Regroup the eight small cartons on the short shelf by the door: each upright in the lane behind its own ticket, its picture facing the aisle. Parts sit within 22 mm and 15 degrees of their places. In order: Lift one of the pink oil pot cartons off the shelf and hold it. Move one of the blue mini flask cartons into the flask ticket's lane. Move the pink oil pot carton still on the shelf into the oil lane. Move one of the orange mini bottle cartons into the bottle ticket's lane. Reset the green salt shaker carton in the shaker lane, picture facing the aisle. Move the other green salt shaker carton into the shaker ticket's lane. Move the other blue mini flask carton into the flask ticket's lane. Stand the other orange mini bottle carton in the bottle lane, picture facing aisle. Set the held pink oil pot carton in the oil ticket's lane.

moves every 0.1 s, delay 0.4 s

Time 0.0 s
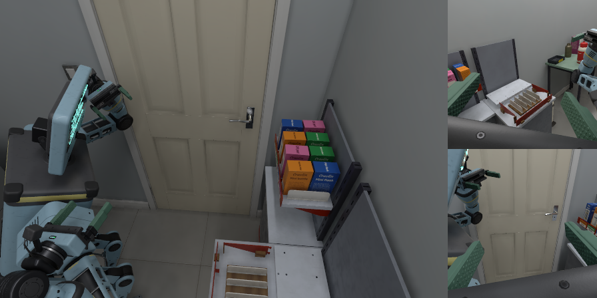C543 R413640348524507597595476479110e429707288 L402633450569507428430532436110e364698522

hold
B503499499
B510495497
B520489493
B531483490
B540479487
B547475484
B552472482
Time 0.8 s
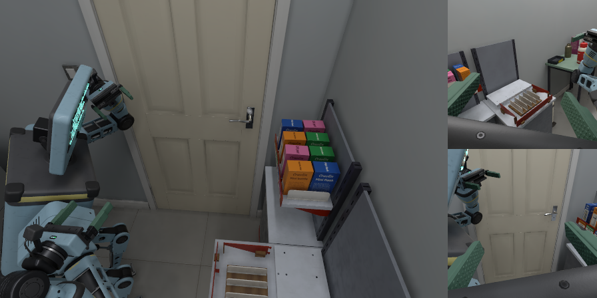C543 R414639348524507597595476478110e430707288 L404632450569506428430532436110e367698522

B555470482
B557469481
B557468480
B556469481
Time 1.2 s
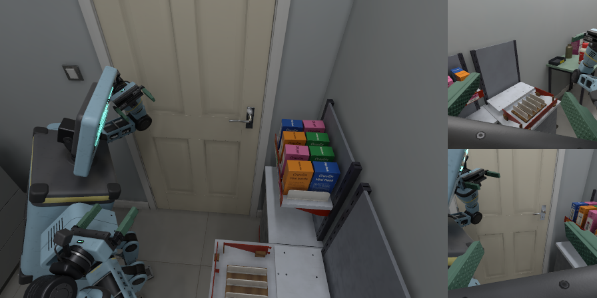C543 R434640345528507596594476474110e445707284 L428632447565507425427532439110e390698521

B552472483
B546475484
B540479486
B532483489
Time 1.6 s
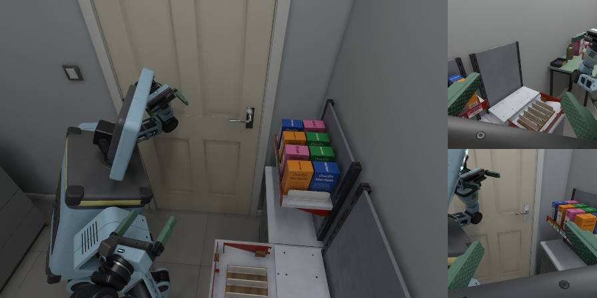C543 R459640338534507594592476468110e466707277 L459633441561507421424532444110e425698517

B522488493
B512493496
hold
hold
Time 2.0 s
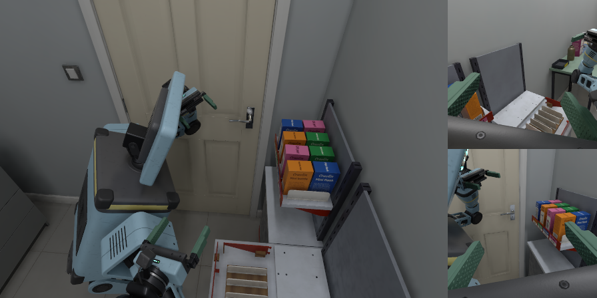C543 R479640332538507592590477464110e484707271 L484633435557507418421532448110e455698512

hold
hold
hold
hold
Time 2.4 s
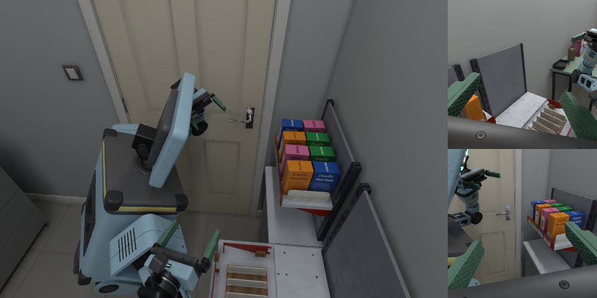C543 R483640331539507592590477463110e489707269 L489633433556507418420532448110e464698510

hold
hold
R499496500e500497500 L499496500e496494504
R499490499e499490500 L499489499e491485508
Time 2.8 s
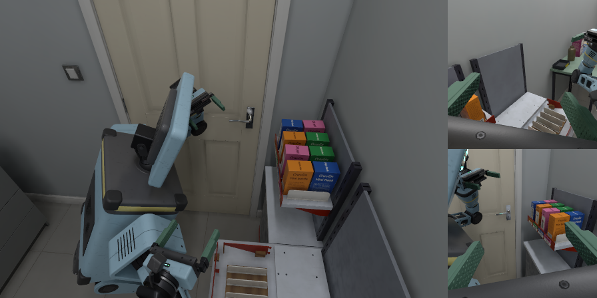C543 R483640331539507592590476463110e489707269 L489633433556507418421532448110e463698511

R498482499500500499500e499483501 L498481499500500499500e487477509
R498477500e498478500 L497476500e486472508
R498472500e496473498 L497471500500500499500e488468507
R498474499500500499500e496476499 L499474499e489471504
R498476499e497479501 L499476499e489474502
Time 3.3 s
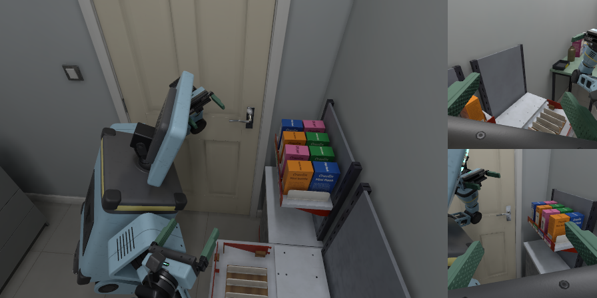C543 R483637331539506592590476463110e489705269 L488630433556507418421532448110e462695512

R499477499e498479502 L499477500e487475502
R499479500e498481503 L499479500e487477502
R499480500501500500500e497482503 L499479500501500499500e486478501
R500480500e497483503 L500480500e485479500
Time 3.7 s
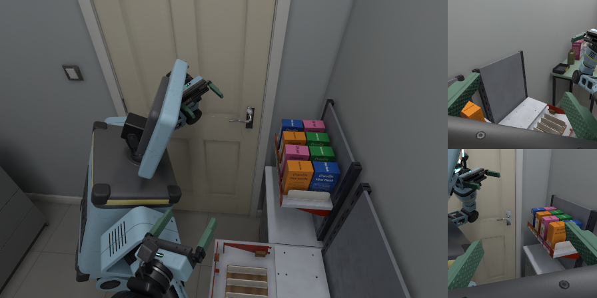C543 R482626331539506592590475463110e487694268 L487618433556506418421533448110e457682515

R501481500e496483503 L501482500500500500500e484480500
R502483500e494484503 L502484501499500501500e483482499
R503487501499500501500e494488504 L504488502499500502500e481485499
R505493502499500502500e494494506 L506495502e481491499
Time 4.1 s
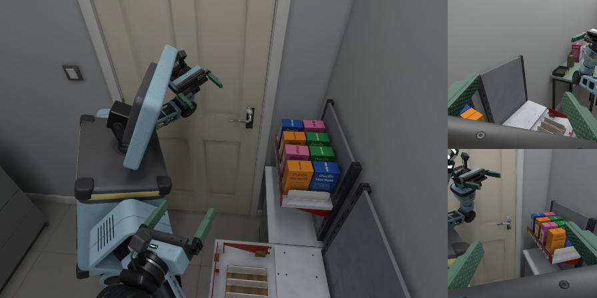C543 R481616330539505592590475463110e486685269 L486608433556506418421534449110e451672516

R506500502 L506503502500500502500
hold
hold
hold
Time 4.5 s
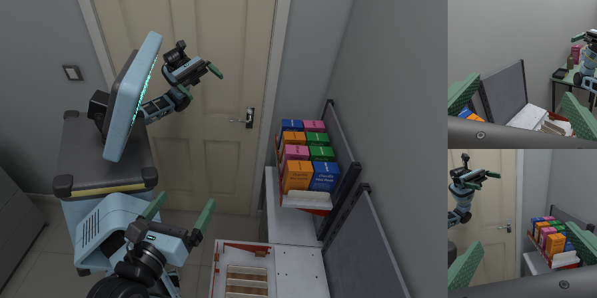C543 R481609330539506592590475464110e484679270 L487601433556506417421533449110e444663515

hold
R502501502499500500500 L501503504500498500500
R507503506498499501500 L506509509499496501500
R513507512496498501500 L511519517498494502500
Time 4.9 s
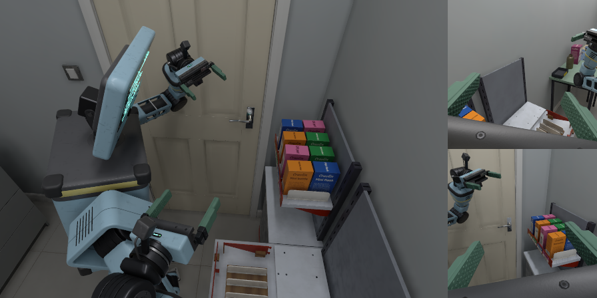C543 R484609331539507592590476464110e483679272 L489602434556507417420531449110e441664515

R519511516494498501500 L515528525498492503500
R525515521493497502500 L521537534498489505500
R528517524492496502500 L524543539498487505469
R530518524491496502500 L526546540497486505500
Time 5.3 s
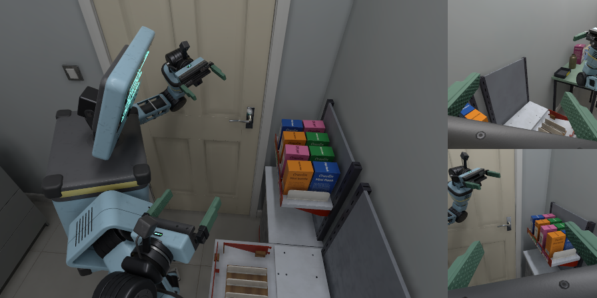C543 R485610332538508592590476465110e483679272 L490604435558507419422531446110e439665516

R531518524491496502500 L525545540497486505500
R531518524491496501500 L525544540497486506500
R530517524492496501469 L524541540497486506500
R531518524491496501500 L523538540498485508500
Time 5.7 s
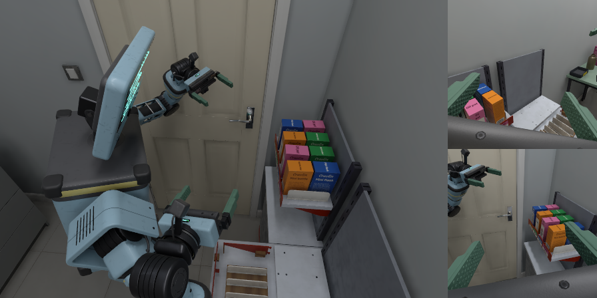C543 R495616341533519592593475472110e484681273 L499620449570509429429524433106e428676521

R531517524491496500500e512486505 L521532539500485509500
R531517525492498500500e517489511 L519526537501484511500
R531518527492500501500e520492516 L518523536502484513500
R531518531494506502500e520494519 L516518535502484513500
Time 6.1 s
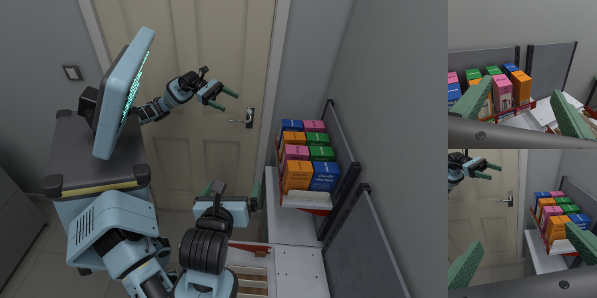C543 R509625352527532591595475481105e484677272 L509639467582512444443515419079e415686522

R530517536496513502500e520496522 L515515535501484514500
R529519543498522504500e523498528 L514516535500485515500
R528519548500528505500e526499537 L513515534500486514500
R527519551502532505500e529500548 L511513530500487513500
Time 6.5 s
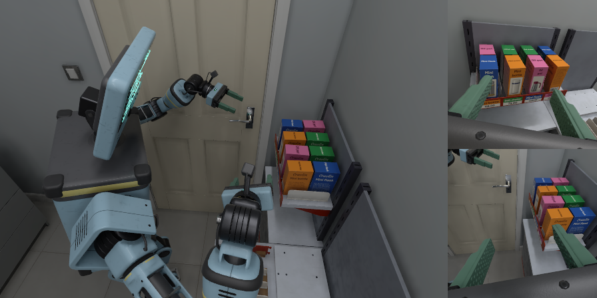C543 R522633363523545586596474488079e491672276 L518652483590527465461508408079e413685524

R527519551503533505500e529501559 L509510524500489511500
R527519552505534505500 L507508517499492507500
R526518553505535504500 L504504510499495504500
R525518555505535503500e516489575 L501501505
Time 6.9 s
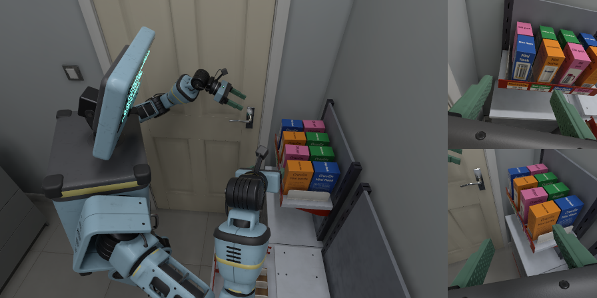C543 R535642381543551575590478462079e501671289 L524659498587546485482502402079e417680524

R524519555506534503500e511474568
R523518550506532502500e505465563
R522517547505530502500e499464563
R519514543505527501500e492466562
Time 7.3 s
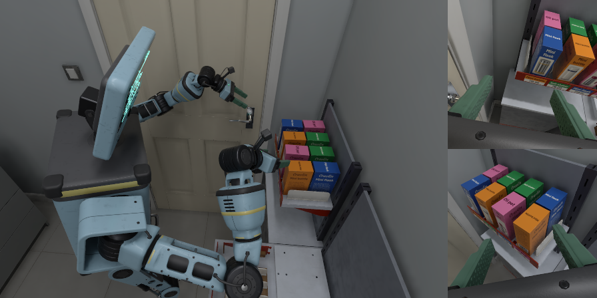C543 R547652403571552548563486423079e512672317 L527662506583556495494500400079e421677523

R517513538505524500500e486471558
R514510531504520500500e483475552
R509508522503514500500e484481539
R505504514503509500500e489488524
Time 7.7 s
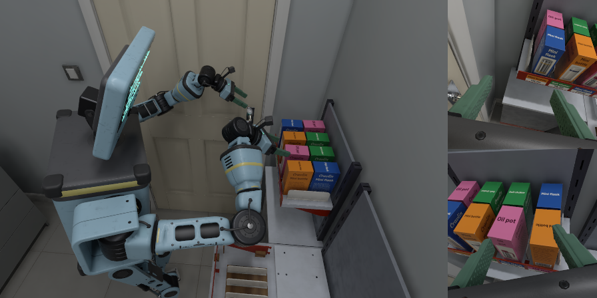C543 R557660425584552515521494402079e514659345 L527662506582557495495500400079e422677523

Re494493511
hold
hold
hold
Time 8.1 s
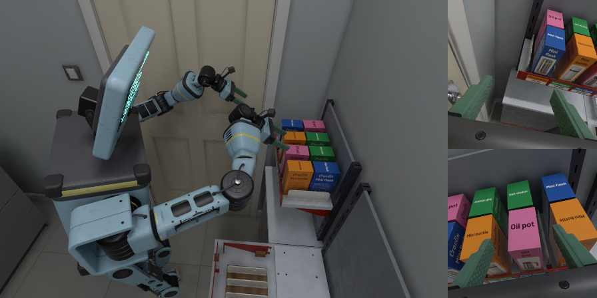C543 R564665438585551492492498400079e508649367 L527663507582557495495500400079e422677523

hold
hold
R500499501
hold
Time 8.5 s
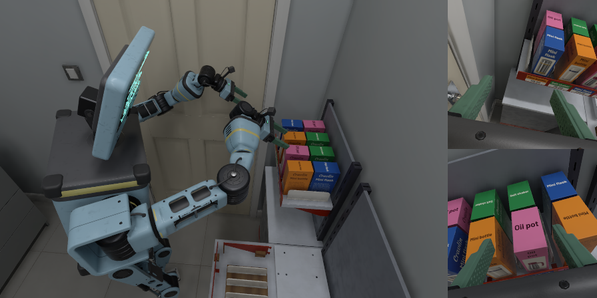C543 R564665439585551490488500401079e507647369 L527662506582556495494500400079e421677523

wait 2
R503505498500501500500e501498499
R507512496e501496498
R515522495499501500500e501497498
R521527495500501500500e501503499
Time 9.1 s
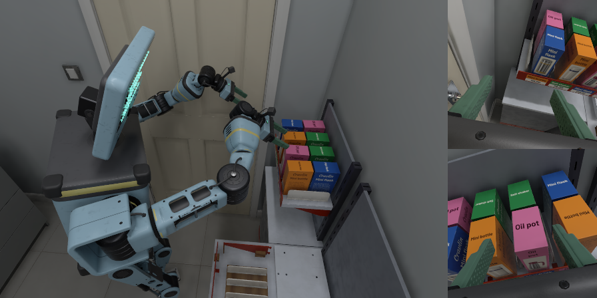C543 R564665440585552490488500401079e506647370 L527662506582557495494500400079e421677523

R521532496
R519527497500501500500
R513518499 L500499500
R507511500e499502502
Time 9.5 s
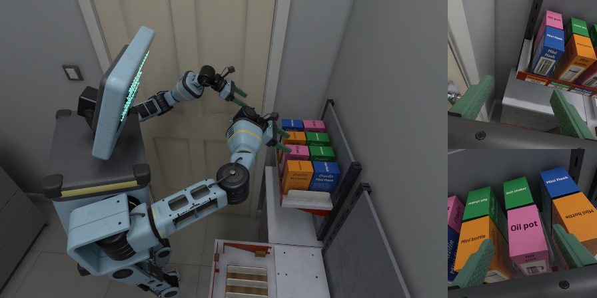C543 R569671438585551489487500401079e507646369 L527662506582556495494500400079e421677523

R503505500e500498500
Re500499499
hold
R500500500500500500473
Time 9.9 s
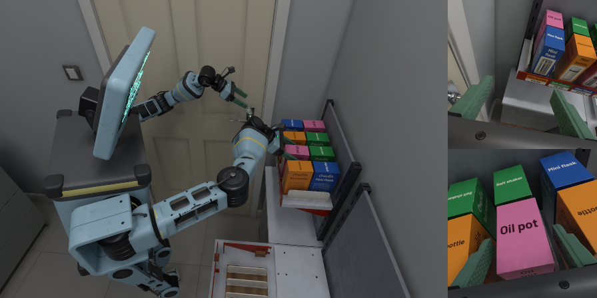C543 R576682437585551488486500401079e507651370 L527662506582557495495500400079e422677523

hold
hold
hold
R500499500
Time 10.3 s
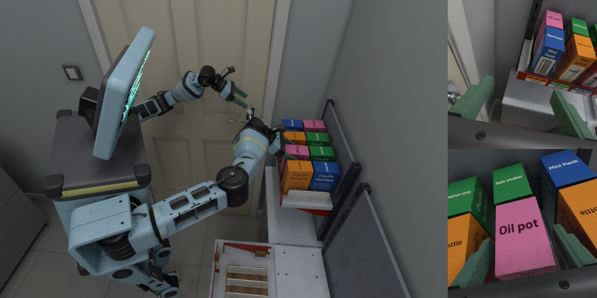C543 R577682437585551488486500401079e506650370 L527662506582556495494500400079e422677523

R500494500
R500486500500500500495
R500475500
R498469500
R491475501
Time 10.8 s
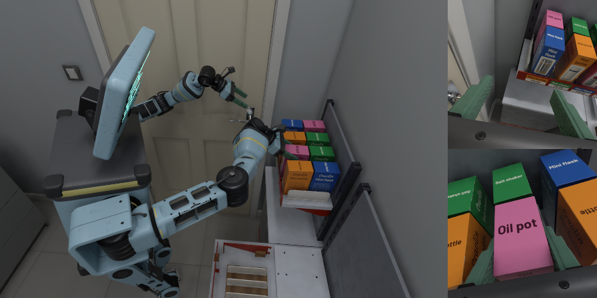C543 R577683437585551488486500401056e506650370 L527662506582557495494500400079e422677523

R482486502
R469494502
R457497503e501490494
R451499503e498484498
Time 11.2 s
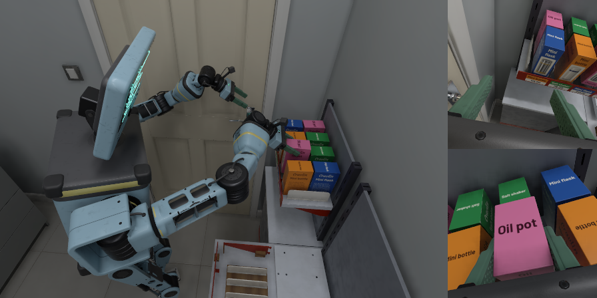C543 R576673437585551488486500401056e506645370 L527662506582556495494500400079e422677523

R453500503e495480502
R464501502e495485503
R478501501
R490500501
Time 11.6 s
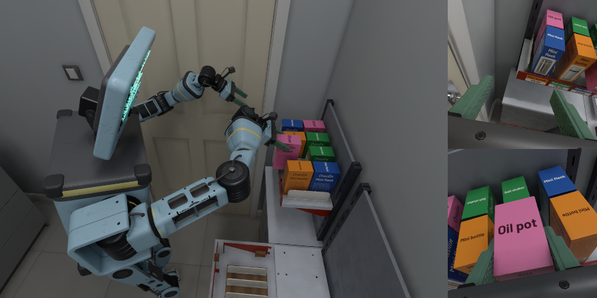C543 R564669438585551488486500401056e507642368 L527663506582557495494500400079e422677523

hold
hold
hold
hold
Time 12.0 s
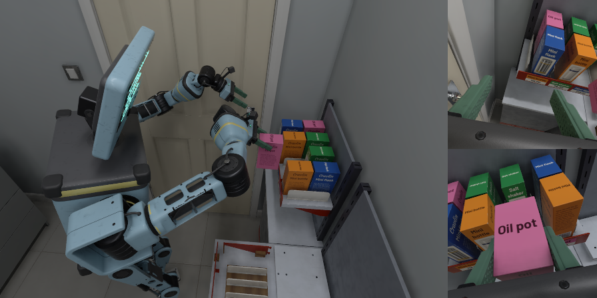C543 R548669439585551488486500401056e505636369 L527662506582556495494500400079e421677523

hold
R500501499
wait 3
R498499494500499500500e501492494
R496498487500498500500e503485485
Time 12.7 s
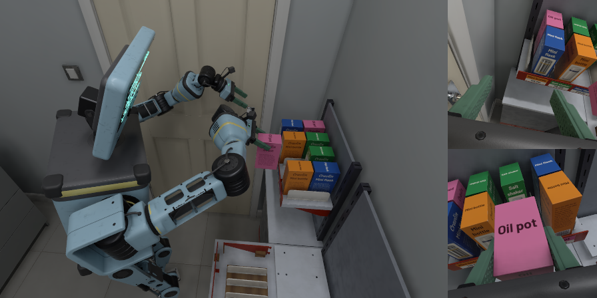C543 R547669439585552488486500401056e505636369 L527662506582557495494500400079e421677523

R494495474500496499500e509485472
R492495463500495500500e513489461
R491494456499495500500e513490453
R490493454500495500500e509490450 L500498501500499500500
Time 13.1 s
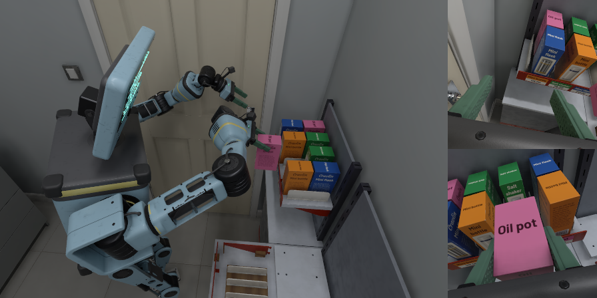C543 R547669438585551489487500401056e505635368 L527662507582556495494500400079e421677523

R490494453500494500500 L498500505500495500500
R490493453500494500500 L497500510500489500500
R490494455499495500500 L496502516500483501500
R491494460499495500500 L494501520500479501500
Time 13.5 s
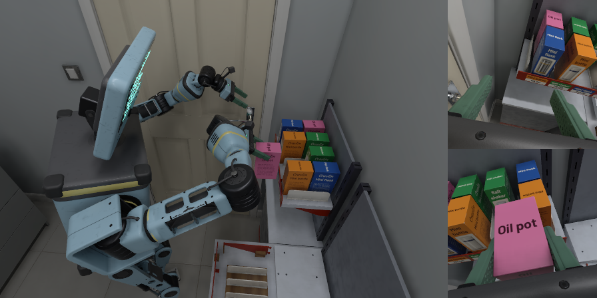C543 R543667422586551495494500400056e510629352 L527662506582557495495500400079e422677523

R494496471 L493500522500477501500
R496497482500498500500 L493500522500476501500
R498498492 L494501521500477501500
L494501520500479501500
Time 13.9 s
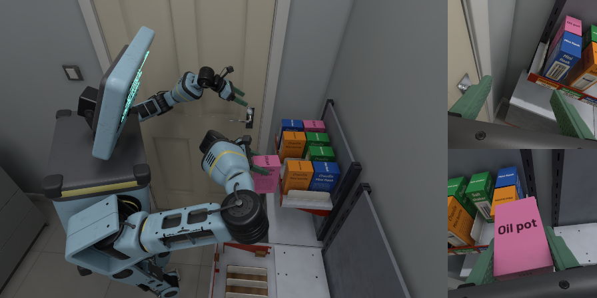C543 R539665402586551503503500400056e512627330 L525663512581557511514500401079e421677524

L496500515500485500500
L497500509500490500500
L498501504
hold
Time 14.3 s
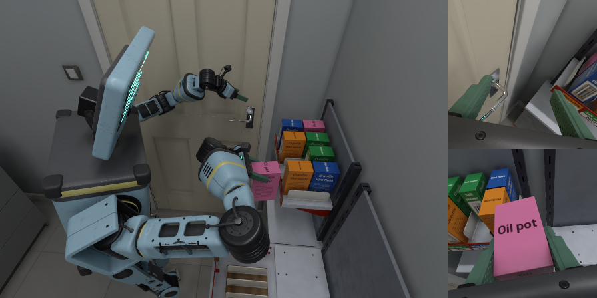C543 R537664395585552505506500400056e511627319 L522663521572558538547500411079e424676523

hold
hold
B500500497
B501499489
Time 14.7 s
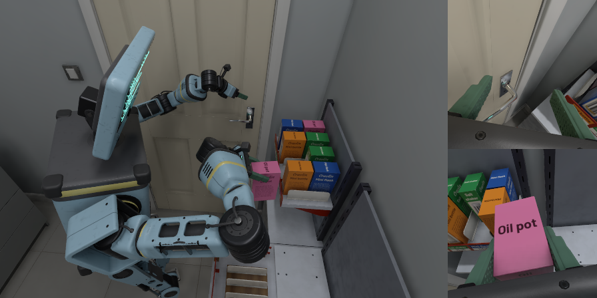C543 R537664395585552505506500400056e511627319 L521663524567558547557500418079e426675522

B503498477
R501500499 B504497464
B505496452
B506495443
B507494436
B508494429
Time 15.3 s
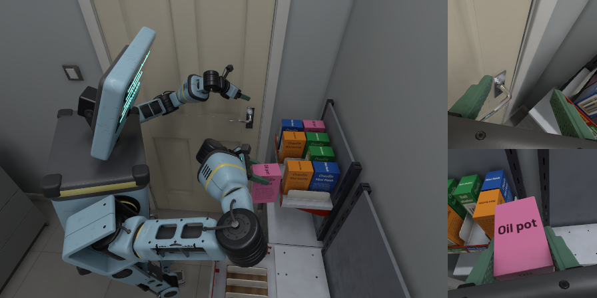C543 R537664391586552502503500400056e509627315 L526663520568558544554500416079e431675521

B508493425
B508493424
B508493424
B508494427
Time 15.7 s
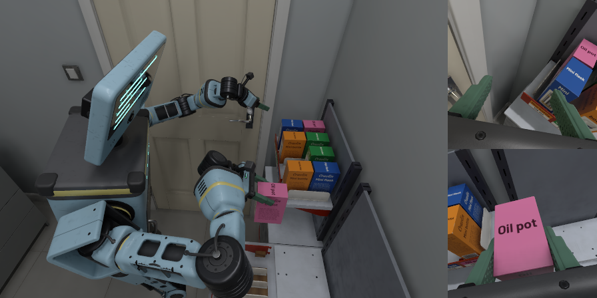C543 R539664368585552488486500401056e498627298 L549663498574558532540500408079e456675514

B508494431
B507494437
B506495446
B504496456
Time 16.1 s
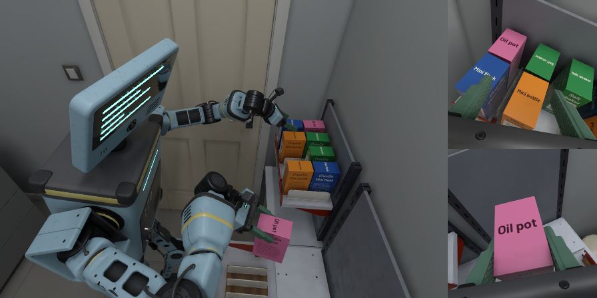C543 R535664336580552469464500407056e479627278 L575663460580559514518500402079e487675498

B503497468
B502498480
hold
hold
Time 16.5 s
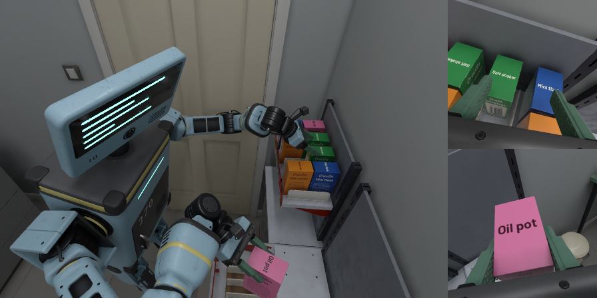C543 R526664311572552454447500415056e460627265 L589663425581559499498500400079e510675479

hold
hold
hold
hold
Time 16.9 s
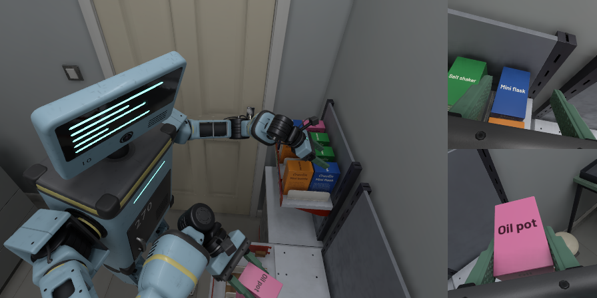C543 R522664303569552449441500419056e452627261 L592663413581558493492500400079e517675471

L502506501500500501500
L505513503500500502500
L510523503500500503500
L513531502500500505500
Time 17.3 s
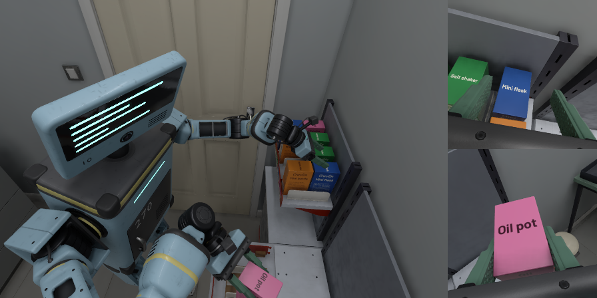C543 R522664304569552449441500419056e453627262 L592663413581558493492500400079e517675472

L514534501501500505500
L512530500501500504500
L508520499500500503500
L504512499
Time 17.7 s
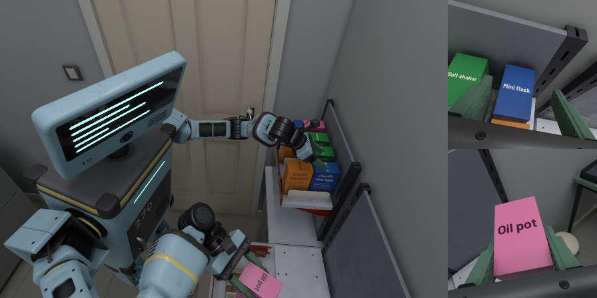C543 R522664304569552449441500419056e453627262 L594668414579561493492500400079e516677472

L501506499
L500502500
hold
L500499500500500500473
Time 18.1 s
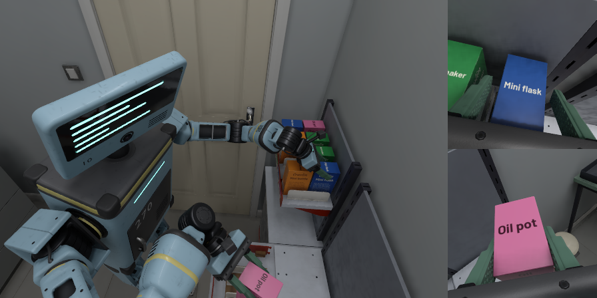C543 R522664304569552449441500419056e453627262 L599681414575566494492500400079e515680471

hold
hold
hold
L500499500
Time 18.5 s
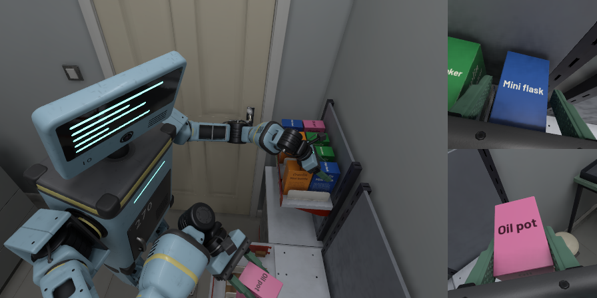C543 R522664304569552449441500419056e453627262 L599683414575566494492500400079e515681471

L500495500500500500495
L500489500
L500479500
L500470501
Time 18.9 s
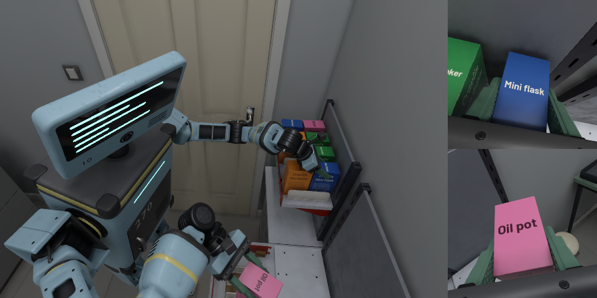C543 R522664304569552449441500419056e453627262 L599682414575566494492500400055e515681471

L500459501
L499453500
L499450500
L500450500e510468490
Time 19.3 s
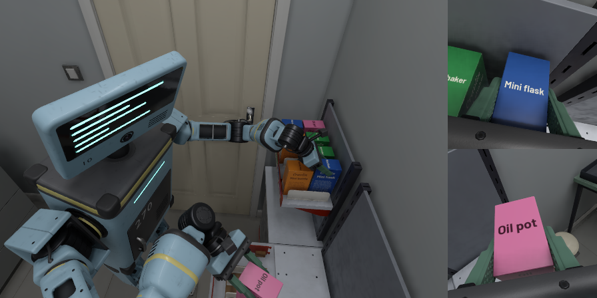C543 R522664304569552449441500419056e453627262 L599676414575566494492500400055e516679470

L500453500e507465494
L500457500e506468493
L500468500
L500481500
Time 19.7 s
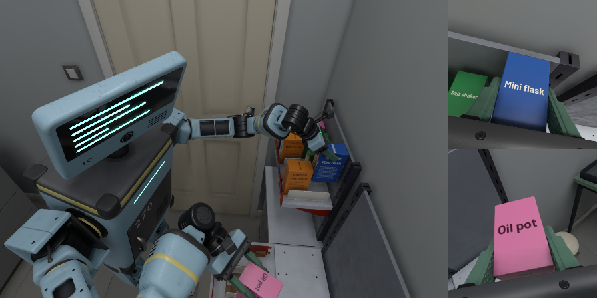C543 R522664304569552449441500419056e453627262 L599656414575566494492500400055e521669466

L500490500
hold
hold
L495500505e497498509
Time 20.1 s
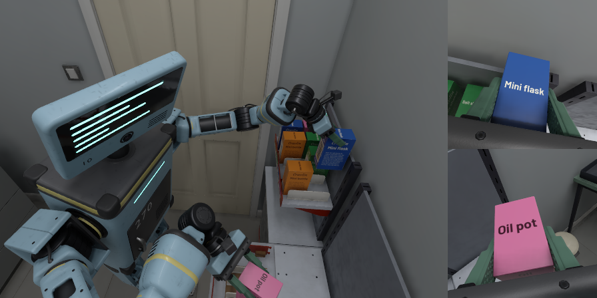C543 R522664304569552449441500419056e453627262 L599640414574566494491500400055e523656463

L489500510e494496519
L480500520e491499527
L471502527
L466500533
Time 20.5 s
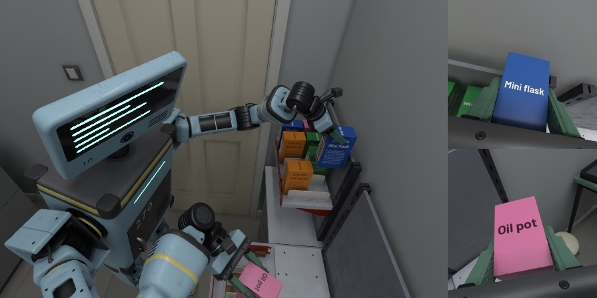C543 R522664304569552449441500419056e453627262 L599639414575566493491500400055e524654462

L464500534
L466501532
L469503529
L478509521
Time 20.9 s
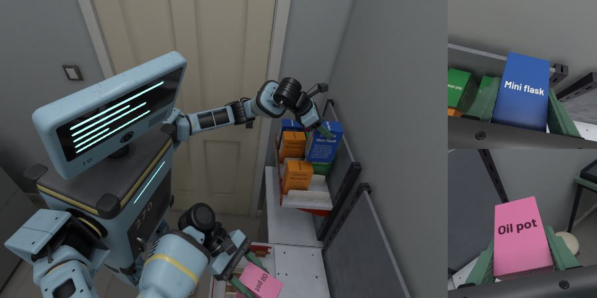C543 R522664304569552449441500419056e453627261 L589639423575566493491500400055e520655473

L487519513
L498532505
L506542501
L510548499
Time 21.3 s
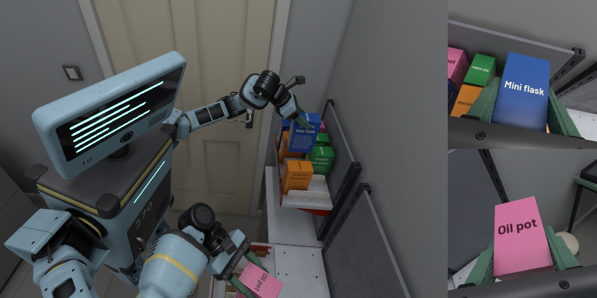C543 R522664304569552449441500419056e453627262 L575639436575566493492500400055e511657488

L511549499
L507547500500500501500
L502545500
L499536500
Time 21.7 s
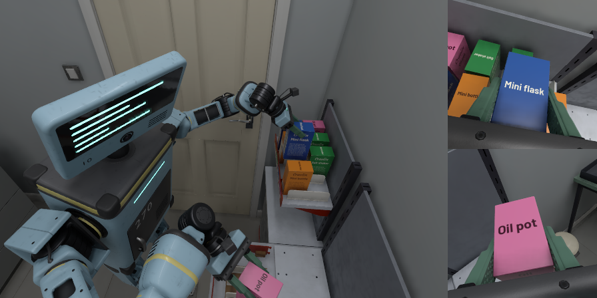C543 R522664303569552449441500419056e453627262 L575655438575566494492500400055e504662496

L499528500
L498519500
L497512500500500500524
L498505500
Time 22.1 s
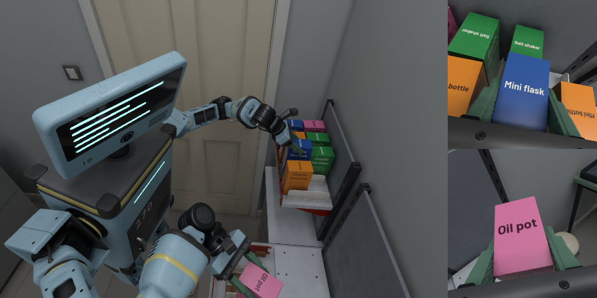C543 R522664304569552449441500419056e453627262 L578675438574566494492500400055e499668501

hold
L500501500
hold
hold
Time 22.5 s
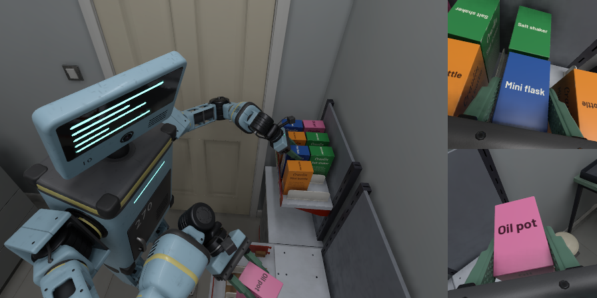C543 R522664304569552449441500419056e453627262 L577682438575566494492500400066e496669503

hold
L498491500
L496481501
L495472504
L497469508500500499500
L506479520
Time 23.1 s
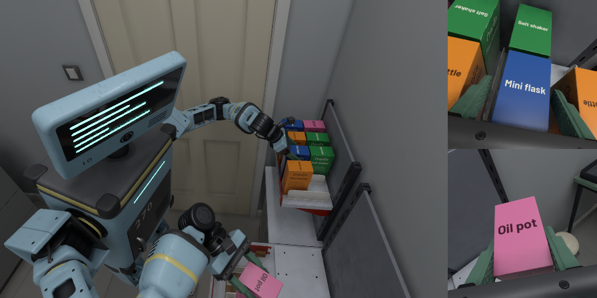C543 R522664304569552449441500419056e453627262 L577682438574566494492500400079e495670503

L516492532500499498500
L523498541500499497500
L526500546500499497500
L527500547499499497500
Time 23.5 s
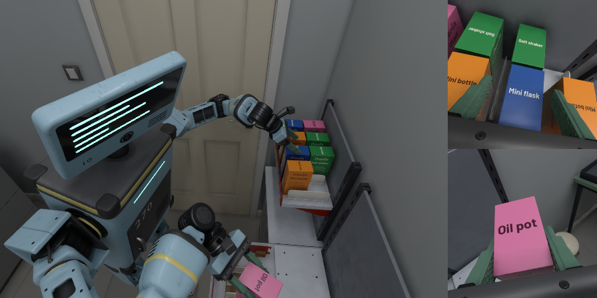C543 R522664303569552449441500419056e453627262 L576671441575566494491500400079e496667503

L527500547499499497500
L526499547500499497500
L524499543500499497500
L518499532500499497500
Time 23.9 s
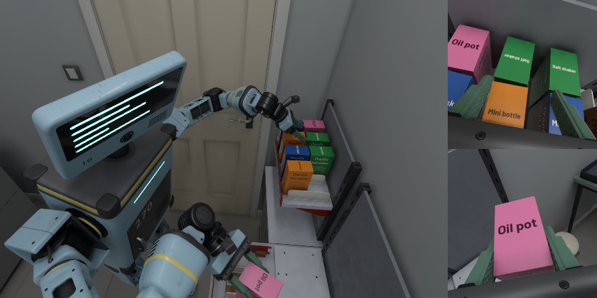C543 R522664304569552449441500419056e453627262 L586670459577563495493500400079e489662509

L511500520
L505500509
hold
hold
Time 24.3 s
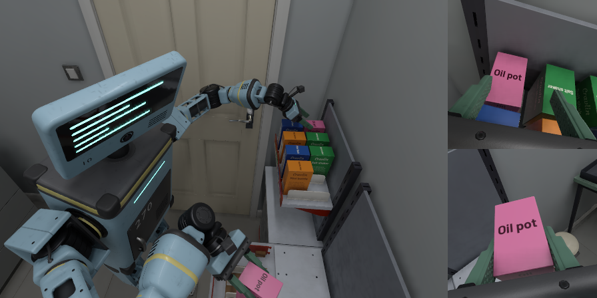C543 R522664304569552449441500419056e453627262 L597670478580560495494500400079e485659512

hold
L503506499500500501500
L507513499500500503500
L512522499500500505500
L514525499501500505500
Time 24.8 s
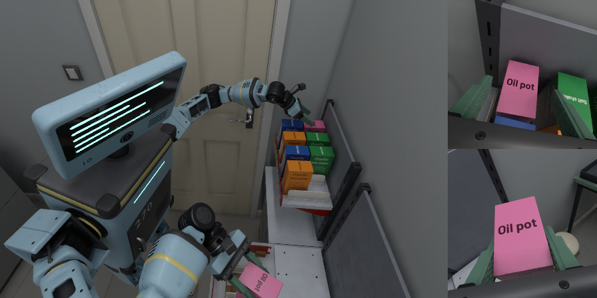C543 R522664303569552449441500419056e453627262 L599670482581559496494500400079e485659512

L512521499501500504500e512508490
L507512500500500503500
L503505500
hold
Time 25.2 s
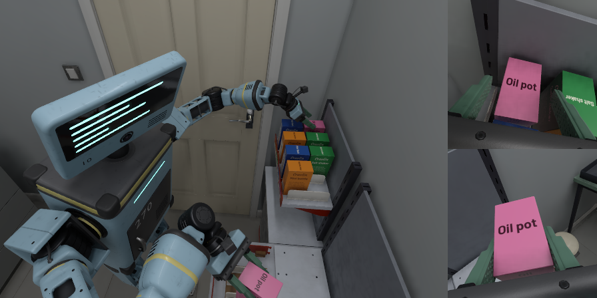C543 R522664304569552449441500419056e453627262 L601675482578562495494500400079e489662509

hold
L500500500500500500473
hold
hold
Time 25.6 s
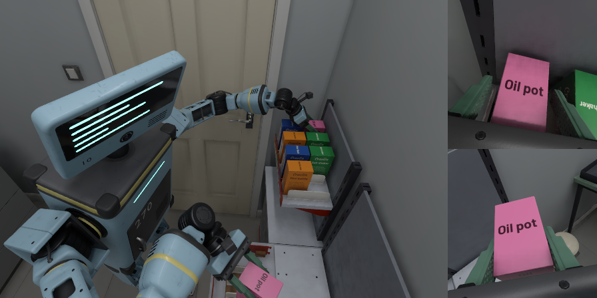C543 R522664304569552449441500419056e453627262 L605682481575566496494500400079e493665506

hold
L500499500500500500494
hold
hold
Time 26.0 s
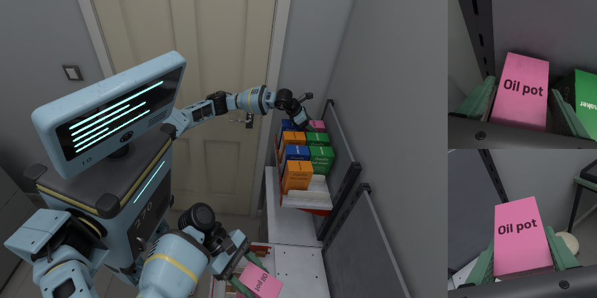C543 R522664304569552449441500419056e453627262 L605682481575566496494500400064e493665506

L499495500
L499489501
L500478501
L500469500
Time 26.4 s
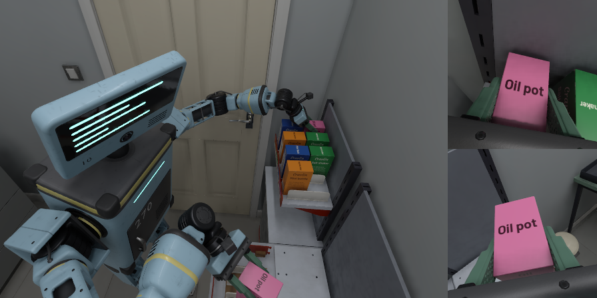C543 R522664304569552449441500419056e453627262 L605682481575566496494500400055e493665506

L500460500
L500453500
L500450500
L500450500501500499500
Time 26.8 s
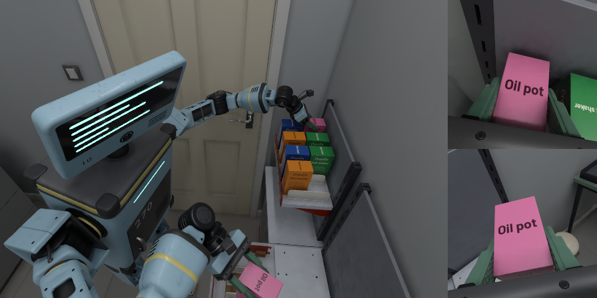C543 R522664304569552449441500419056e453627262 L605677482575566495494500400055e494664505

L499452500
L499458500
L500469500
L501481500
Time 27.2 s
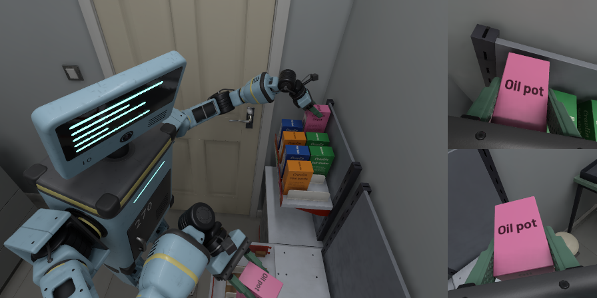C543 R522664304569552449441500419056e453627262 L605658482574567495494500400055e500660501

L500491500
hold
hold
hold
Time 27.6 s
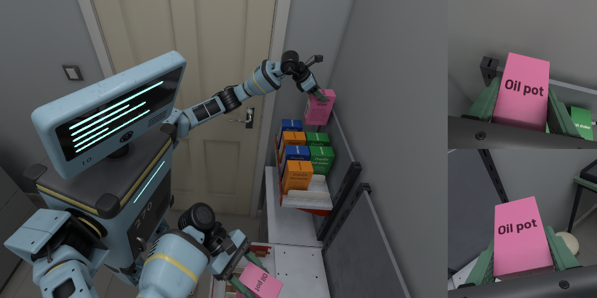C543 R522664303569552449441500419056e453627262 L605640481575566496494500400055e506654495

L500499500
L500499496
L499500488
L498500475
L497500460
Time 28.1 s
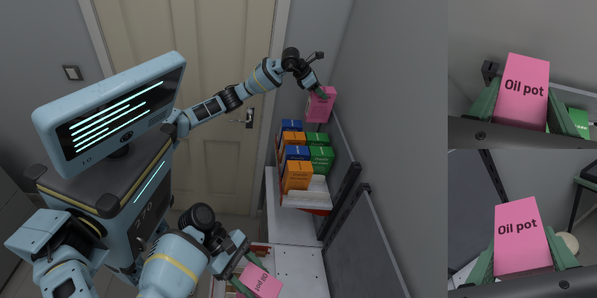C543 R522664304569552449441500419056e453627262 L605638481575566496494500400055e507653494

L496500449
L496501445
L496500444500501500500
L496500445
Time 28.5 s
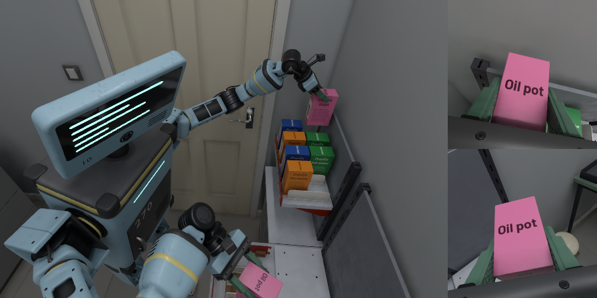C543 R522664304569552449441500419056e453627262 L604638474575566496494500400055e508653493

L496500445499501500500
L496500444499501500500
L496500444500501500500
L496500446
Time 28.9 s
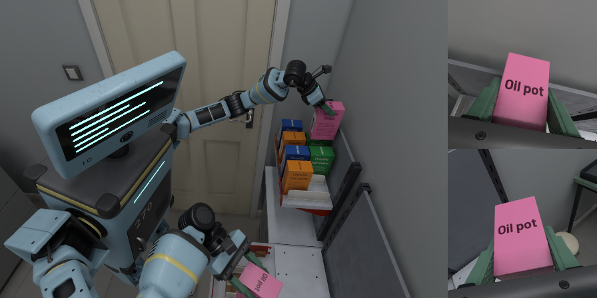C543 R522664304569552449441500419056e453627262 L603638450575566496494501400055e514654485

L496501456500501500500
L497504469
L499514483
L500528493
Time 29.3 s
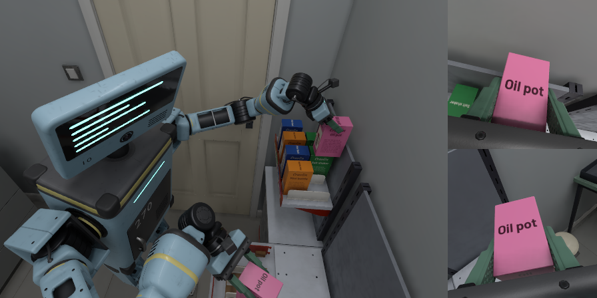C543 R522664304569552449441500419056e453627262 L601639426575566495493500400055e520654472

L500541499
L500550501
L500554501
L500554500
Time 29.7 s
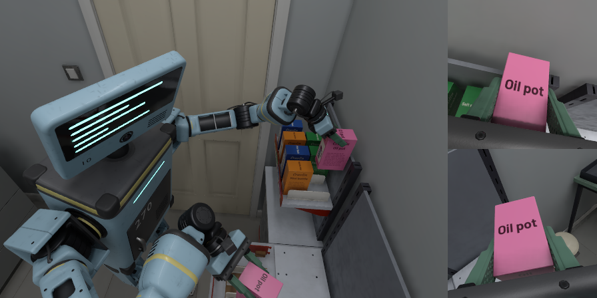C543 R522664303569552449441500419056e453627262 L600643414575566494492500400055e523654464

L500549500
L499541500
L499530500
L500519500
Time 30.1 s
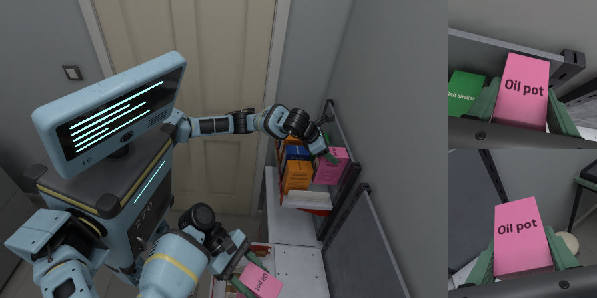C543 R522664304569552449441500419056e453627262 L601665414575566494492500400055e520666469

L500509500500500500524
hold
hold
hold
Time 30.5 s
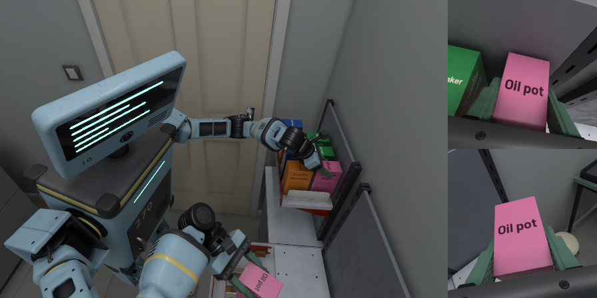C543 R522664304569552449441500419056e453627262 L601681414575566494492500400055e516674473

hold
L500500500
hold
hold
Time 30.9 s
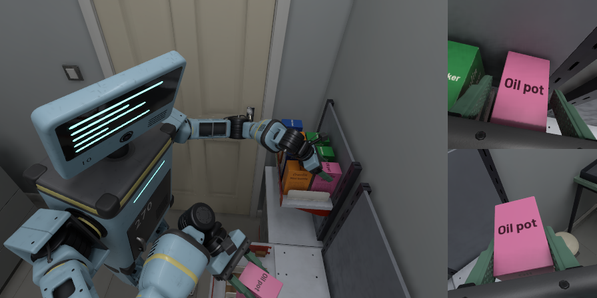C543 R522664304569552449441500419056e453627262 L601682414575566494492500400079e516675473

L498493500
L496484501
L493474503
L490470506
L487478515
L485490525500500499500
L481498535500499498500
L478499542500499497500
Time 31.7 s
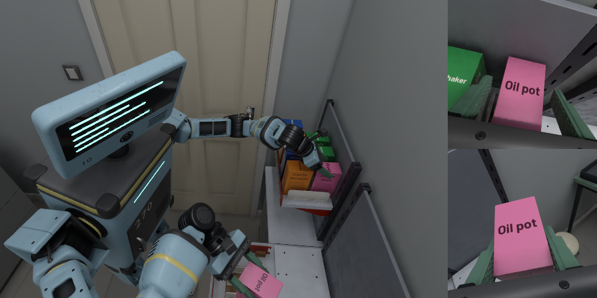C543 R522664304569552449441500419056e453627262 L599676414575566494492500400079e517673473

L477500543
L476500544499500498500
L477500545499499498500
L477501545500499498500
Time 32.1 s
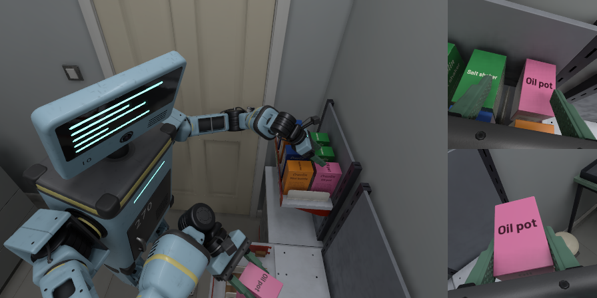C543 R522664303569552450441500419056e453627262 L592670424576565495493500400079e512671483

L478501541500500498500
L479500537499500498500
L485500528
L491500517
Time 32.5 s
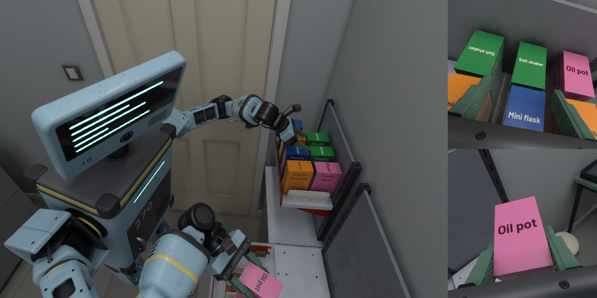C543 R522664304569552449441500419056e453627262 L582670444579561495494500400079e496666503

L496501508500499500500
hold
hold
hold
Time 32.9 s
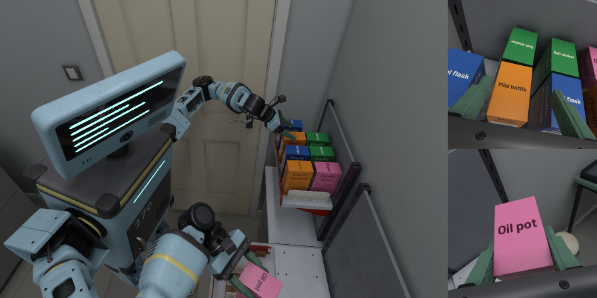C543 R522664304569552449441500419056e453627262 L573669459581559495494500400079e476649517

hold
hold
L504506500501500501500
L508512500501500503500
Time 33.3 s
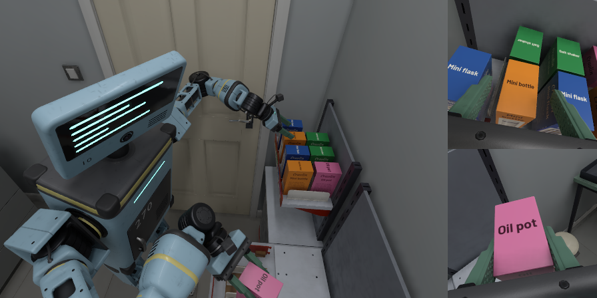C543 R522664304569552449441500419056e453627262 L572670461581559495495500400079e473646518

L512521499500500505500
L514525499500500506500
L511522498500500505500
L507513499500500503500
L503506500
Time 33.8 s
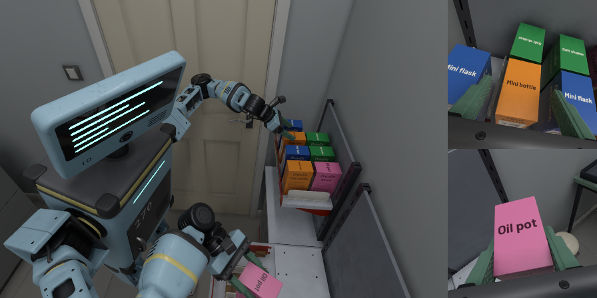C543 R522664304569552449441500419056e453627262 L575673461579561496495500400079e475648517

hold
hold
L500500500500500500473
hold
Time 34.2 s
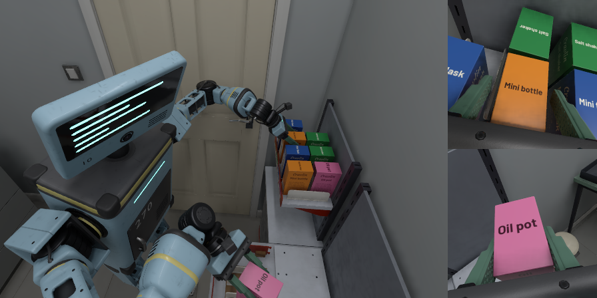C543 R522664304569552449441500419056e453627262 L579681461575566496494500400079e481655515

hold
hold
L500499500500500500494
hold
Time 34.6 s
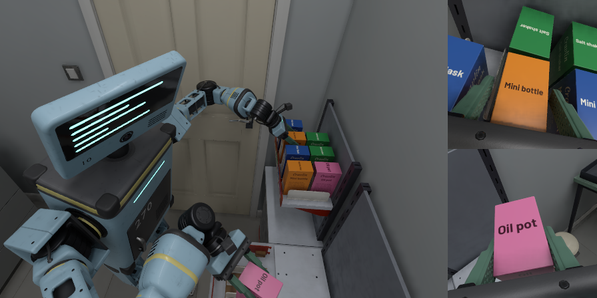C543 R522664304569552449441500419056e453627262 L579681461575566496494500400068e481655514

hold
L500495500
L500489500
L500479500
L499469500
L500459500
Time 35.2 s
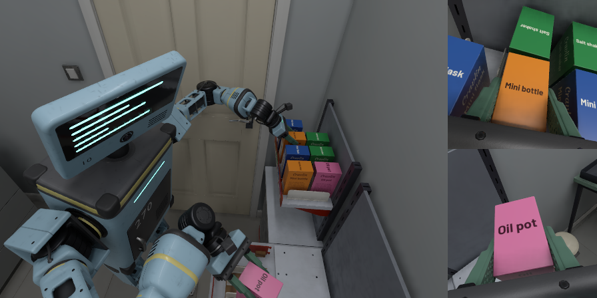C543 R522664304569552449441500419056e453627262 L579681461575566496494500400055e481655514

L500453500
L500450500
L500450500501500499500
L500453499
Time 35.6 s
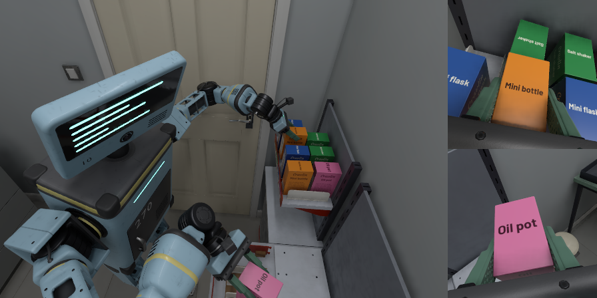C543 R522664304569552449441500419056e453627262 L579673461575566496494500400055e483656514

L500457500
L501469500
L501481500
L500491500
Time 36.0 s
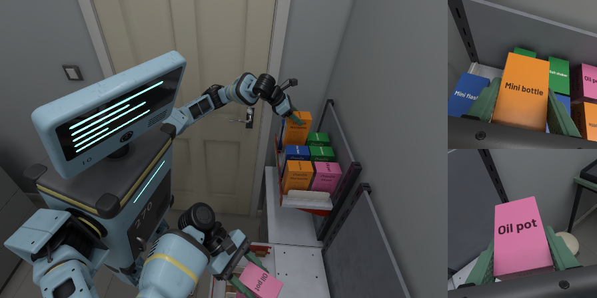C543 R522664304569552449441500419056e453627262 L579652461575566496494500400055e492659508

hold
hold
hold
L506500504
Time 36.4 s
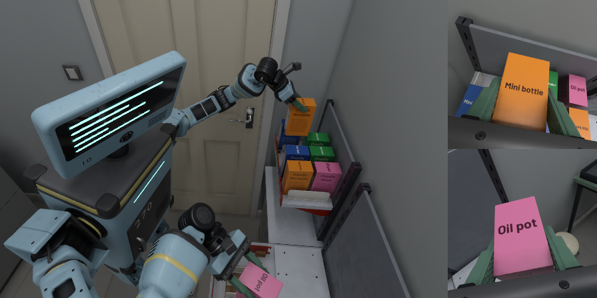C543 R522664303569552449441500419056e453627262 L579638461575566496494500400055e500657501

L513500509
L523500517
L532500525500501500500
L538500529
L540500530500501499500
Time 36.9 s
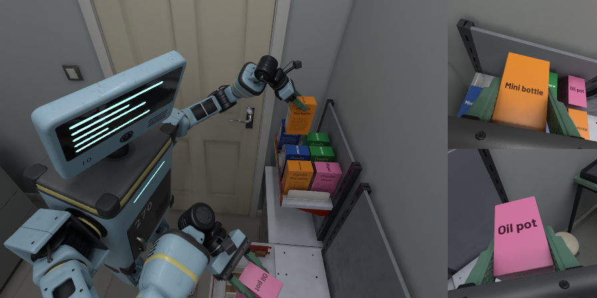C543 R522664304569552449441500419056e453627262 L580638461575566496494500400055e500657501

L536499527
L529500523
L519506515
L509515508
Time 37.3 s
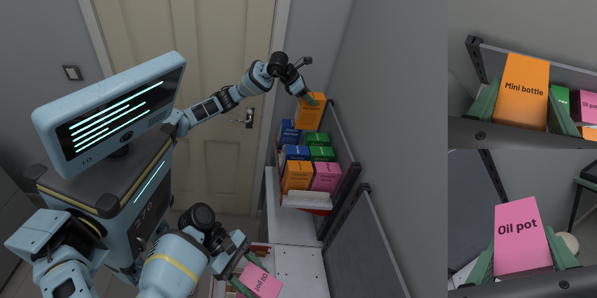C543 R522664304569552449441500419056e453627262 L593638471574567495493500400055e503656498

L503529502500501500500
L501540501
L500548500
L499550500
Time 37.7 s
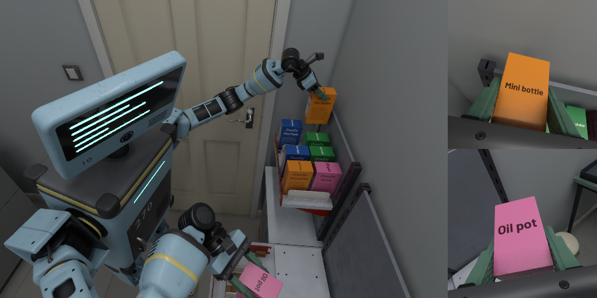C543 R522664304569552449441500419056e453627262 L605639481575566494492500400055e507654493

L499550500
L499546500
L499539499
L500530500
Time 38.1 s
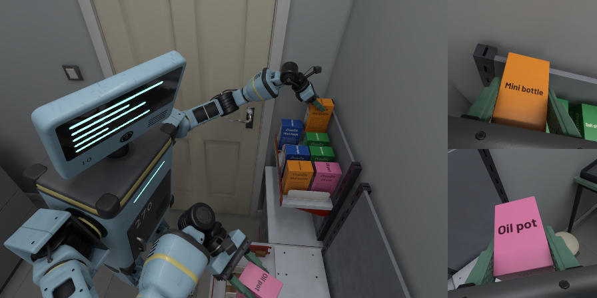C543 R522664304569552449441500419056e453627262 L606655481575566494492500400055e502661498

L500521500
L500513500500500500524
hold
L499501500
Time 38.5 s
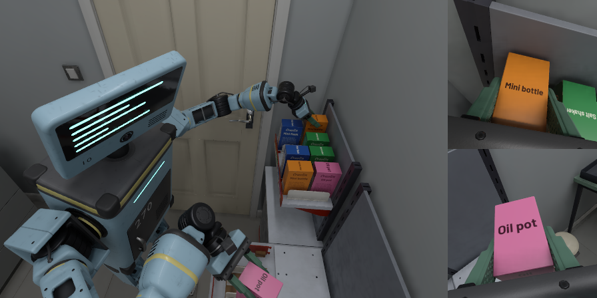C543 R522664304569552449441500419056e453627262 L606675481575566494492500400055e495666504

hold
hold
hold
L498491500
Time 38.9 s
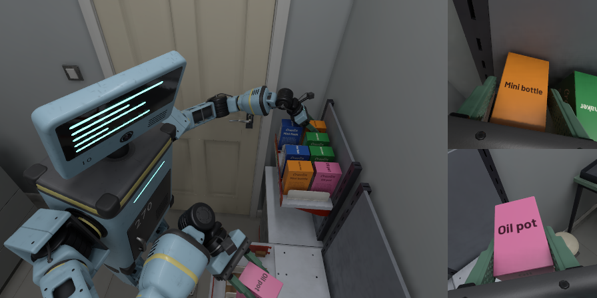C543 R522664304569552449441500419056e453627262 L606682481575566494492500400076e494668504

L496480500
L493471500502502500500
L492469499506505501500
L493476496514513502500
L495488493523521504500
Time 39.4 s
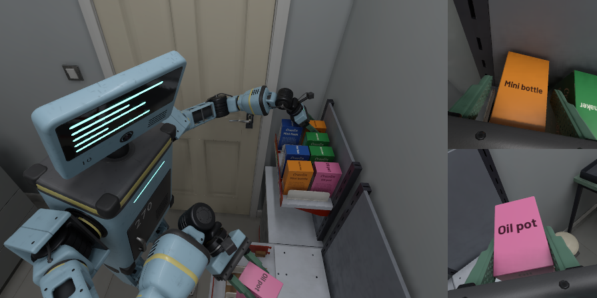C543 R522664304569552449441500419056e453627262 L606681481575566494492500400079e494667505

L496493491528527505500
L495492490530531506500
L494493489531534507500
L495495489530535507500
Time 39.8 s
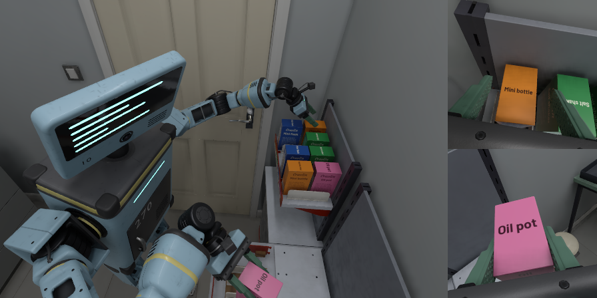C543 R522664304569552449441500419056e453627262 L603669480573568494482510402079e495664504

L495498489529537507500
L495500490527537508500
L494500490525538508500
L494501490524539508500
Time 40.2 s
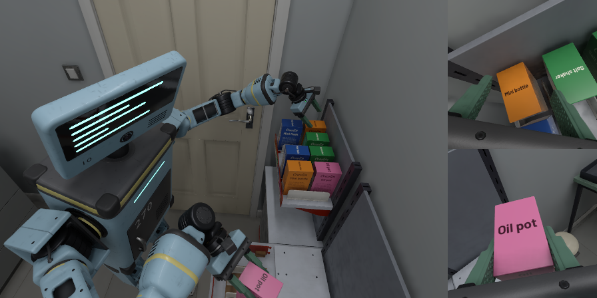C543 R522664304569552449441500419056e453627262 L600666476564577494441544433079e501661499

L494501490523540507500
L494502489521541507500
L495504489520542507500
L495505490518541506500
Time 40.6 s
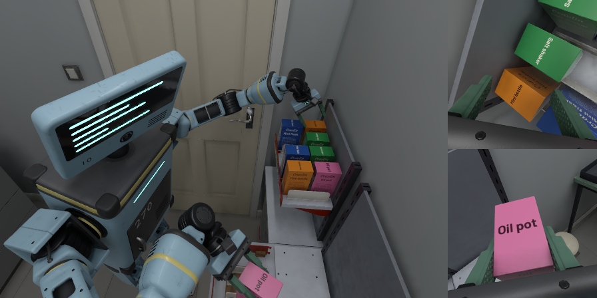C543 R522664304569552449441500419056e453627262 L598665471550586495414550496079e507657494

L495506489517542503500
L496507490516542501500
L497507490515541500500
L497506490513538499500
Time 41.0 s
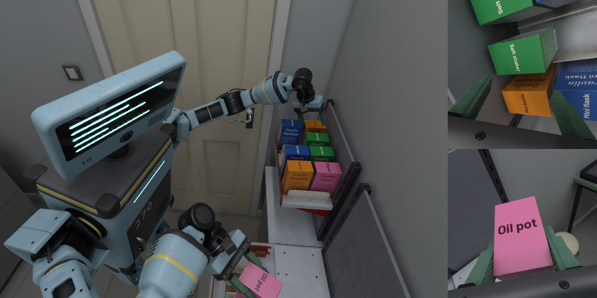C543 R522664304569552449441500419056e453627262 L596666467538593496427532561079e511653489

L497505493510529499500
L498503496507519499500
L499501498503509500500
hold
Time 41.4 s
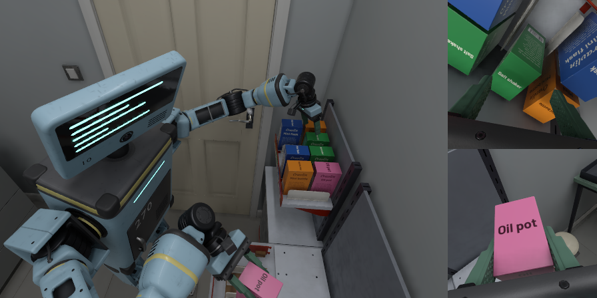C543 R522664304569552449441500419056e453627262 L594669462533594497478511597079e512653488

L500500500500500500500
hold
L500501500
L502509499500500503500
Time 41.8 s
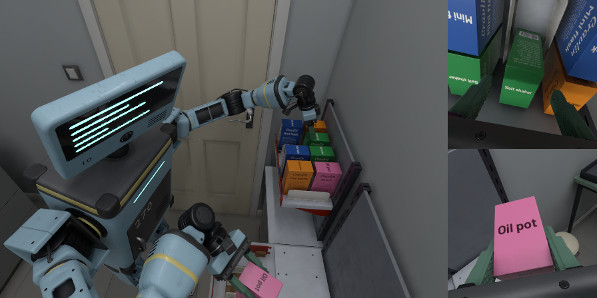C543 R522664304569552449441500419056e453627262 L593671460533594497510500600079e511653488

L503519499500501507500
L505532499501501511500
L507539499502501513500
L506532499502500511500
L503521499501500507500
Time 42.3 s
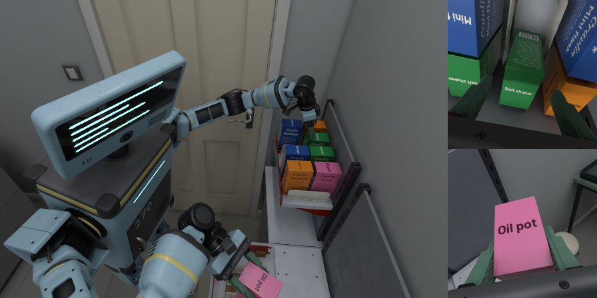C543 R522664304569552449441500419056e453627262 L593672460531595497510500600079e512653487

L501509500
hold
hold
L500500500500500500473
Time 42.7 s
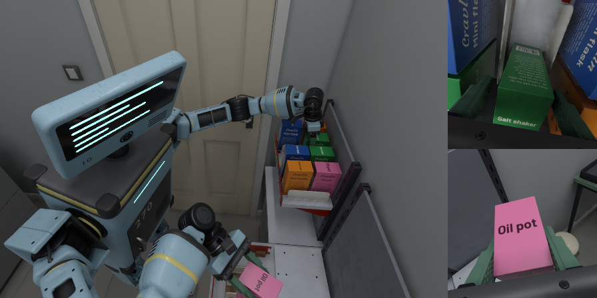C543 R522664304569552449441500419056e453627262 L596686459514599498511500599079e517655479

hold
hold
hold
L500499500500500500494
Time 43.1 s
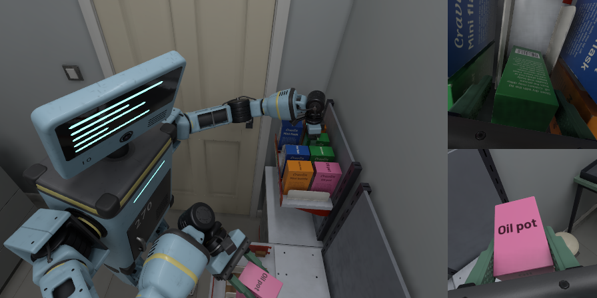C543 R522664304569552449441500419056e453627262 L596689459512599498511500599079e517655478

L498494500
L495487500
L486480502
L474477503e487493524
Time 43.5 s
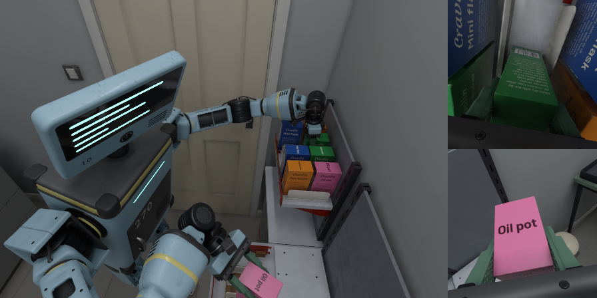C543 R522664304569552449441500419056e453627262 L596689459512599498511500599055e517655478

L462478504e479491534
L453481504e474492538
L449487504e471496537
L449496504e471500533
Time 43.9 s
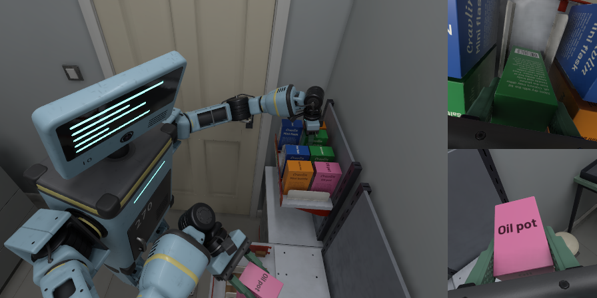C543 R522664303569552449441500419056e453627262 L592683460512599499511500599055e516654480

L449498504
L449500504
L452500504
L457500504
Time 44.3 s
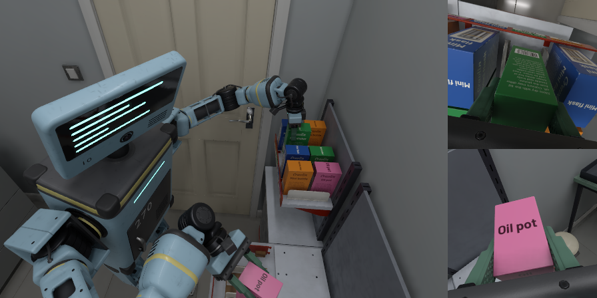C543 R522664304569552449441500419056e453627262 L572676461513599499511500599055e505652496

L468501502
L480500501500500501500
L491500500
hold
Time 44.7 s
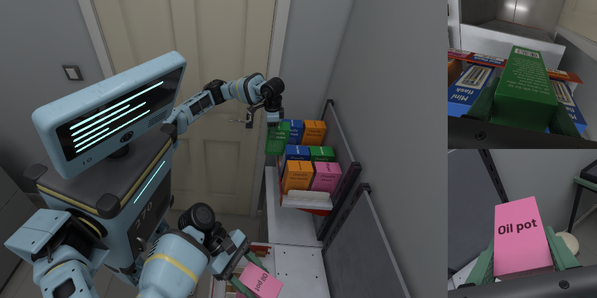C543 R522664304569552449441500419056e453627262 L551675463513599499511500599055e491651508

hold
hold
L500499499500494500500
L500499498500486500500
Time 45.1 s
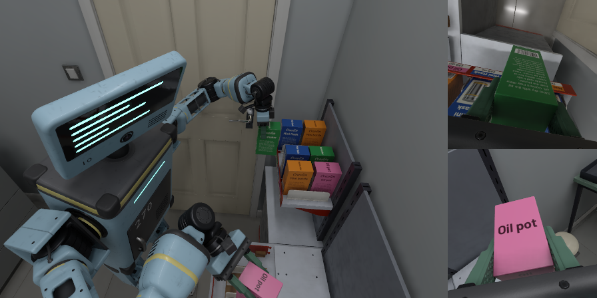C543 R522664303569552449441500419056e453627262 L544676463512599499511500599055e485650513

L501499495499475500500
L501500494499465500500
L502500493500460500500
L503499493500457500500
L505499493500456500500
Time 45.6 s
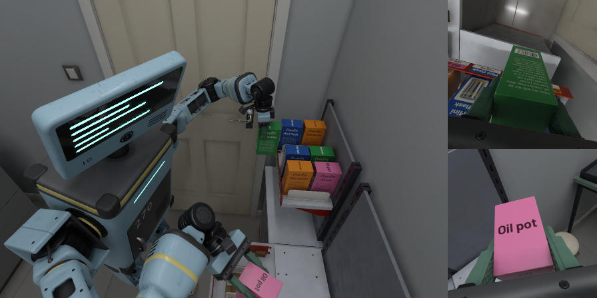C543 R522664304569552449441500419056e453627262 L544676463512599500501500600055e485651512

L506499494500456500500e515498489
L506500495500456500500e513496490
L507499497500456500500e510492492
L508499498500456500500e509491492
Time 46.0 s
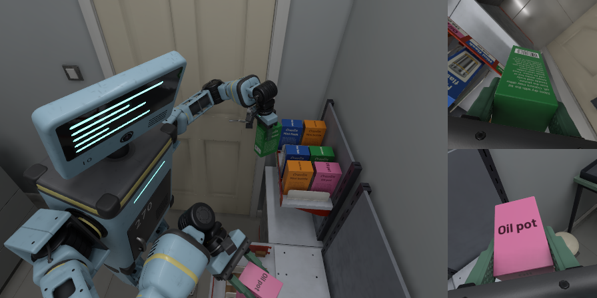C543 R522664304569552449441500419056e453627262 L544675460510599506446500584055e491651509

L508499499500456499500e507491493
L508500500500456499500e506492494
L508500502500456500500e505493495
L507500503500456500500e504495496
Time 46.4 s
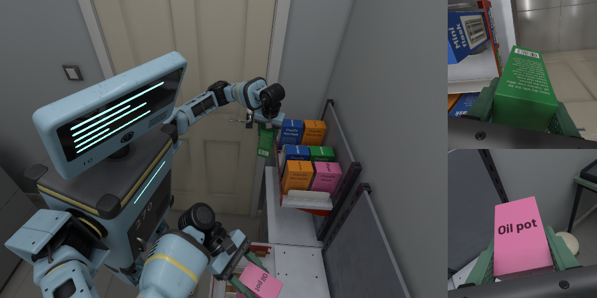C543 R522664304569552449441500419056e453627262 L547676458503599511406499534055e497650504

L507498505500456499500e503496497
L506499506500456500500e502499498
L505500506500457500500e501500499
L504499507500457500500e497500502
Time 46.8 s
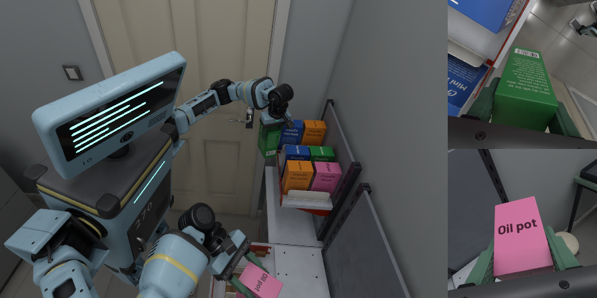C543 R522664304569552449441500419056e453627262 L551676458496599511405500469055e500646501

L503500507500460500500
L504500506500469500500
L507500504500479500500
L519499500500489500500
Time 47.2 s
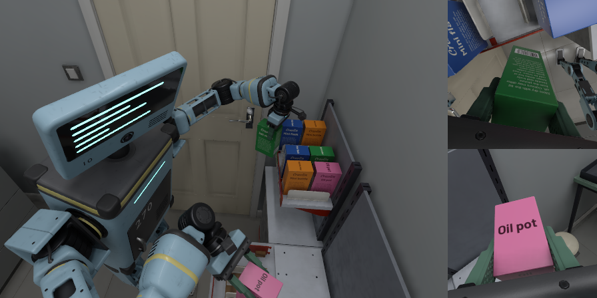C543 R522664304569552449441500419056e453627262 L554675460490599506444500417055e500645500

L532499497
L544500495e525488470
L551500496e529484461
L549498496
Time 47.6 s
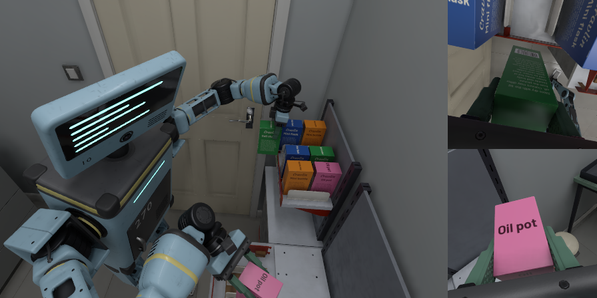C543 R522664304569552449441500419056e453627262 L556675463488599501489500401055e500646501

L541498496
L527505498
L515513499501501499500
L506523500
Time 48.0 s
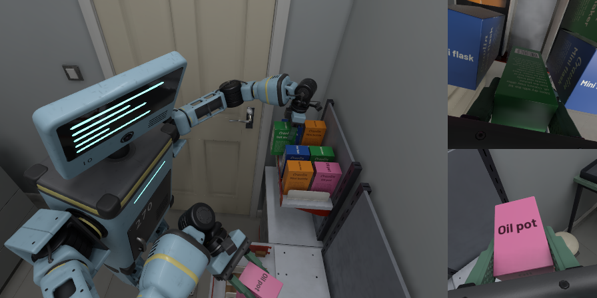C543 R522664304569552449441500419056e453627261 L573676462487599500492499400055e511642488

L499528500
L492524501
L488515501499500500524
L490506500
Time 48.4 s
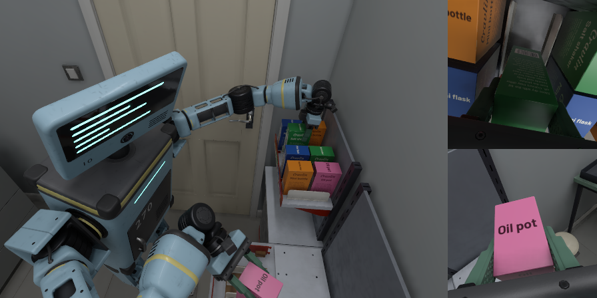C543 R522664303569552449441500419056e453627262 L586678460488599501492500400055e518640474

L496501500
hold
hold
hold
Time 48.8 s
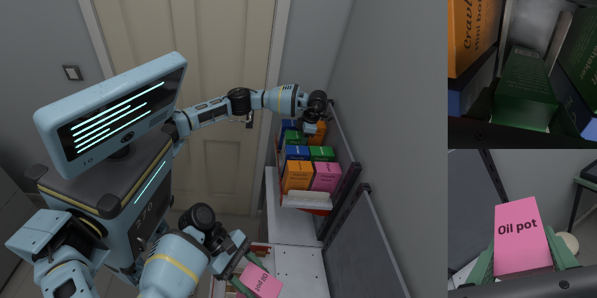C543 R522664304569552449441500419056e453627261 L583688461488599501492500400055e516645480

hold
L500491500
L500481500
L500466500
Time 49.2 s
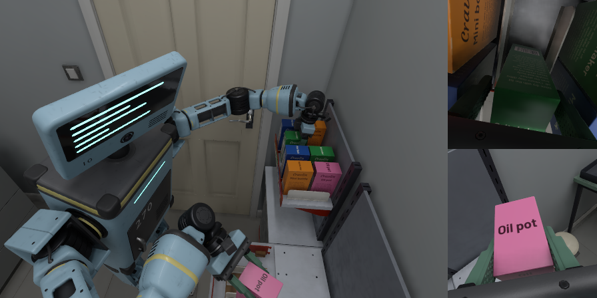C543 R522664303569552449441500419056e453627261 L582689461488599501492500400079e515646481

L500458500500499499500
L501464497500500496500
L504477493500500492500
L507491489499500485500
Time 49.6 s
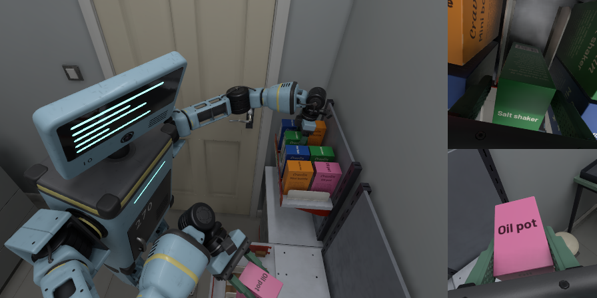C543 R522664304569552449441500419056e453627262 L582683461488599500491499400079e516644481

L509499484498500479500
L510502482498500477500
L511501481498500475500
L511501480497500475500
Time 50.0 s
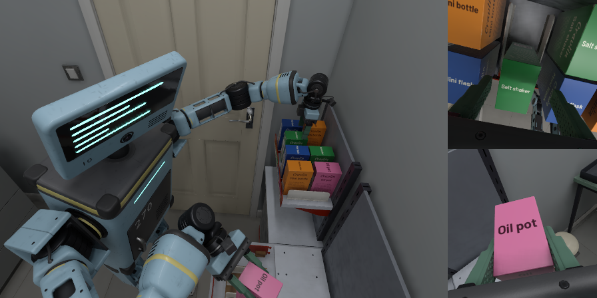C543 R522664303569552449441500419056e453627262 L584670459498600500492500400079e515638479

L510501480497500475500
L510499480497500474500
L509499480498500475500e489507513
L509498481498500476500e491505510
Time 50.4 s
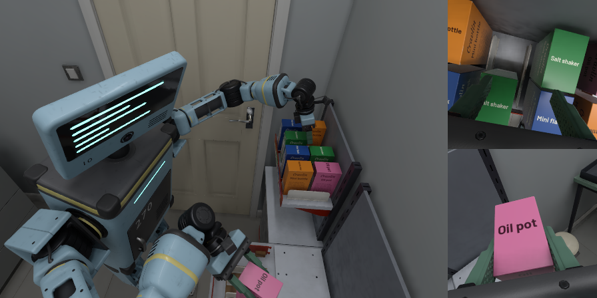C543 R522664304569552449441500419056e453627262 L588670451533594498492501400079e509642490

L508498483498500478500
L506500487498500484500
L503499492499500490500
L502499497499500495500
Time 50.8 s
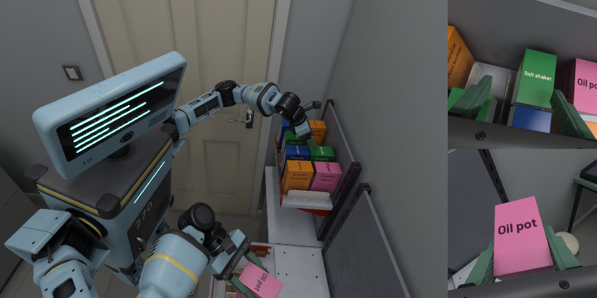C543 R522664304569552449441500419056e453627261 L593670442566575496493501400079e504646497

hold
L500500500500500500500
hold
L500501500
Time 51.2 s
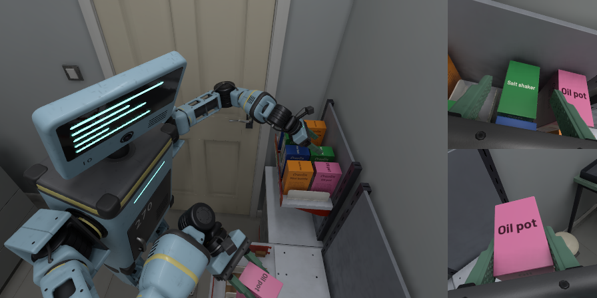C543 R522664304569552449441500419056e453627262 L595669437580559494493500400079e502648499

L503506500500500501500
L507513500500500503500
L511522499501500505500
L514527498501500506500
L511523498500501505500
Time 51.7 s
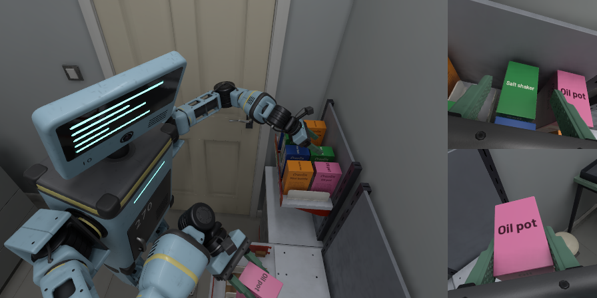C543 R522664304569552449441500419056e453627262 L595669437581559494493500400079e502648499

L507514499500500503500
hold
L500502500
hold
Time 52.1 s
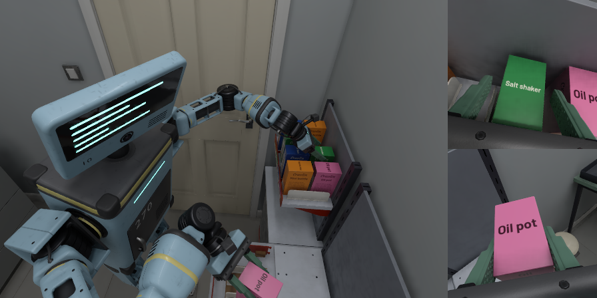C543 R522664304569552449441500419056e453627262 L600679437576565494493500400079e505650496

L500500500500500500473
hold
hold
hold
L500500500500500500494
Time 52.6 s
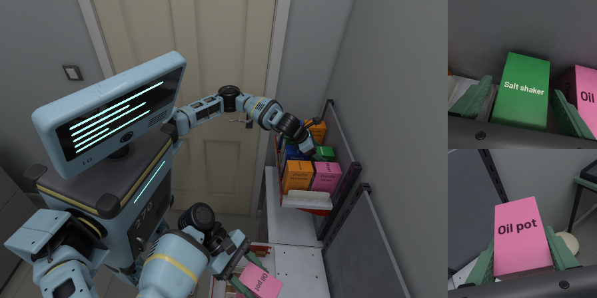C543 R522664304569552449441500419056e453627262 L601682437575566495493500400079e506651494

hold
L500497500
L500493500
L500484500
L500474500
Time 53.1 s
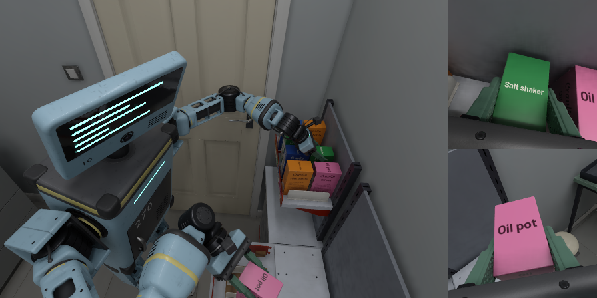C543 R522664304569552449441500419056e453627262 L601682437575566495493500400055e506651494

L500463500
L500456500e502483496
L500451500
L500450501
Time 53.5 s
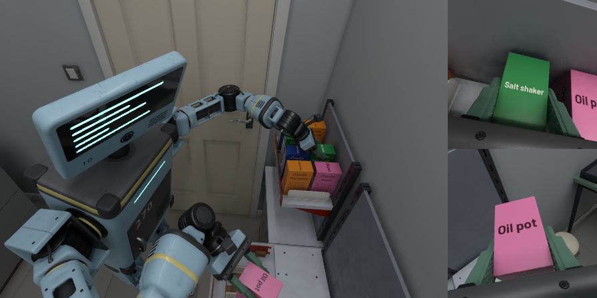C543 R522664304569552449441500419056e453627262 L601677437575566495493500400055e507650494

L499452500
L500455500
L500462500
L500474500
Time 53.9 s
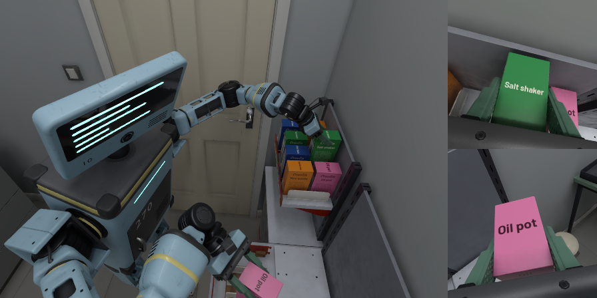C543 R522664304569552449441500419056e453627262 L601657437575566495493500400055e508644492

L500486500
hold
L500499500
hold
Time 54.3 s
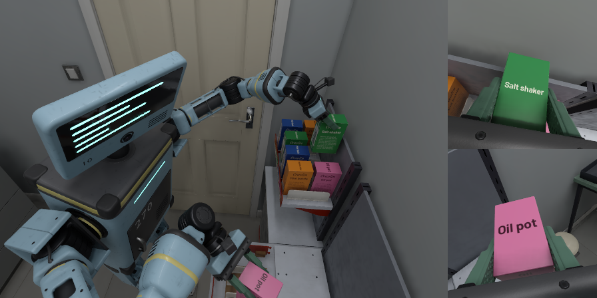C543 R522664304569552449441500419056e453627262 L601640437574567494493500400055e510637488

hold
L501500506
L502500515
L504500529500501500500
L506500540e488502516
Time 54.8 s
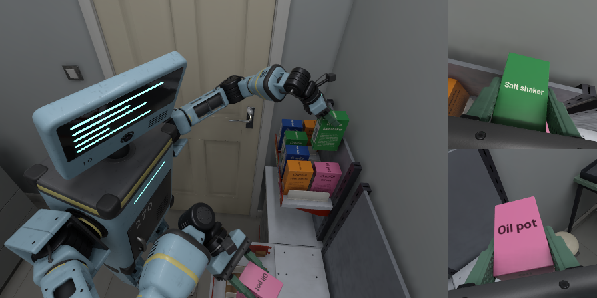C543 R522664304569552449441500419056e453627262 L601638437575566494493500400055e510636487

L507500541
L505501535
L503508522
L502515511
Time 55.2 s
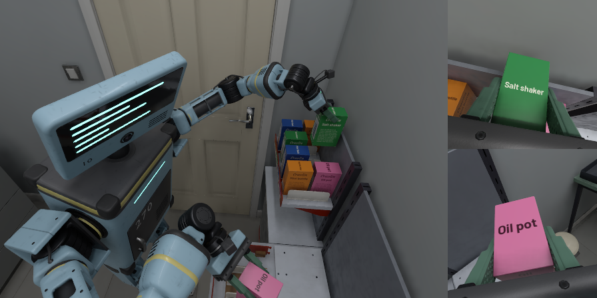C543 R522664303569552449441500419056e453627261 L603638445574567494492500400055e508637490

L501529503
L500541501
L499549500
L499550500
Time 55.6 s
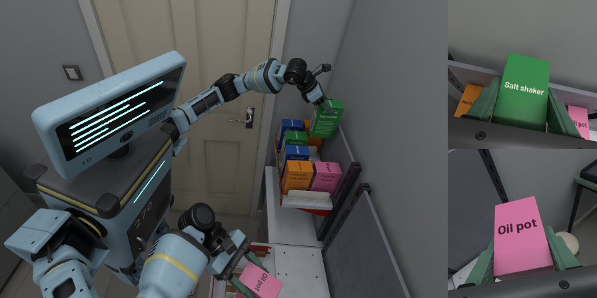C543 R522664304569552449441500419056e453627262 L605640458574566494492500400055e504638495

L500549500
L500546500
L499539500e495507505
L499530500
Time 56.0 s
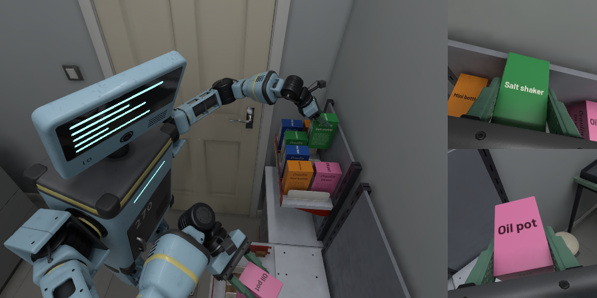C543 R522664304569552449441500419056e453627262 L605659459575566494492500400055e501645499

L500519500
L500512500500500500524
L500506500
hold
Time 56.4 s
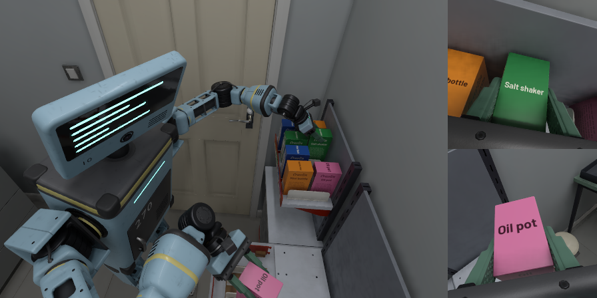C543 R522664304569552449441500419056e453627262 L605677459575566494492500400055e499650502

hold
hold
hold
L497491500
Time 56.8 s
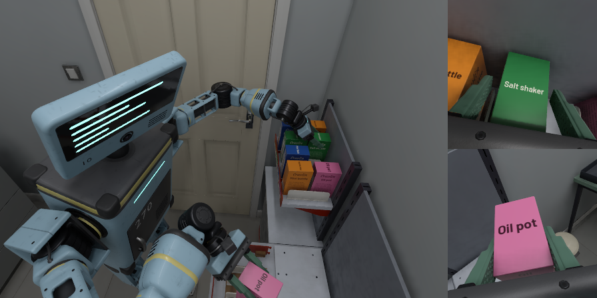C543 R522664304569552449441500419056e453627262 L605682459575566494492500400079e498651503

L495481501
L491472503
L486470506
L479479514500501499500
L472491524499501497500
L465499532499501496500
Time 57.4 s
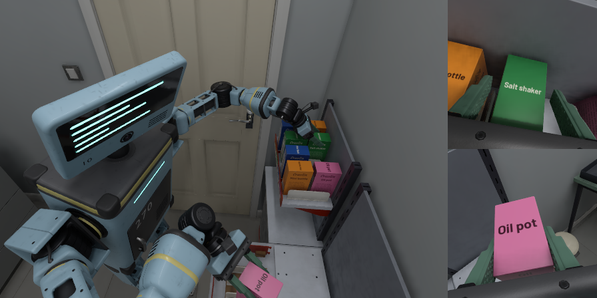C543 R522664304569552449441500419056e453627262 L604678459575566494492500400079e498650503

L462500535499502496500
L461500534500502497500
L464501531500501497500
L474501523e465506512
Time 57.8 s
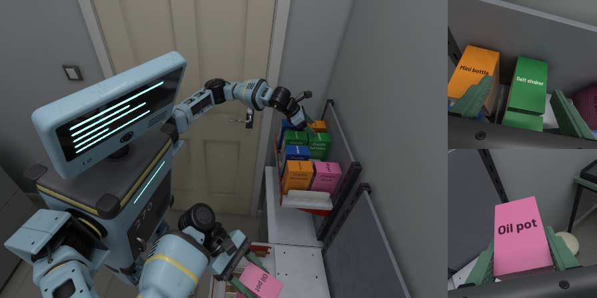C543 R522664303569552450441500419056e453627262 L595669465576564493491500400079e490650509

L484500515499501499500
L493500506
L498501502500500500500
hold
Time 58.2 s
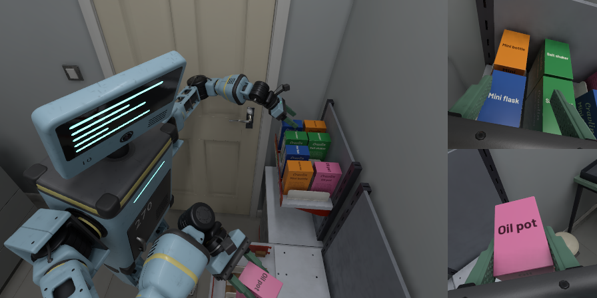C543 R522664304569552449441500419056e453627262 L579669480580560492489501401079e468651520

hold
L504506500500500501500
L508513500500500503500
L512521500501500505500
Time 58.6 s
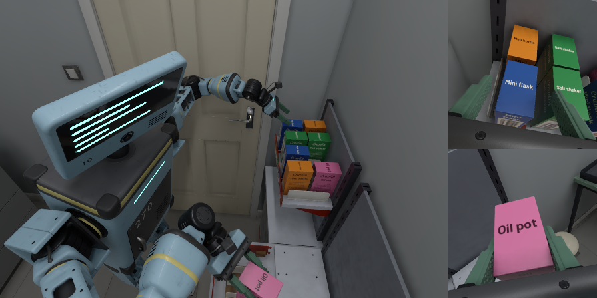C543 R522664304569552449441500419056e453627262 L574669484580559491488500401079e462653522

L514526499501500506500
L511522499501500505500
L507514500
L503506500500500501500
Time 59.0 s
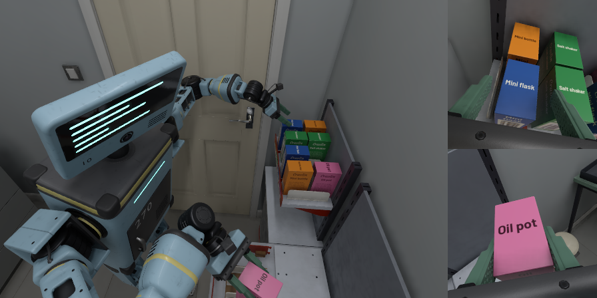C543 R522664304569552449441500419056e453627262 L576672484579561491488500401079e464652521

hold
hold
L500500500500500500473
hold
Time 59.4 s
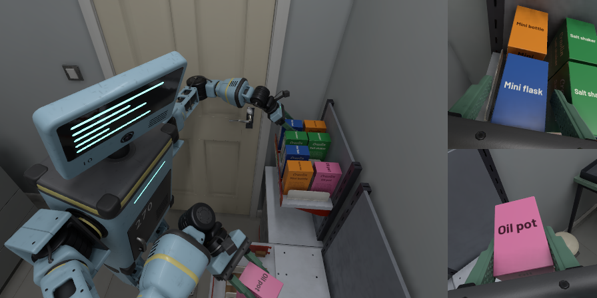C543 R522664304569552449441500419056e453627262 L581681483575566491488500401079e469652520

hold
hold
L500500500500500500494
hold
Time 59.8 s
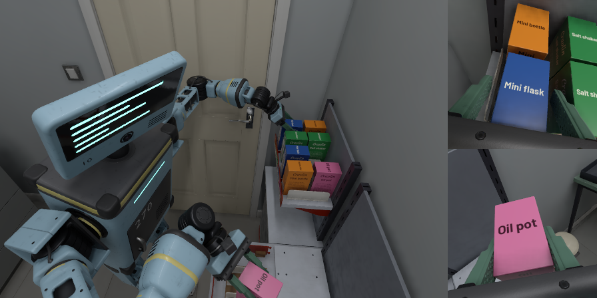C543 R522664304569552449441500419056e453627262 L581681483574566491488500401079e470652519

L500499500
L500495500
L500489500
L500479500
L500469500
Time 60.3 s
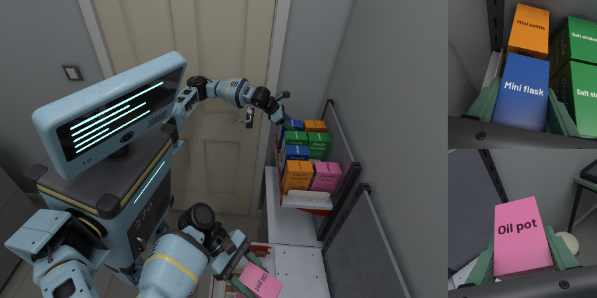C543 R522664304569552449441500419056e453627262 L581681483574566491488500401055e470652519

L500459500
L500453500
L500451500
L500450500
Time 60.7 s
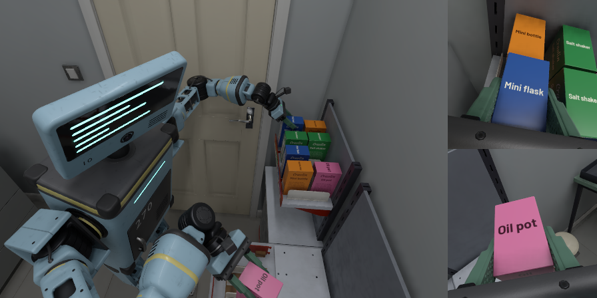C543 R522664304569552449441500419056e453627262 L581675483574566491488500401055e470652519

L500453500
L500457500
L500469500
L500480500
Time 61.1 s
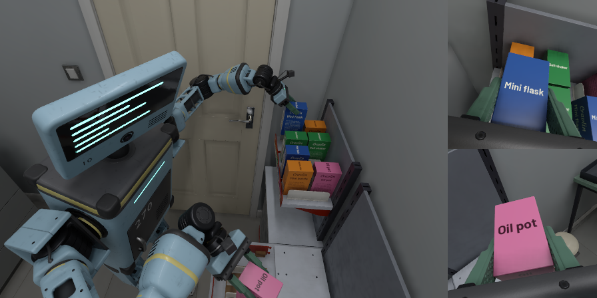C543 R522664304569552449441500419056e453627262 L581655483574567491488500401055e475650517

L500491500
hold
hold
L503500494
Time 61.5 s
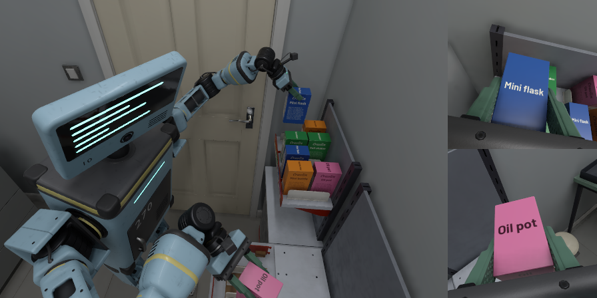C543 R522664303569552449441500419056e453627262 L581639483574567491488499401055e482647514

L507500485
L513500471501499499500e518492489
L518500460e525490483
L521499453500499500500e528489479
L522501451
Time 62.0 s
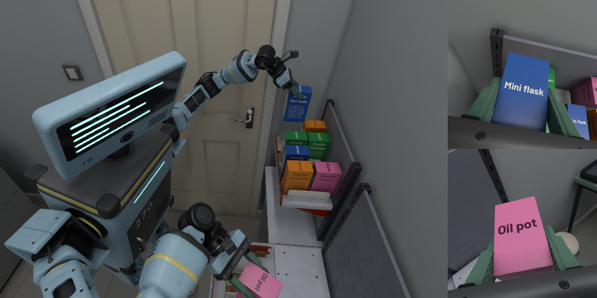C543 R522664304569552449441500419056e453627262 L581638482574566491488499401055e483646513

L522499451500499499500
L522500452
L521499454500499500500
L519500458500499500500
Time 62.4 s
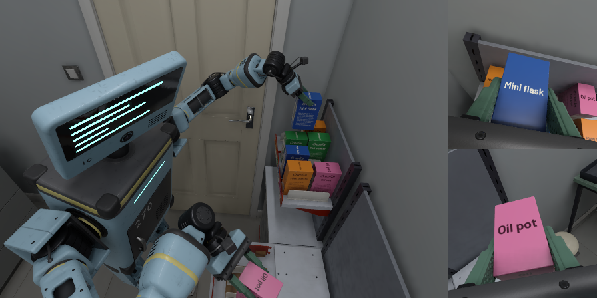C543 R522664304569552449441500419056e453627262 L589638467574566492489500401055e493643506

L513503470
L507509482
L503523493
L500538499
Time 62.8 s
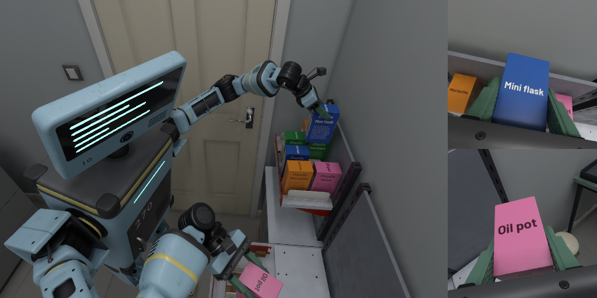C543 R522664304569552449441500419056e453627262 L598638446574566493491500400055e506639493

L500548501
L500552501
L500552500e494515510
L499550500
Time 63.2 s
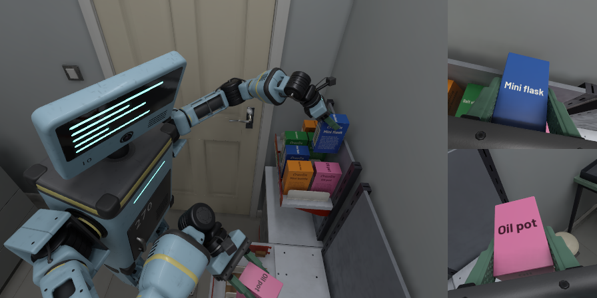C543 R522664303569552449441500419056e453627262 L602643436575566494491500400055e511639487

L499542500
L500533500
L500523500
L499514500500500500524
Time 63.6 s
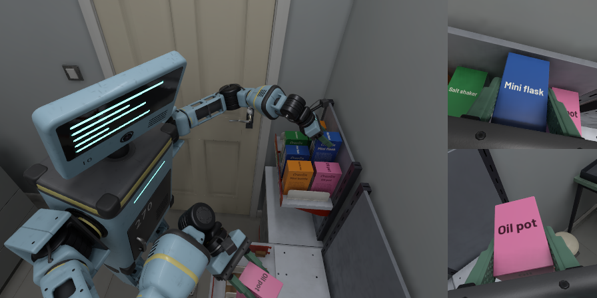C543 R522664304569552449441500419056e453627262 L603665436575566494491501400055e508647492

L499505500
hold
hold
hold
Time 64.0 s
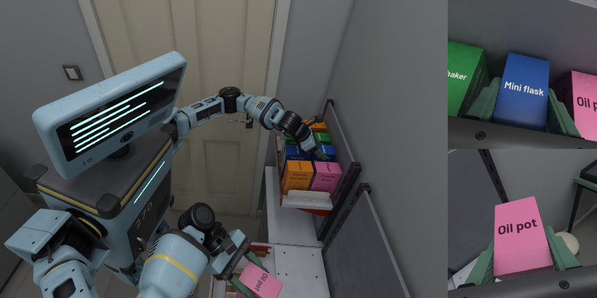C543 R522664304569552449441500419056e453627262 L603680436575566494491501400055e507652494

hold
L500500500
hold
hold
L498491500
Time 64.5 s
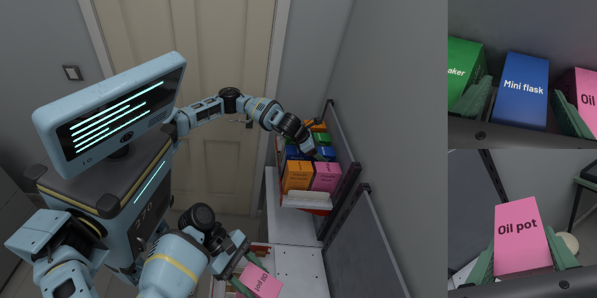C543 R522664304569552449441500419056e453627262 L602682436575566494491501400079e507653494

L495481500
L492471499502502501500
L491469495506505501500
L489476486514514503500
L488487477523523505500e509485487
L487492472528530506500
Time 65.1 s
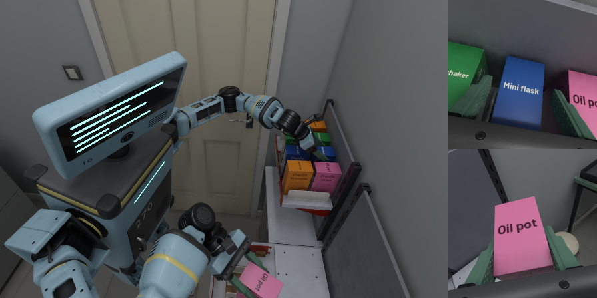C543 R522664304569552449441500419056e453627262 L601676436575566494491501400079e507652494

L486492469530534507500
L485494468530536509500
L484495467529538509500
L484497467527540508500
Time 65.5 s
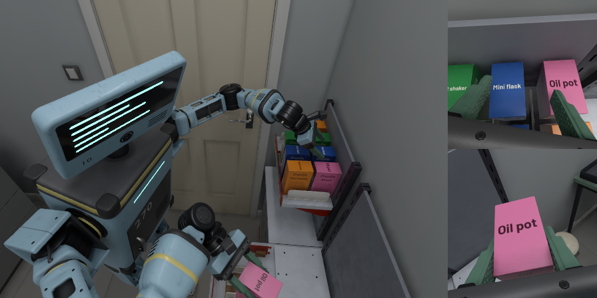C543 R522664304569552449441500419056e453627262 L596667429569572493466524409079e509647491

L484499467526541508500
L484500468524542509500
L485500468522543509500
L485500468520544509500e508488468
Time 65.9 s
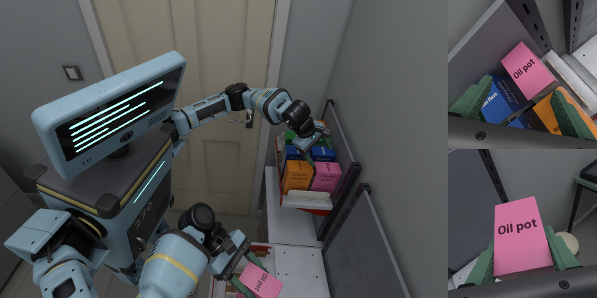C543 R522664304569552449441500419056e453627262 L589665415555583492422547459079e515640481

L484501467518545509500e507489467
L484502467516545507500
L485505468515546506500
L486506467513547503500
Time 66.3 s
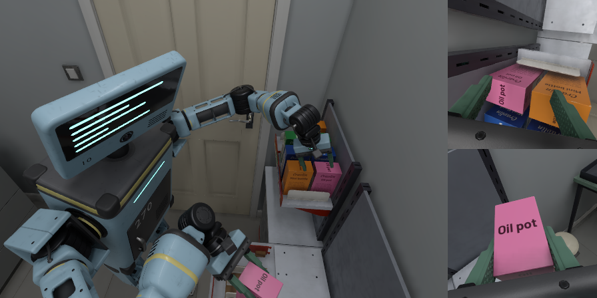C543 R522664304569552449441500419056e453627262 L583665401538592493412538530079e520635468

L486507467511546501500
L487506468510544499500
L488505470509542498500
L491504478507532498500
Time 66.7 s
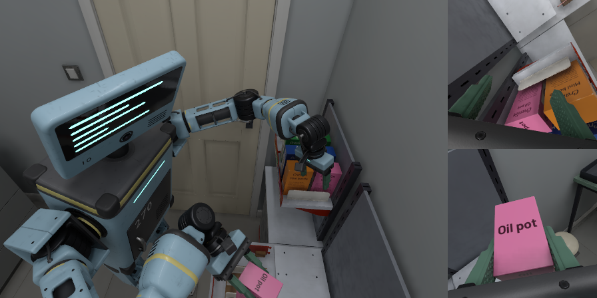C543 R522664303569552449441500419056e453627262 L576666386523597495451516586079e523632454

L495503486504520499500
L498501494502510500500
hold
hold
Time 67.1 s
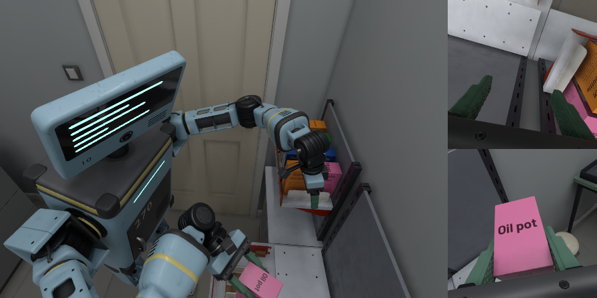C543 R522664303569552449441500419056e453627262 L570669373521598495512503599079e524632443

hold
hold
L500500500 B500502504
B499509516
B497517532
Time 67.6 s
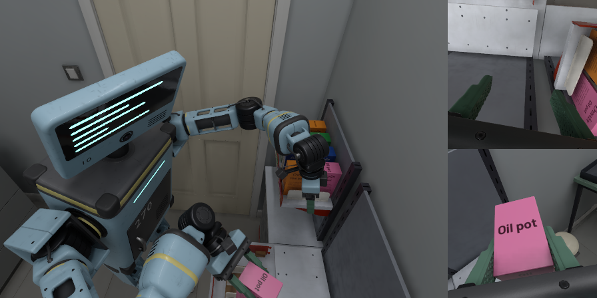C543 R522664304569552449441500419056e453627262 L570669370521598495525500597079e524633440

B495524544
B495527549
B496527548
B497522540
B498513525
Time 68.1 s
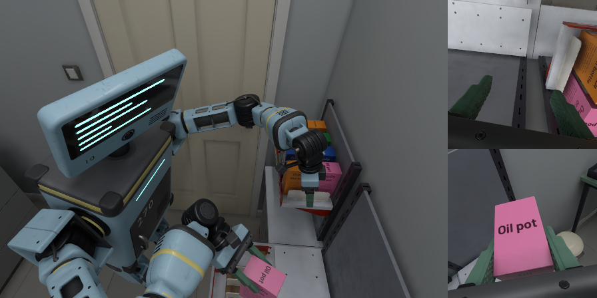C543 R526664311571552453445500416056e459627267 L571669380521598496521499598079e522633449

hold
hold
hold
hold
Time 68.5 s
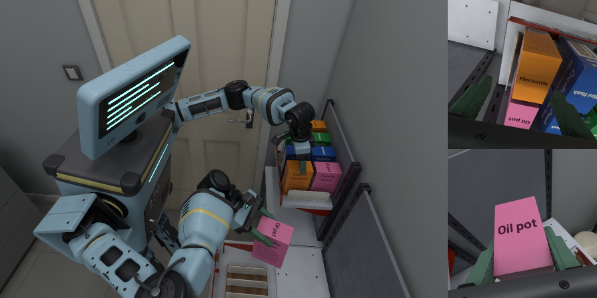C543 R536664340577552463457500410056e476627285 L571669414521598498507500600079e513633474

hold
hold
hold
hold
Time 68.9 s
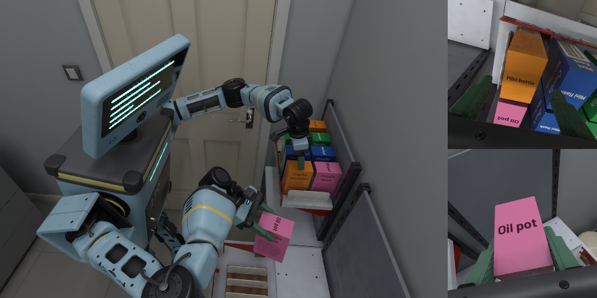C543 R537664341578552464458500409056e478627286 L571669416521598499505500600079e512633476

L500505498500500502500
L501513498500500504500
L503524498501501507500
L504532497501501510500
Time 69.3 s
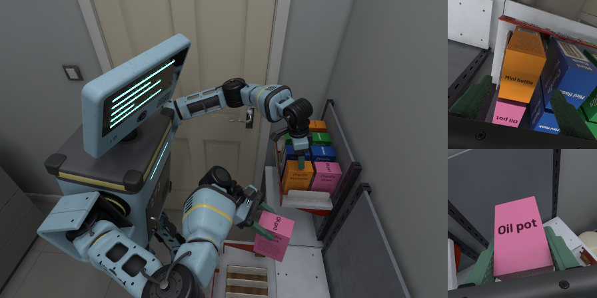C543 R537664342578552464458500409056e478627287 L571669417521598499505500600079e512633476

L504533497500500511500
L504529499500500510500
L502521500501500506500
L501513500501500503500
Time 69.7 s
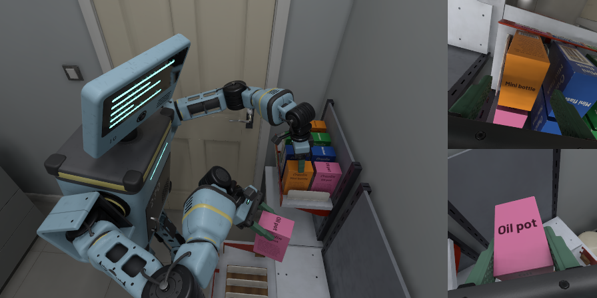C543 R537664342578552464458500409056e478627287 L571675416516599499506500600079e513635473

L501505500500500502500
hold
L500500500
L500500500500500499473
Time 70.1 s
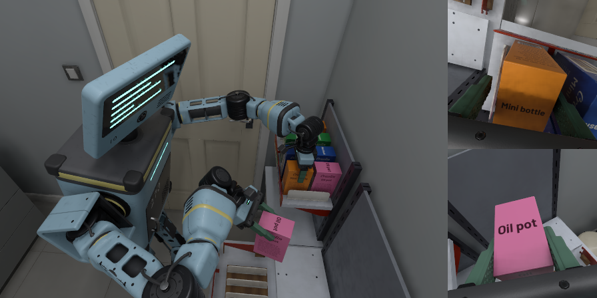C543 R537664341578552464458500409056e478627287 L573687415501600500506500600079e515642467

hold
L500500501500500500500
hold
L500500500500500500494
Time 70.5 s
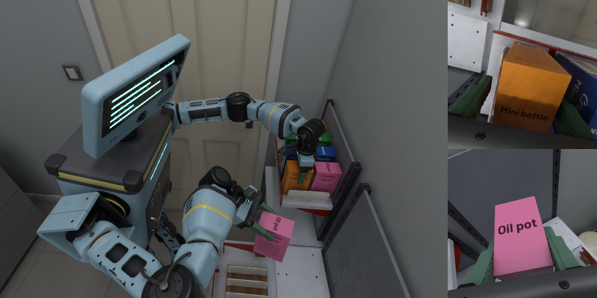C543 R537664341578552464458500409056e478627287 L573689415500600500506500600079e515642465

hold
L500499500
L500494500
L500486500
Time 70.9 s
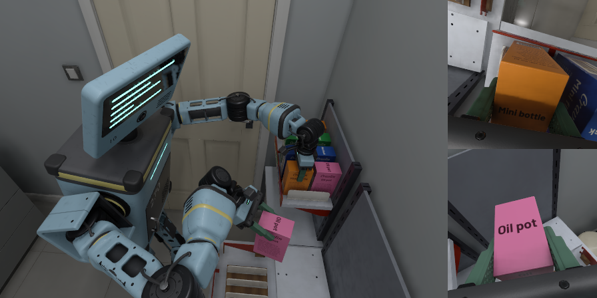C543 R537664341578552464458500409056e478627287 L573689415500600500506500600055e515642466

L500475499
L498469500
L492474500
L484485501
L471494503
L459498505
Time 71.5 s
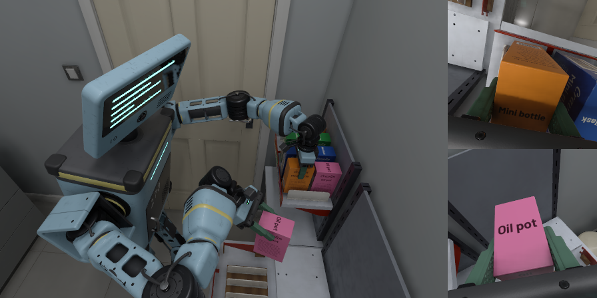C543 R537664341578552464458500409056e478627287 L573683415500600500506500600055e515640465

L452500505
L453500504
L465500502
L478500501
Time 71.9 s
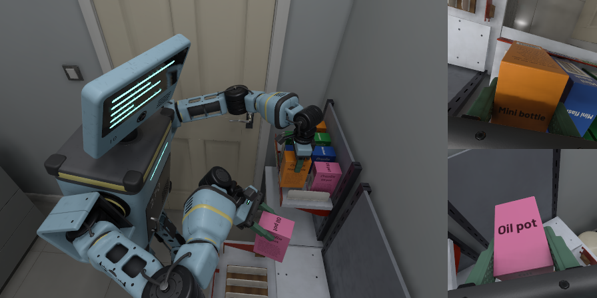C543 R537664341578552464458500409056e478627286 L566675416501600500506500600055e514636470

L490500500
L497500500500500501500
hold
L500500500
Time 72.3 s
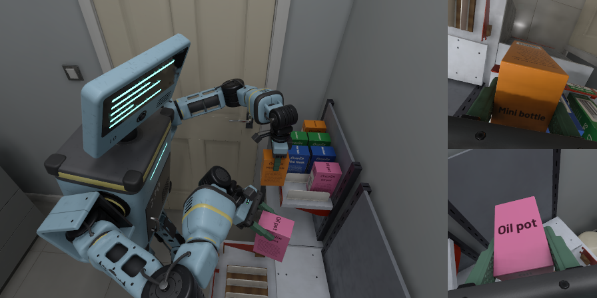C543 R537664342578552464458500409056e478627287 L548675417501600500506500600055e511637483

L500500501500499500500
L500500505500494500500
L501499510500487500500
L502499519500475500500
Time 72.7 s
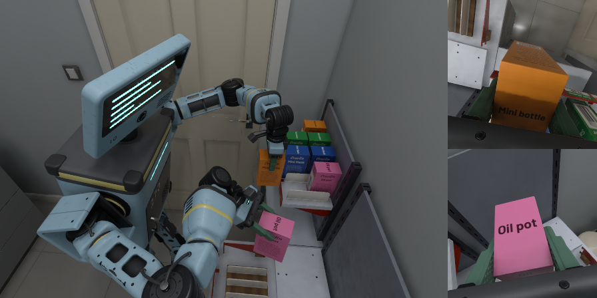C543 R537664341578552464458500409056e478627287 L545675417500600500506500600055e511637484

L502500527500464500500e491497522
L502500532500458500500e489497525
L503499534500456500500e488498525
L503499534500456500500e487499525
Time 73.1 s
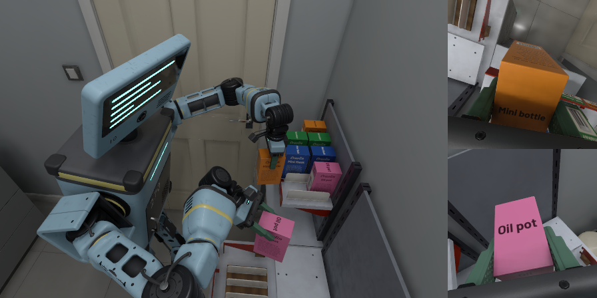C543 R537664341578552464458500409056e478627287 L545675420500600500492500600055e510637486

L503500533500456500500
L503500533500456500500
L503499534500456500500
L503499534500455500500
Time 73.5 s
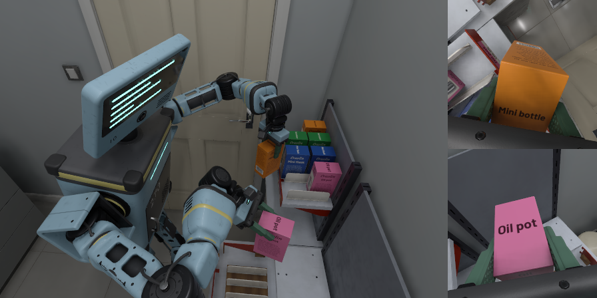C543 R537664342578552464458500409056e478627287 L547675435500600500434500575055e506636496

L502500534500455500500
L502500533500456500500
L503500534500456500500e486499517
L504499534501455500500e485498516
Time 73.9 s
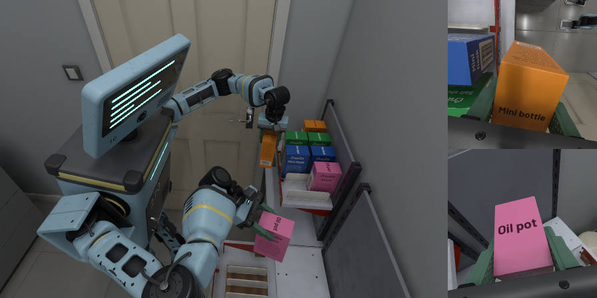C543 R537664341578552464458500409056e478627287 L548675449500600500402500518055e500637506

L503499533501456499500e487500514
L503499533500456499500e487502514
L503500533500456500500e487503513
L503499531500459500500e489501510
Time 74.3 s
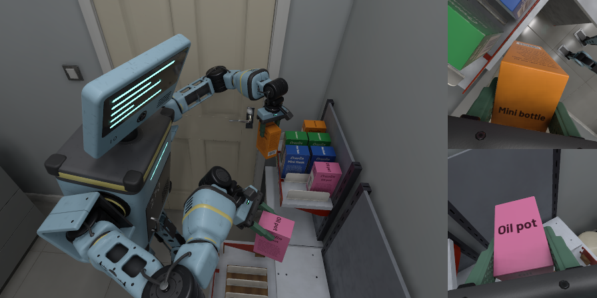C543 R537664341578552464458500409056e478627287 L549676464499600500412499453055e494637514

L503499528500463500500e491500508
L506500518500475500500
L513500509500486500500
L527499501
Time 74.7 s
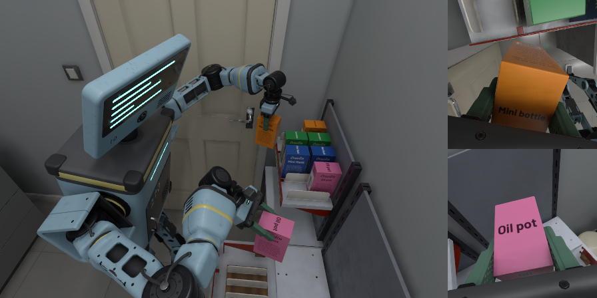C543 R537664341578552464458500409056e478627286 L550675479500600500459500409055e489638520

L540500497
L546499495
L547499496501500499500
L542499497
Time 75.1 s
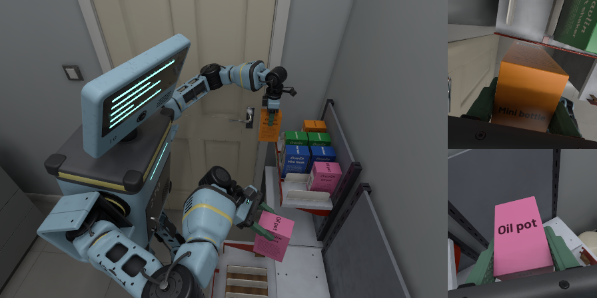C543 R537664342578552464458500409056e478627287 L555675486500600500491500400055e487638521

L533499497
L521503498
L509510498
L503520500
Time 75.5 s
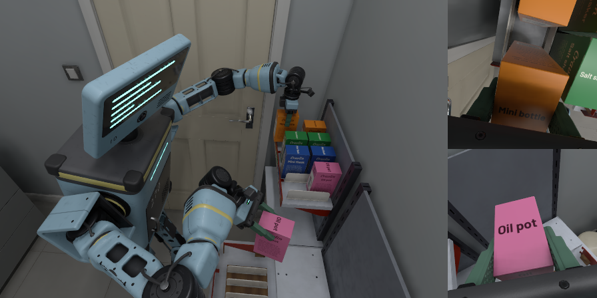C543 R537664341578552464458500409056e478627287 L574676484499600500492500400055e500636507

L500528500
L497527500
L495519500499500500524
L495509500
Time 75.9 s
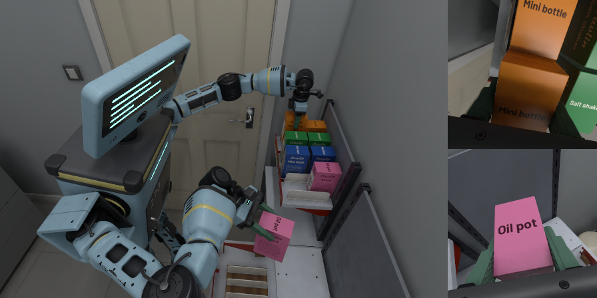C543 R537664341578552464458500409056e478627287 L581679483500600500492500400055e506637495

hold
hold
hold
hold
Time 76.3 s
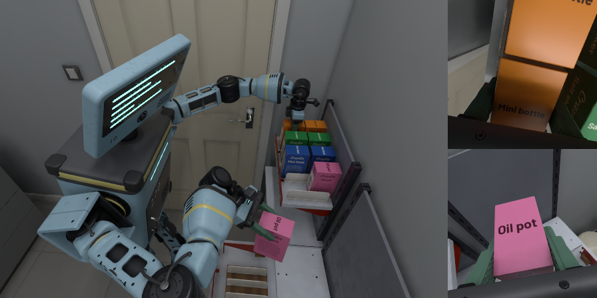C543 R537664341578552464458500409056e478627287 L580689483500600500492500400066e505642499

hold
L500490500
L500478500
R500499501 L500463500
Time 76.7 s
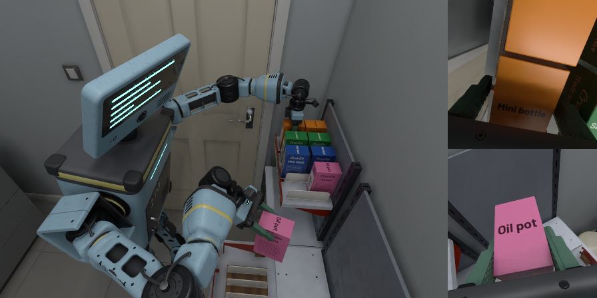C543 R537664341578552464458500409056e478627287 L580689483500600500492500400079e505642500

R500500503 L499455499500499499500
R501501513500498500500 L495456497500497495500
R502502526500496500500 L490463494500494490500e482483523
R503502537500495500500 L486467493500491484500
R504503543500495500500 L483468491500489481500
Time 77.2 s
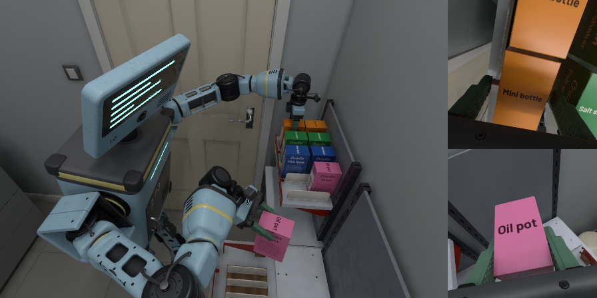C543 R537664342578552464458500409056e478627287 L580680483500600500492500400079e505638498

R505503548500494500500e518498537 L480465488501487478500
R505504552500493500500e517498540 L478462486502486476500
R505504555500492499500e516500542 L477458485504485474500
R505505556500492500500e514503543 L476458486506485474500
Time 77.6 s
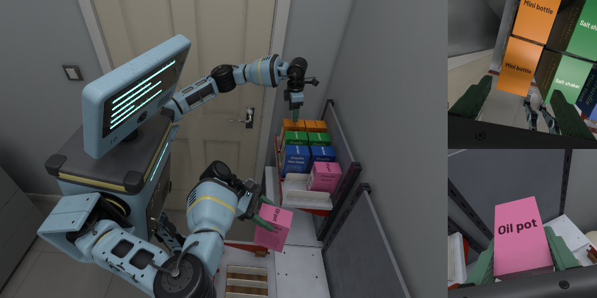C543 R538665351579552468463500407056e483627294 L576663481515599501500501400079e499631506

R506504556500492500500e511503543 L476457486507485475500
R506503557501492500500e508503544 L477457487508486476500
R505505555501493500500 L481466489507488481500
R506504556500492499500 L486475492506491486500
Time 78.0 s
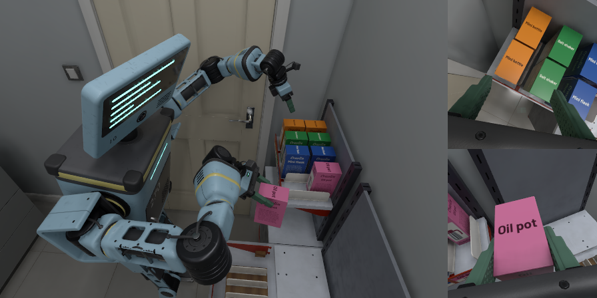C543 R541667374582552476472500404056e491627311 L567646476548587511522501402079e488627517

R508504550500493499500 L492487496504495493500
R511503541500494500500
R521502526500496500500 L500498500
R535501510 L500500500500500500500
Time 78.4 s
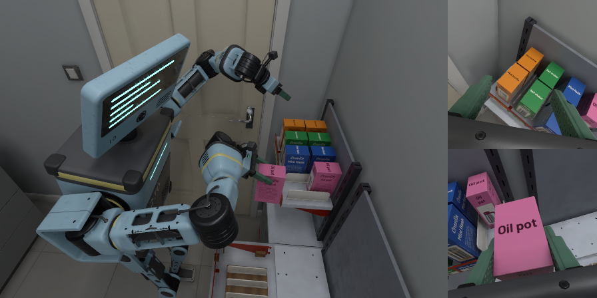C543 R543668398584552485483500402056e494629331 L558628470571563532541500409079e485620516

R546500499501499500500
R553500495
R550500495
R540499496
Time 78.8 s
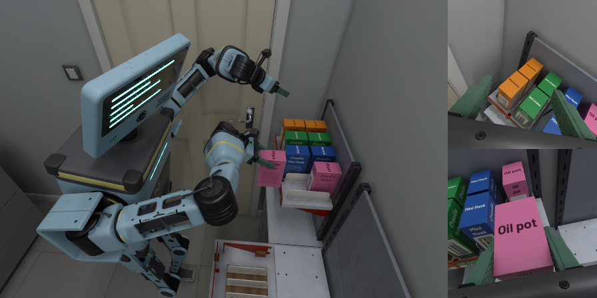C543 R549670416585552492491500400056e495632345 L555625469573557537545500411079e485618515

R527502496
R514507497
R505516497
R501526498e502510500
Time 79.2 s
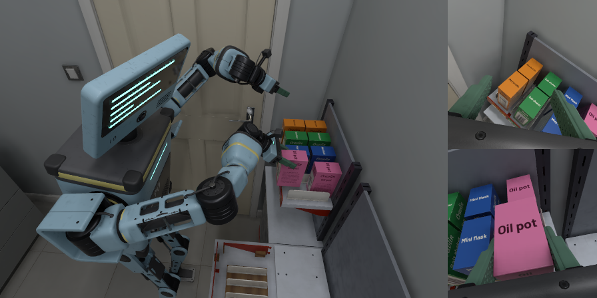C543 R570670416585552493492500400056e495636348 L556625469573557538546500411079e485618515

R499528499 L501500500
R496521500
R495511500500500500524
R497504499
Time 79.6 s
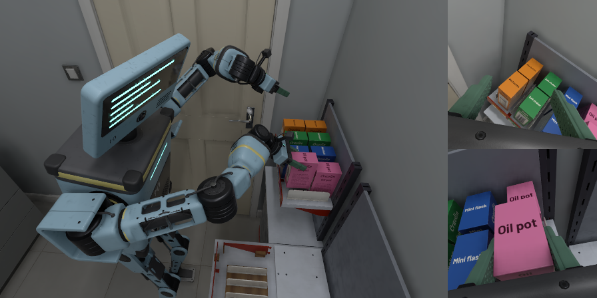C543 R577674415585552493492500400056e496640350 L555625469573557538545500411079e485618515

hold
hold
hold
hold
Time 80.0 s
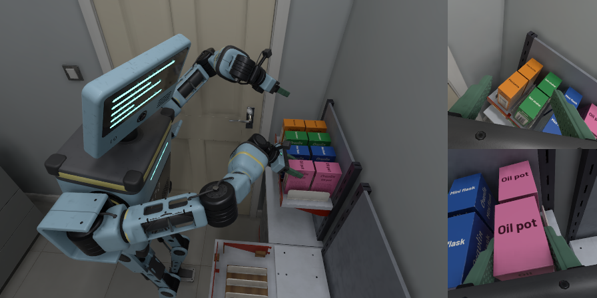C543 R576683415585551493492500400065e496643350 L556625469573557537545500411079e485618515

hold
R498492500
R496482500
R491469499
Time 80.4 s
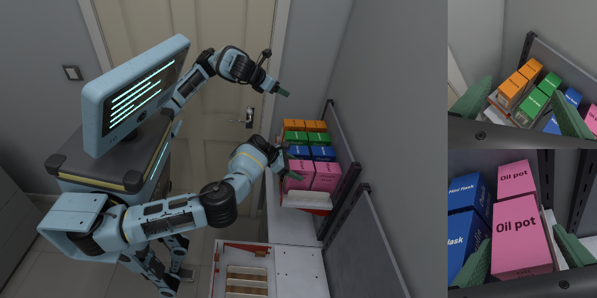C543 R576683415585552493492500400080e496643350 L556625469573557538545500411079e485618515

R485461496
R477461489500500501500
R469470482500499502500
R464477476500499503500
R461482473500499503500e495479465
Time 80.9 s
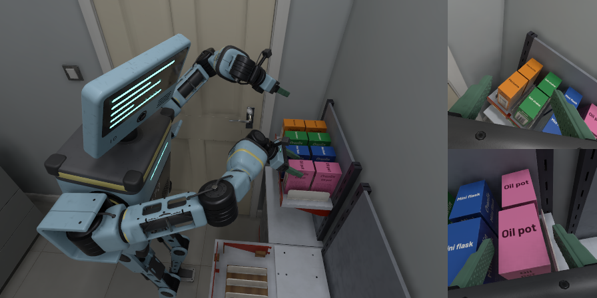C543 R574676414585552493492500400080e496639348 L556625469573557537545500411079e485618515

R461484474500499503500
R464486477500499503500
R474490483
R484494489499500502500
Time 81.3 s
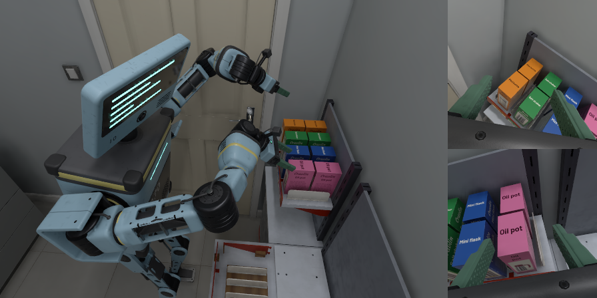C543 R561662408584554494493500400080e495629337 L556625469573557537545500411079e485618515

R493498495
hold
hold
hold
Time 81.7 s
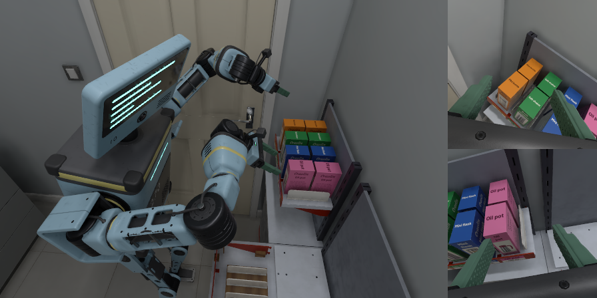C543 R546656398583556496495501400080e492623324 L555624469573557537545500411079e485619515

hold
R500500500
hold
hold
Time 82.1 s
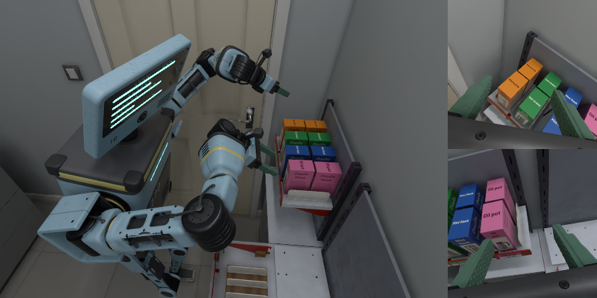C543 R544655397582557495495500400080e492622323 L556625469573557537545500411079e485619515

hold
hold
hold
hold
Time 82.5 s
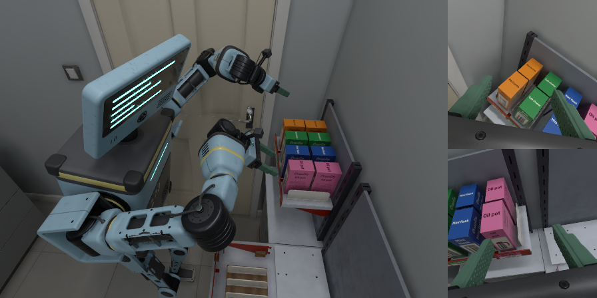C543 R544655397582557495495500400080e492622323 L556625469573557538545500411079e485619515

hold
hold
hold
hold
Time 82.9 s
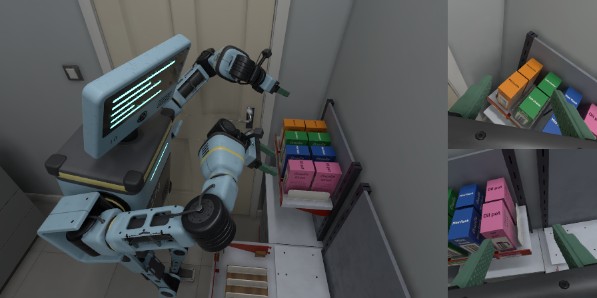C543 R544655397582557495495500400080e492622323 L556625469573557538545500411079e485619515

done
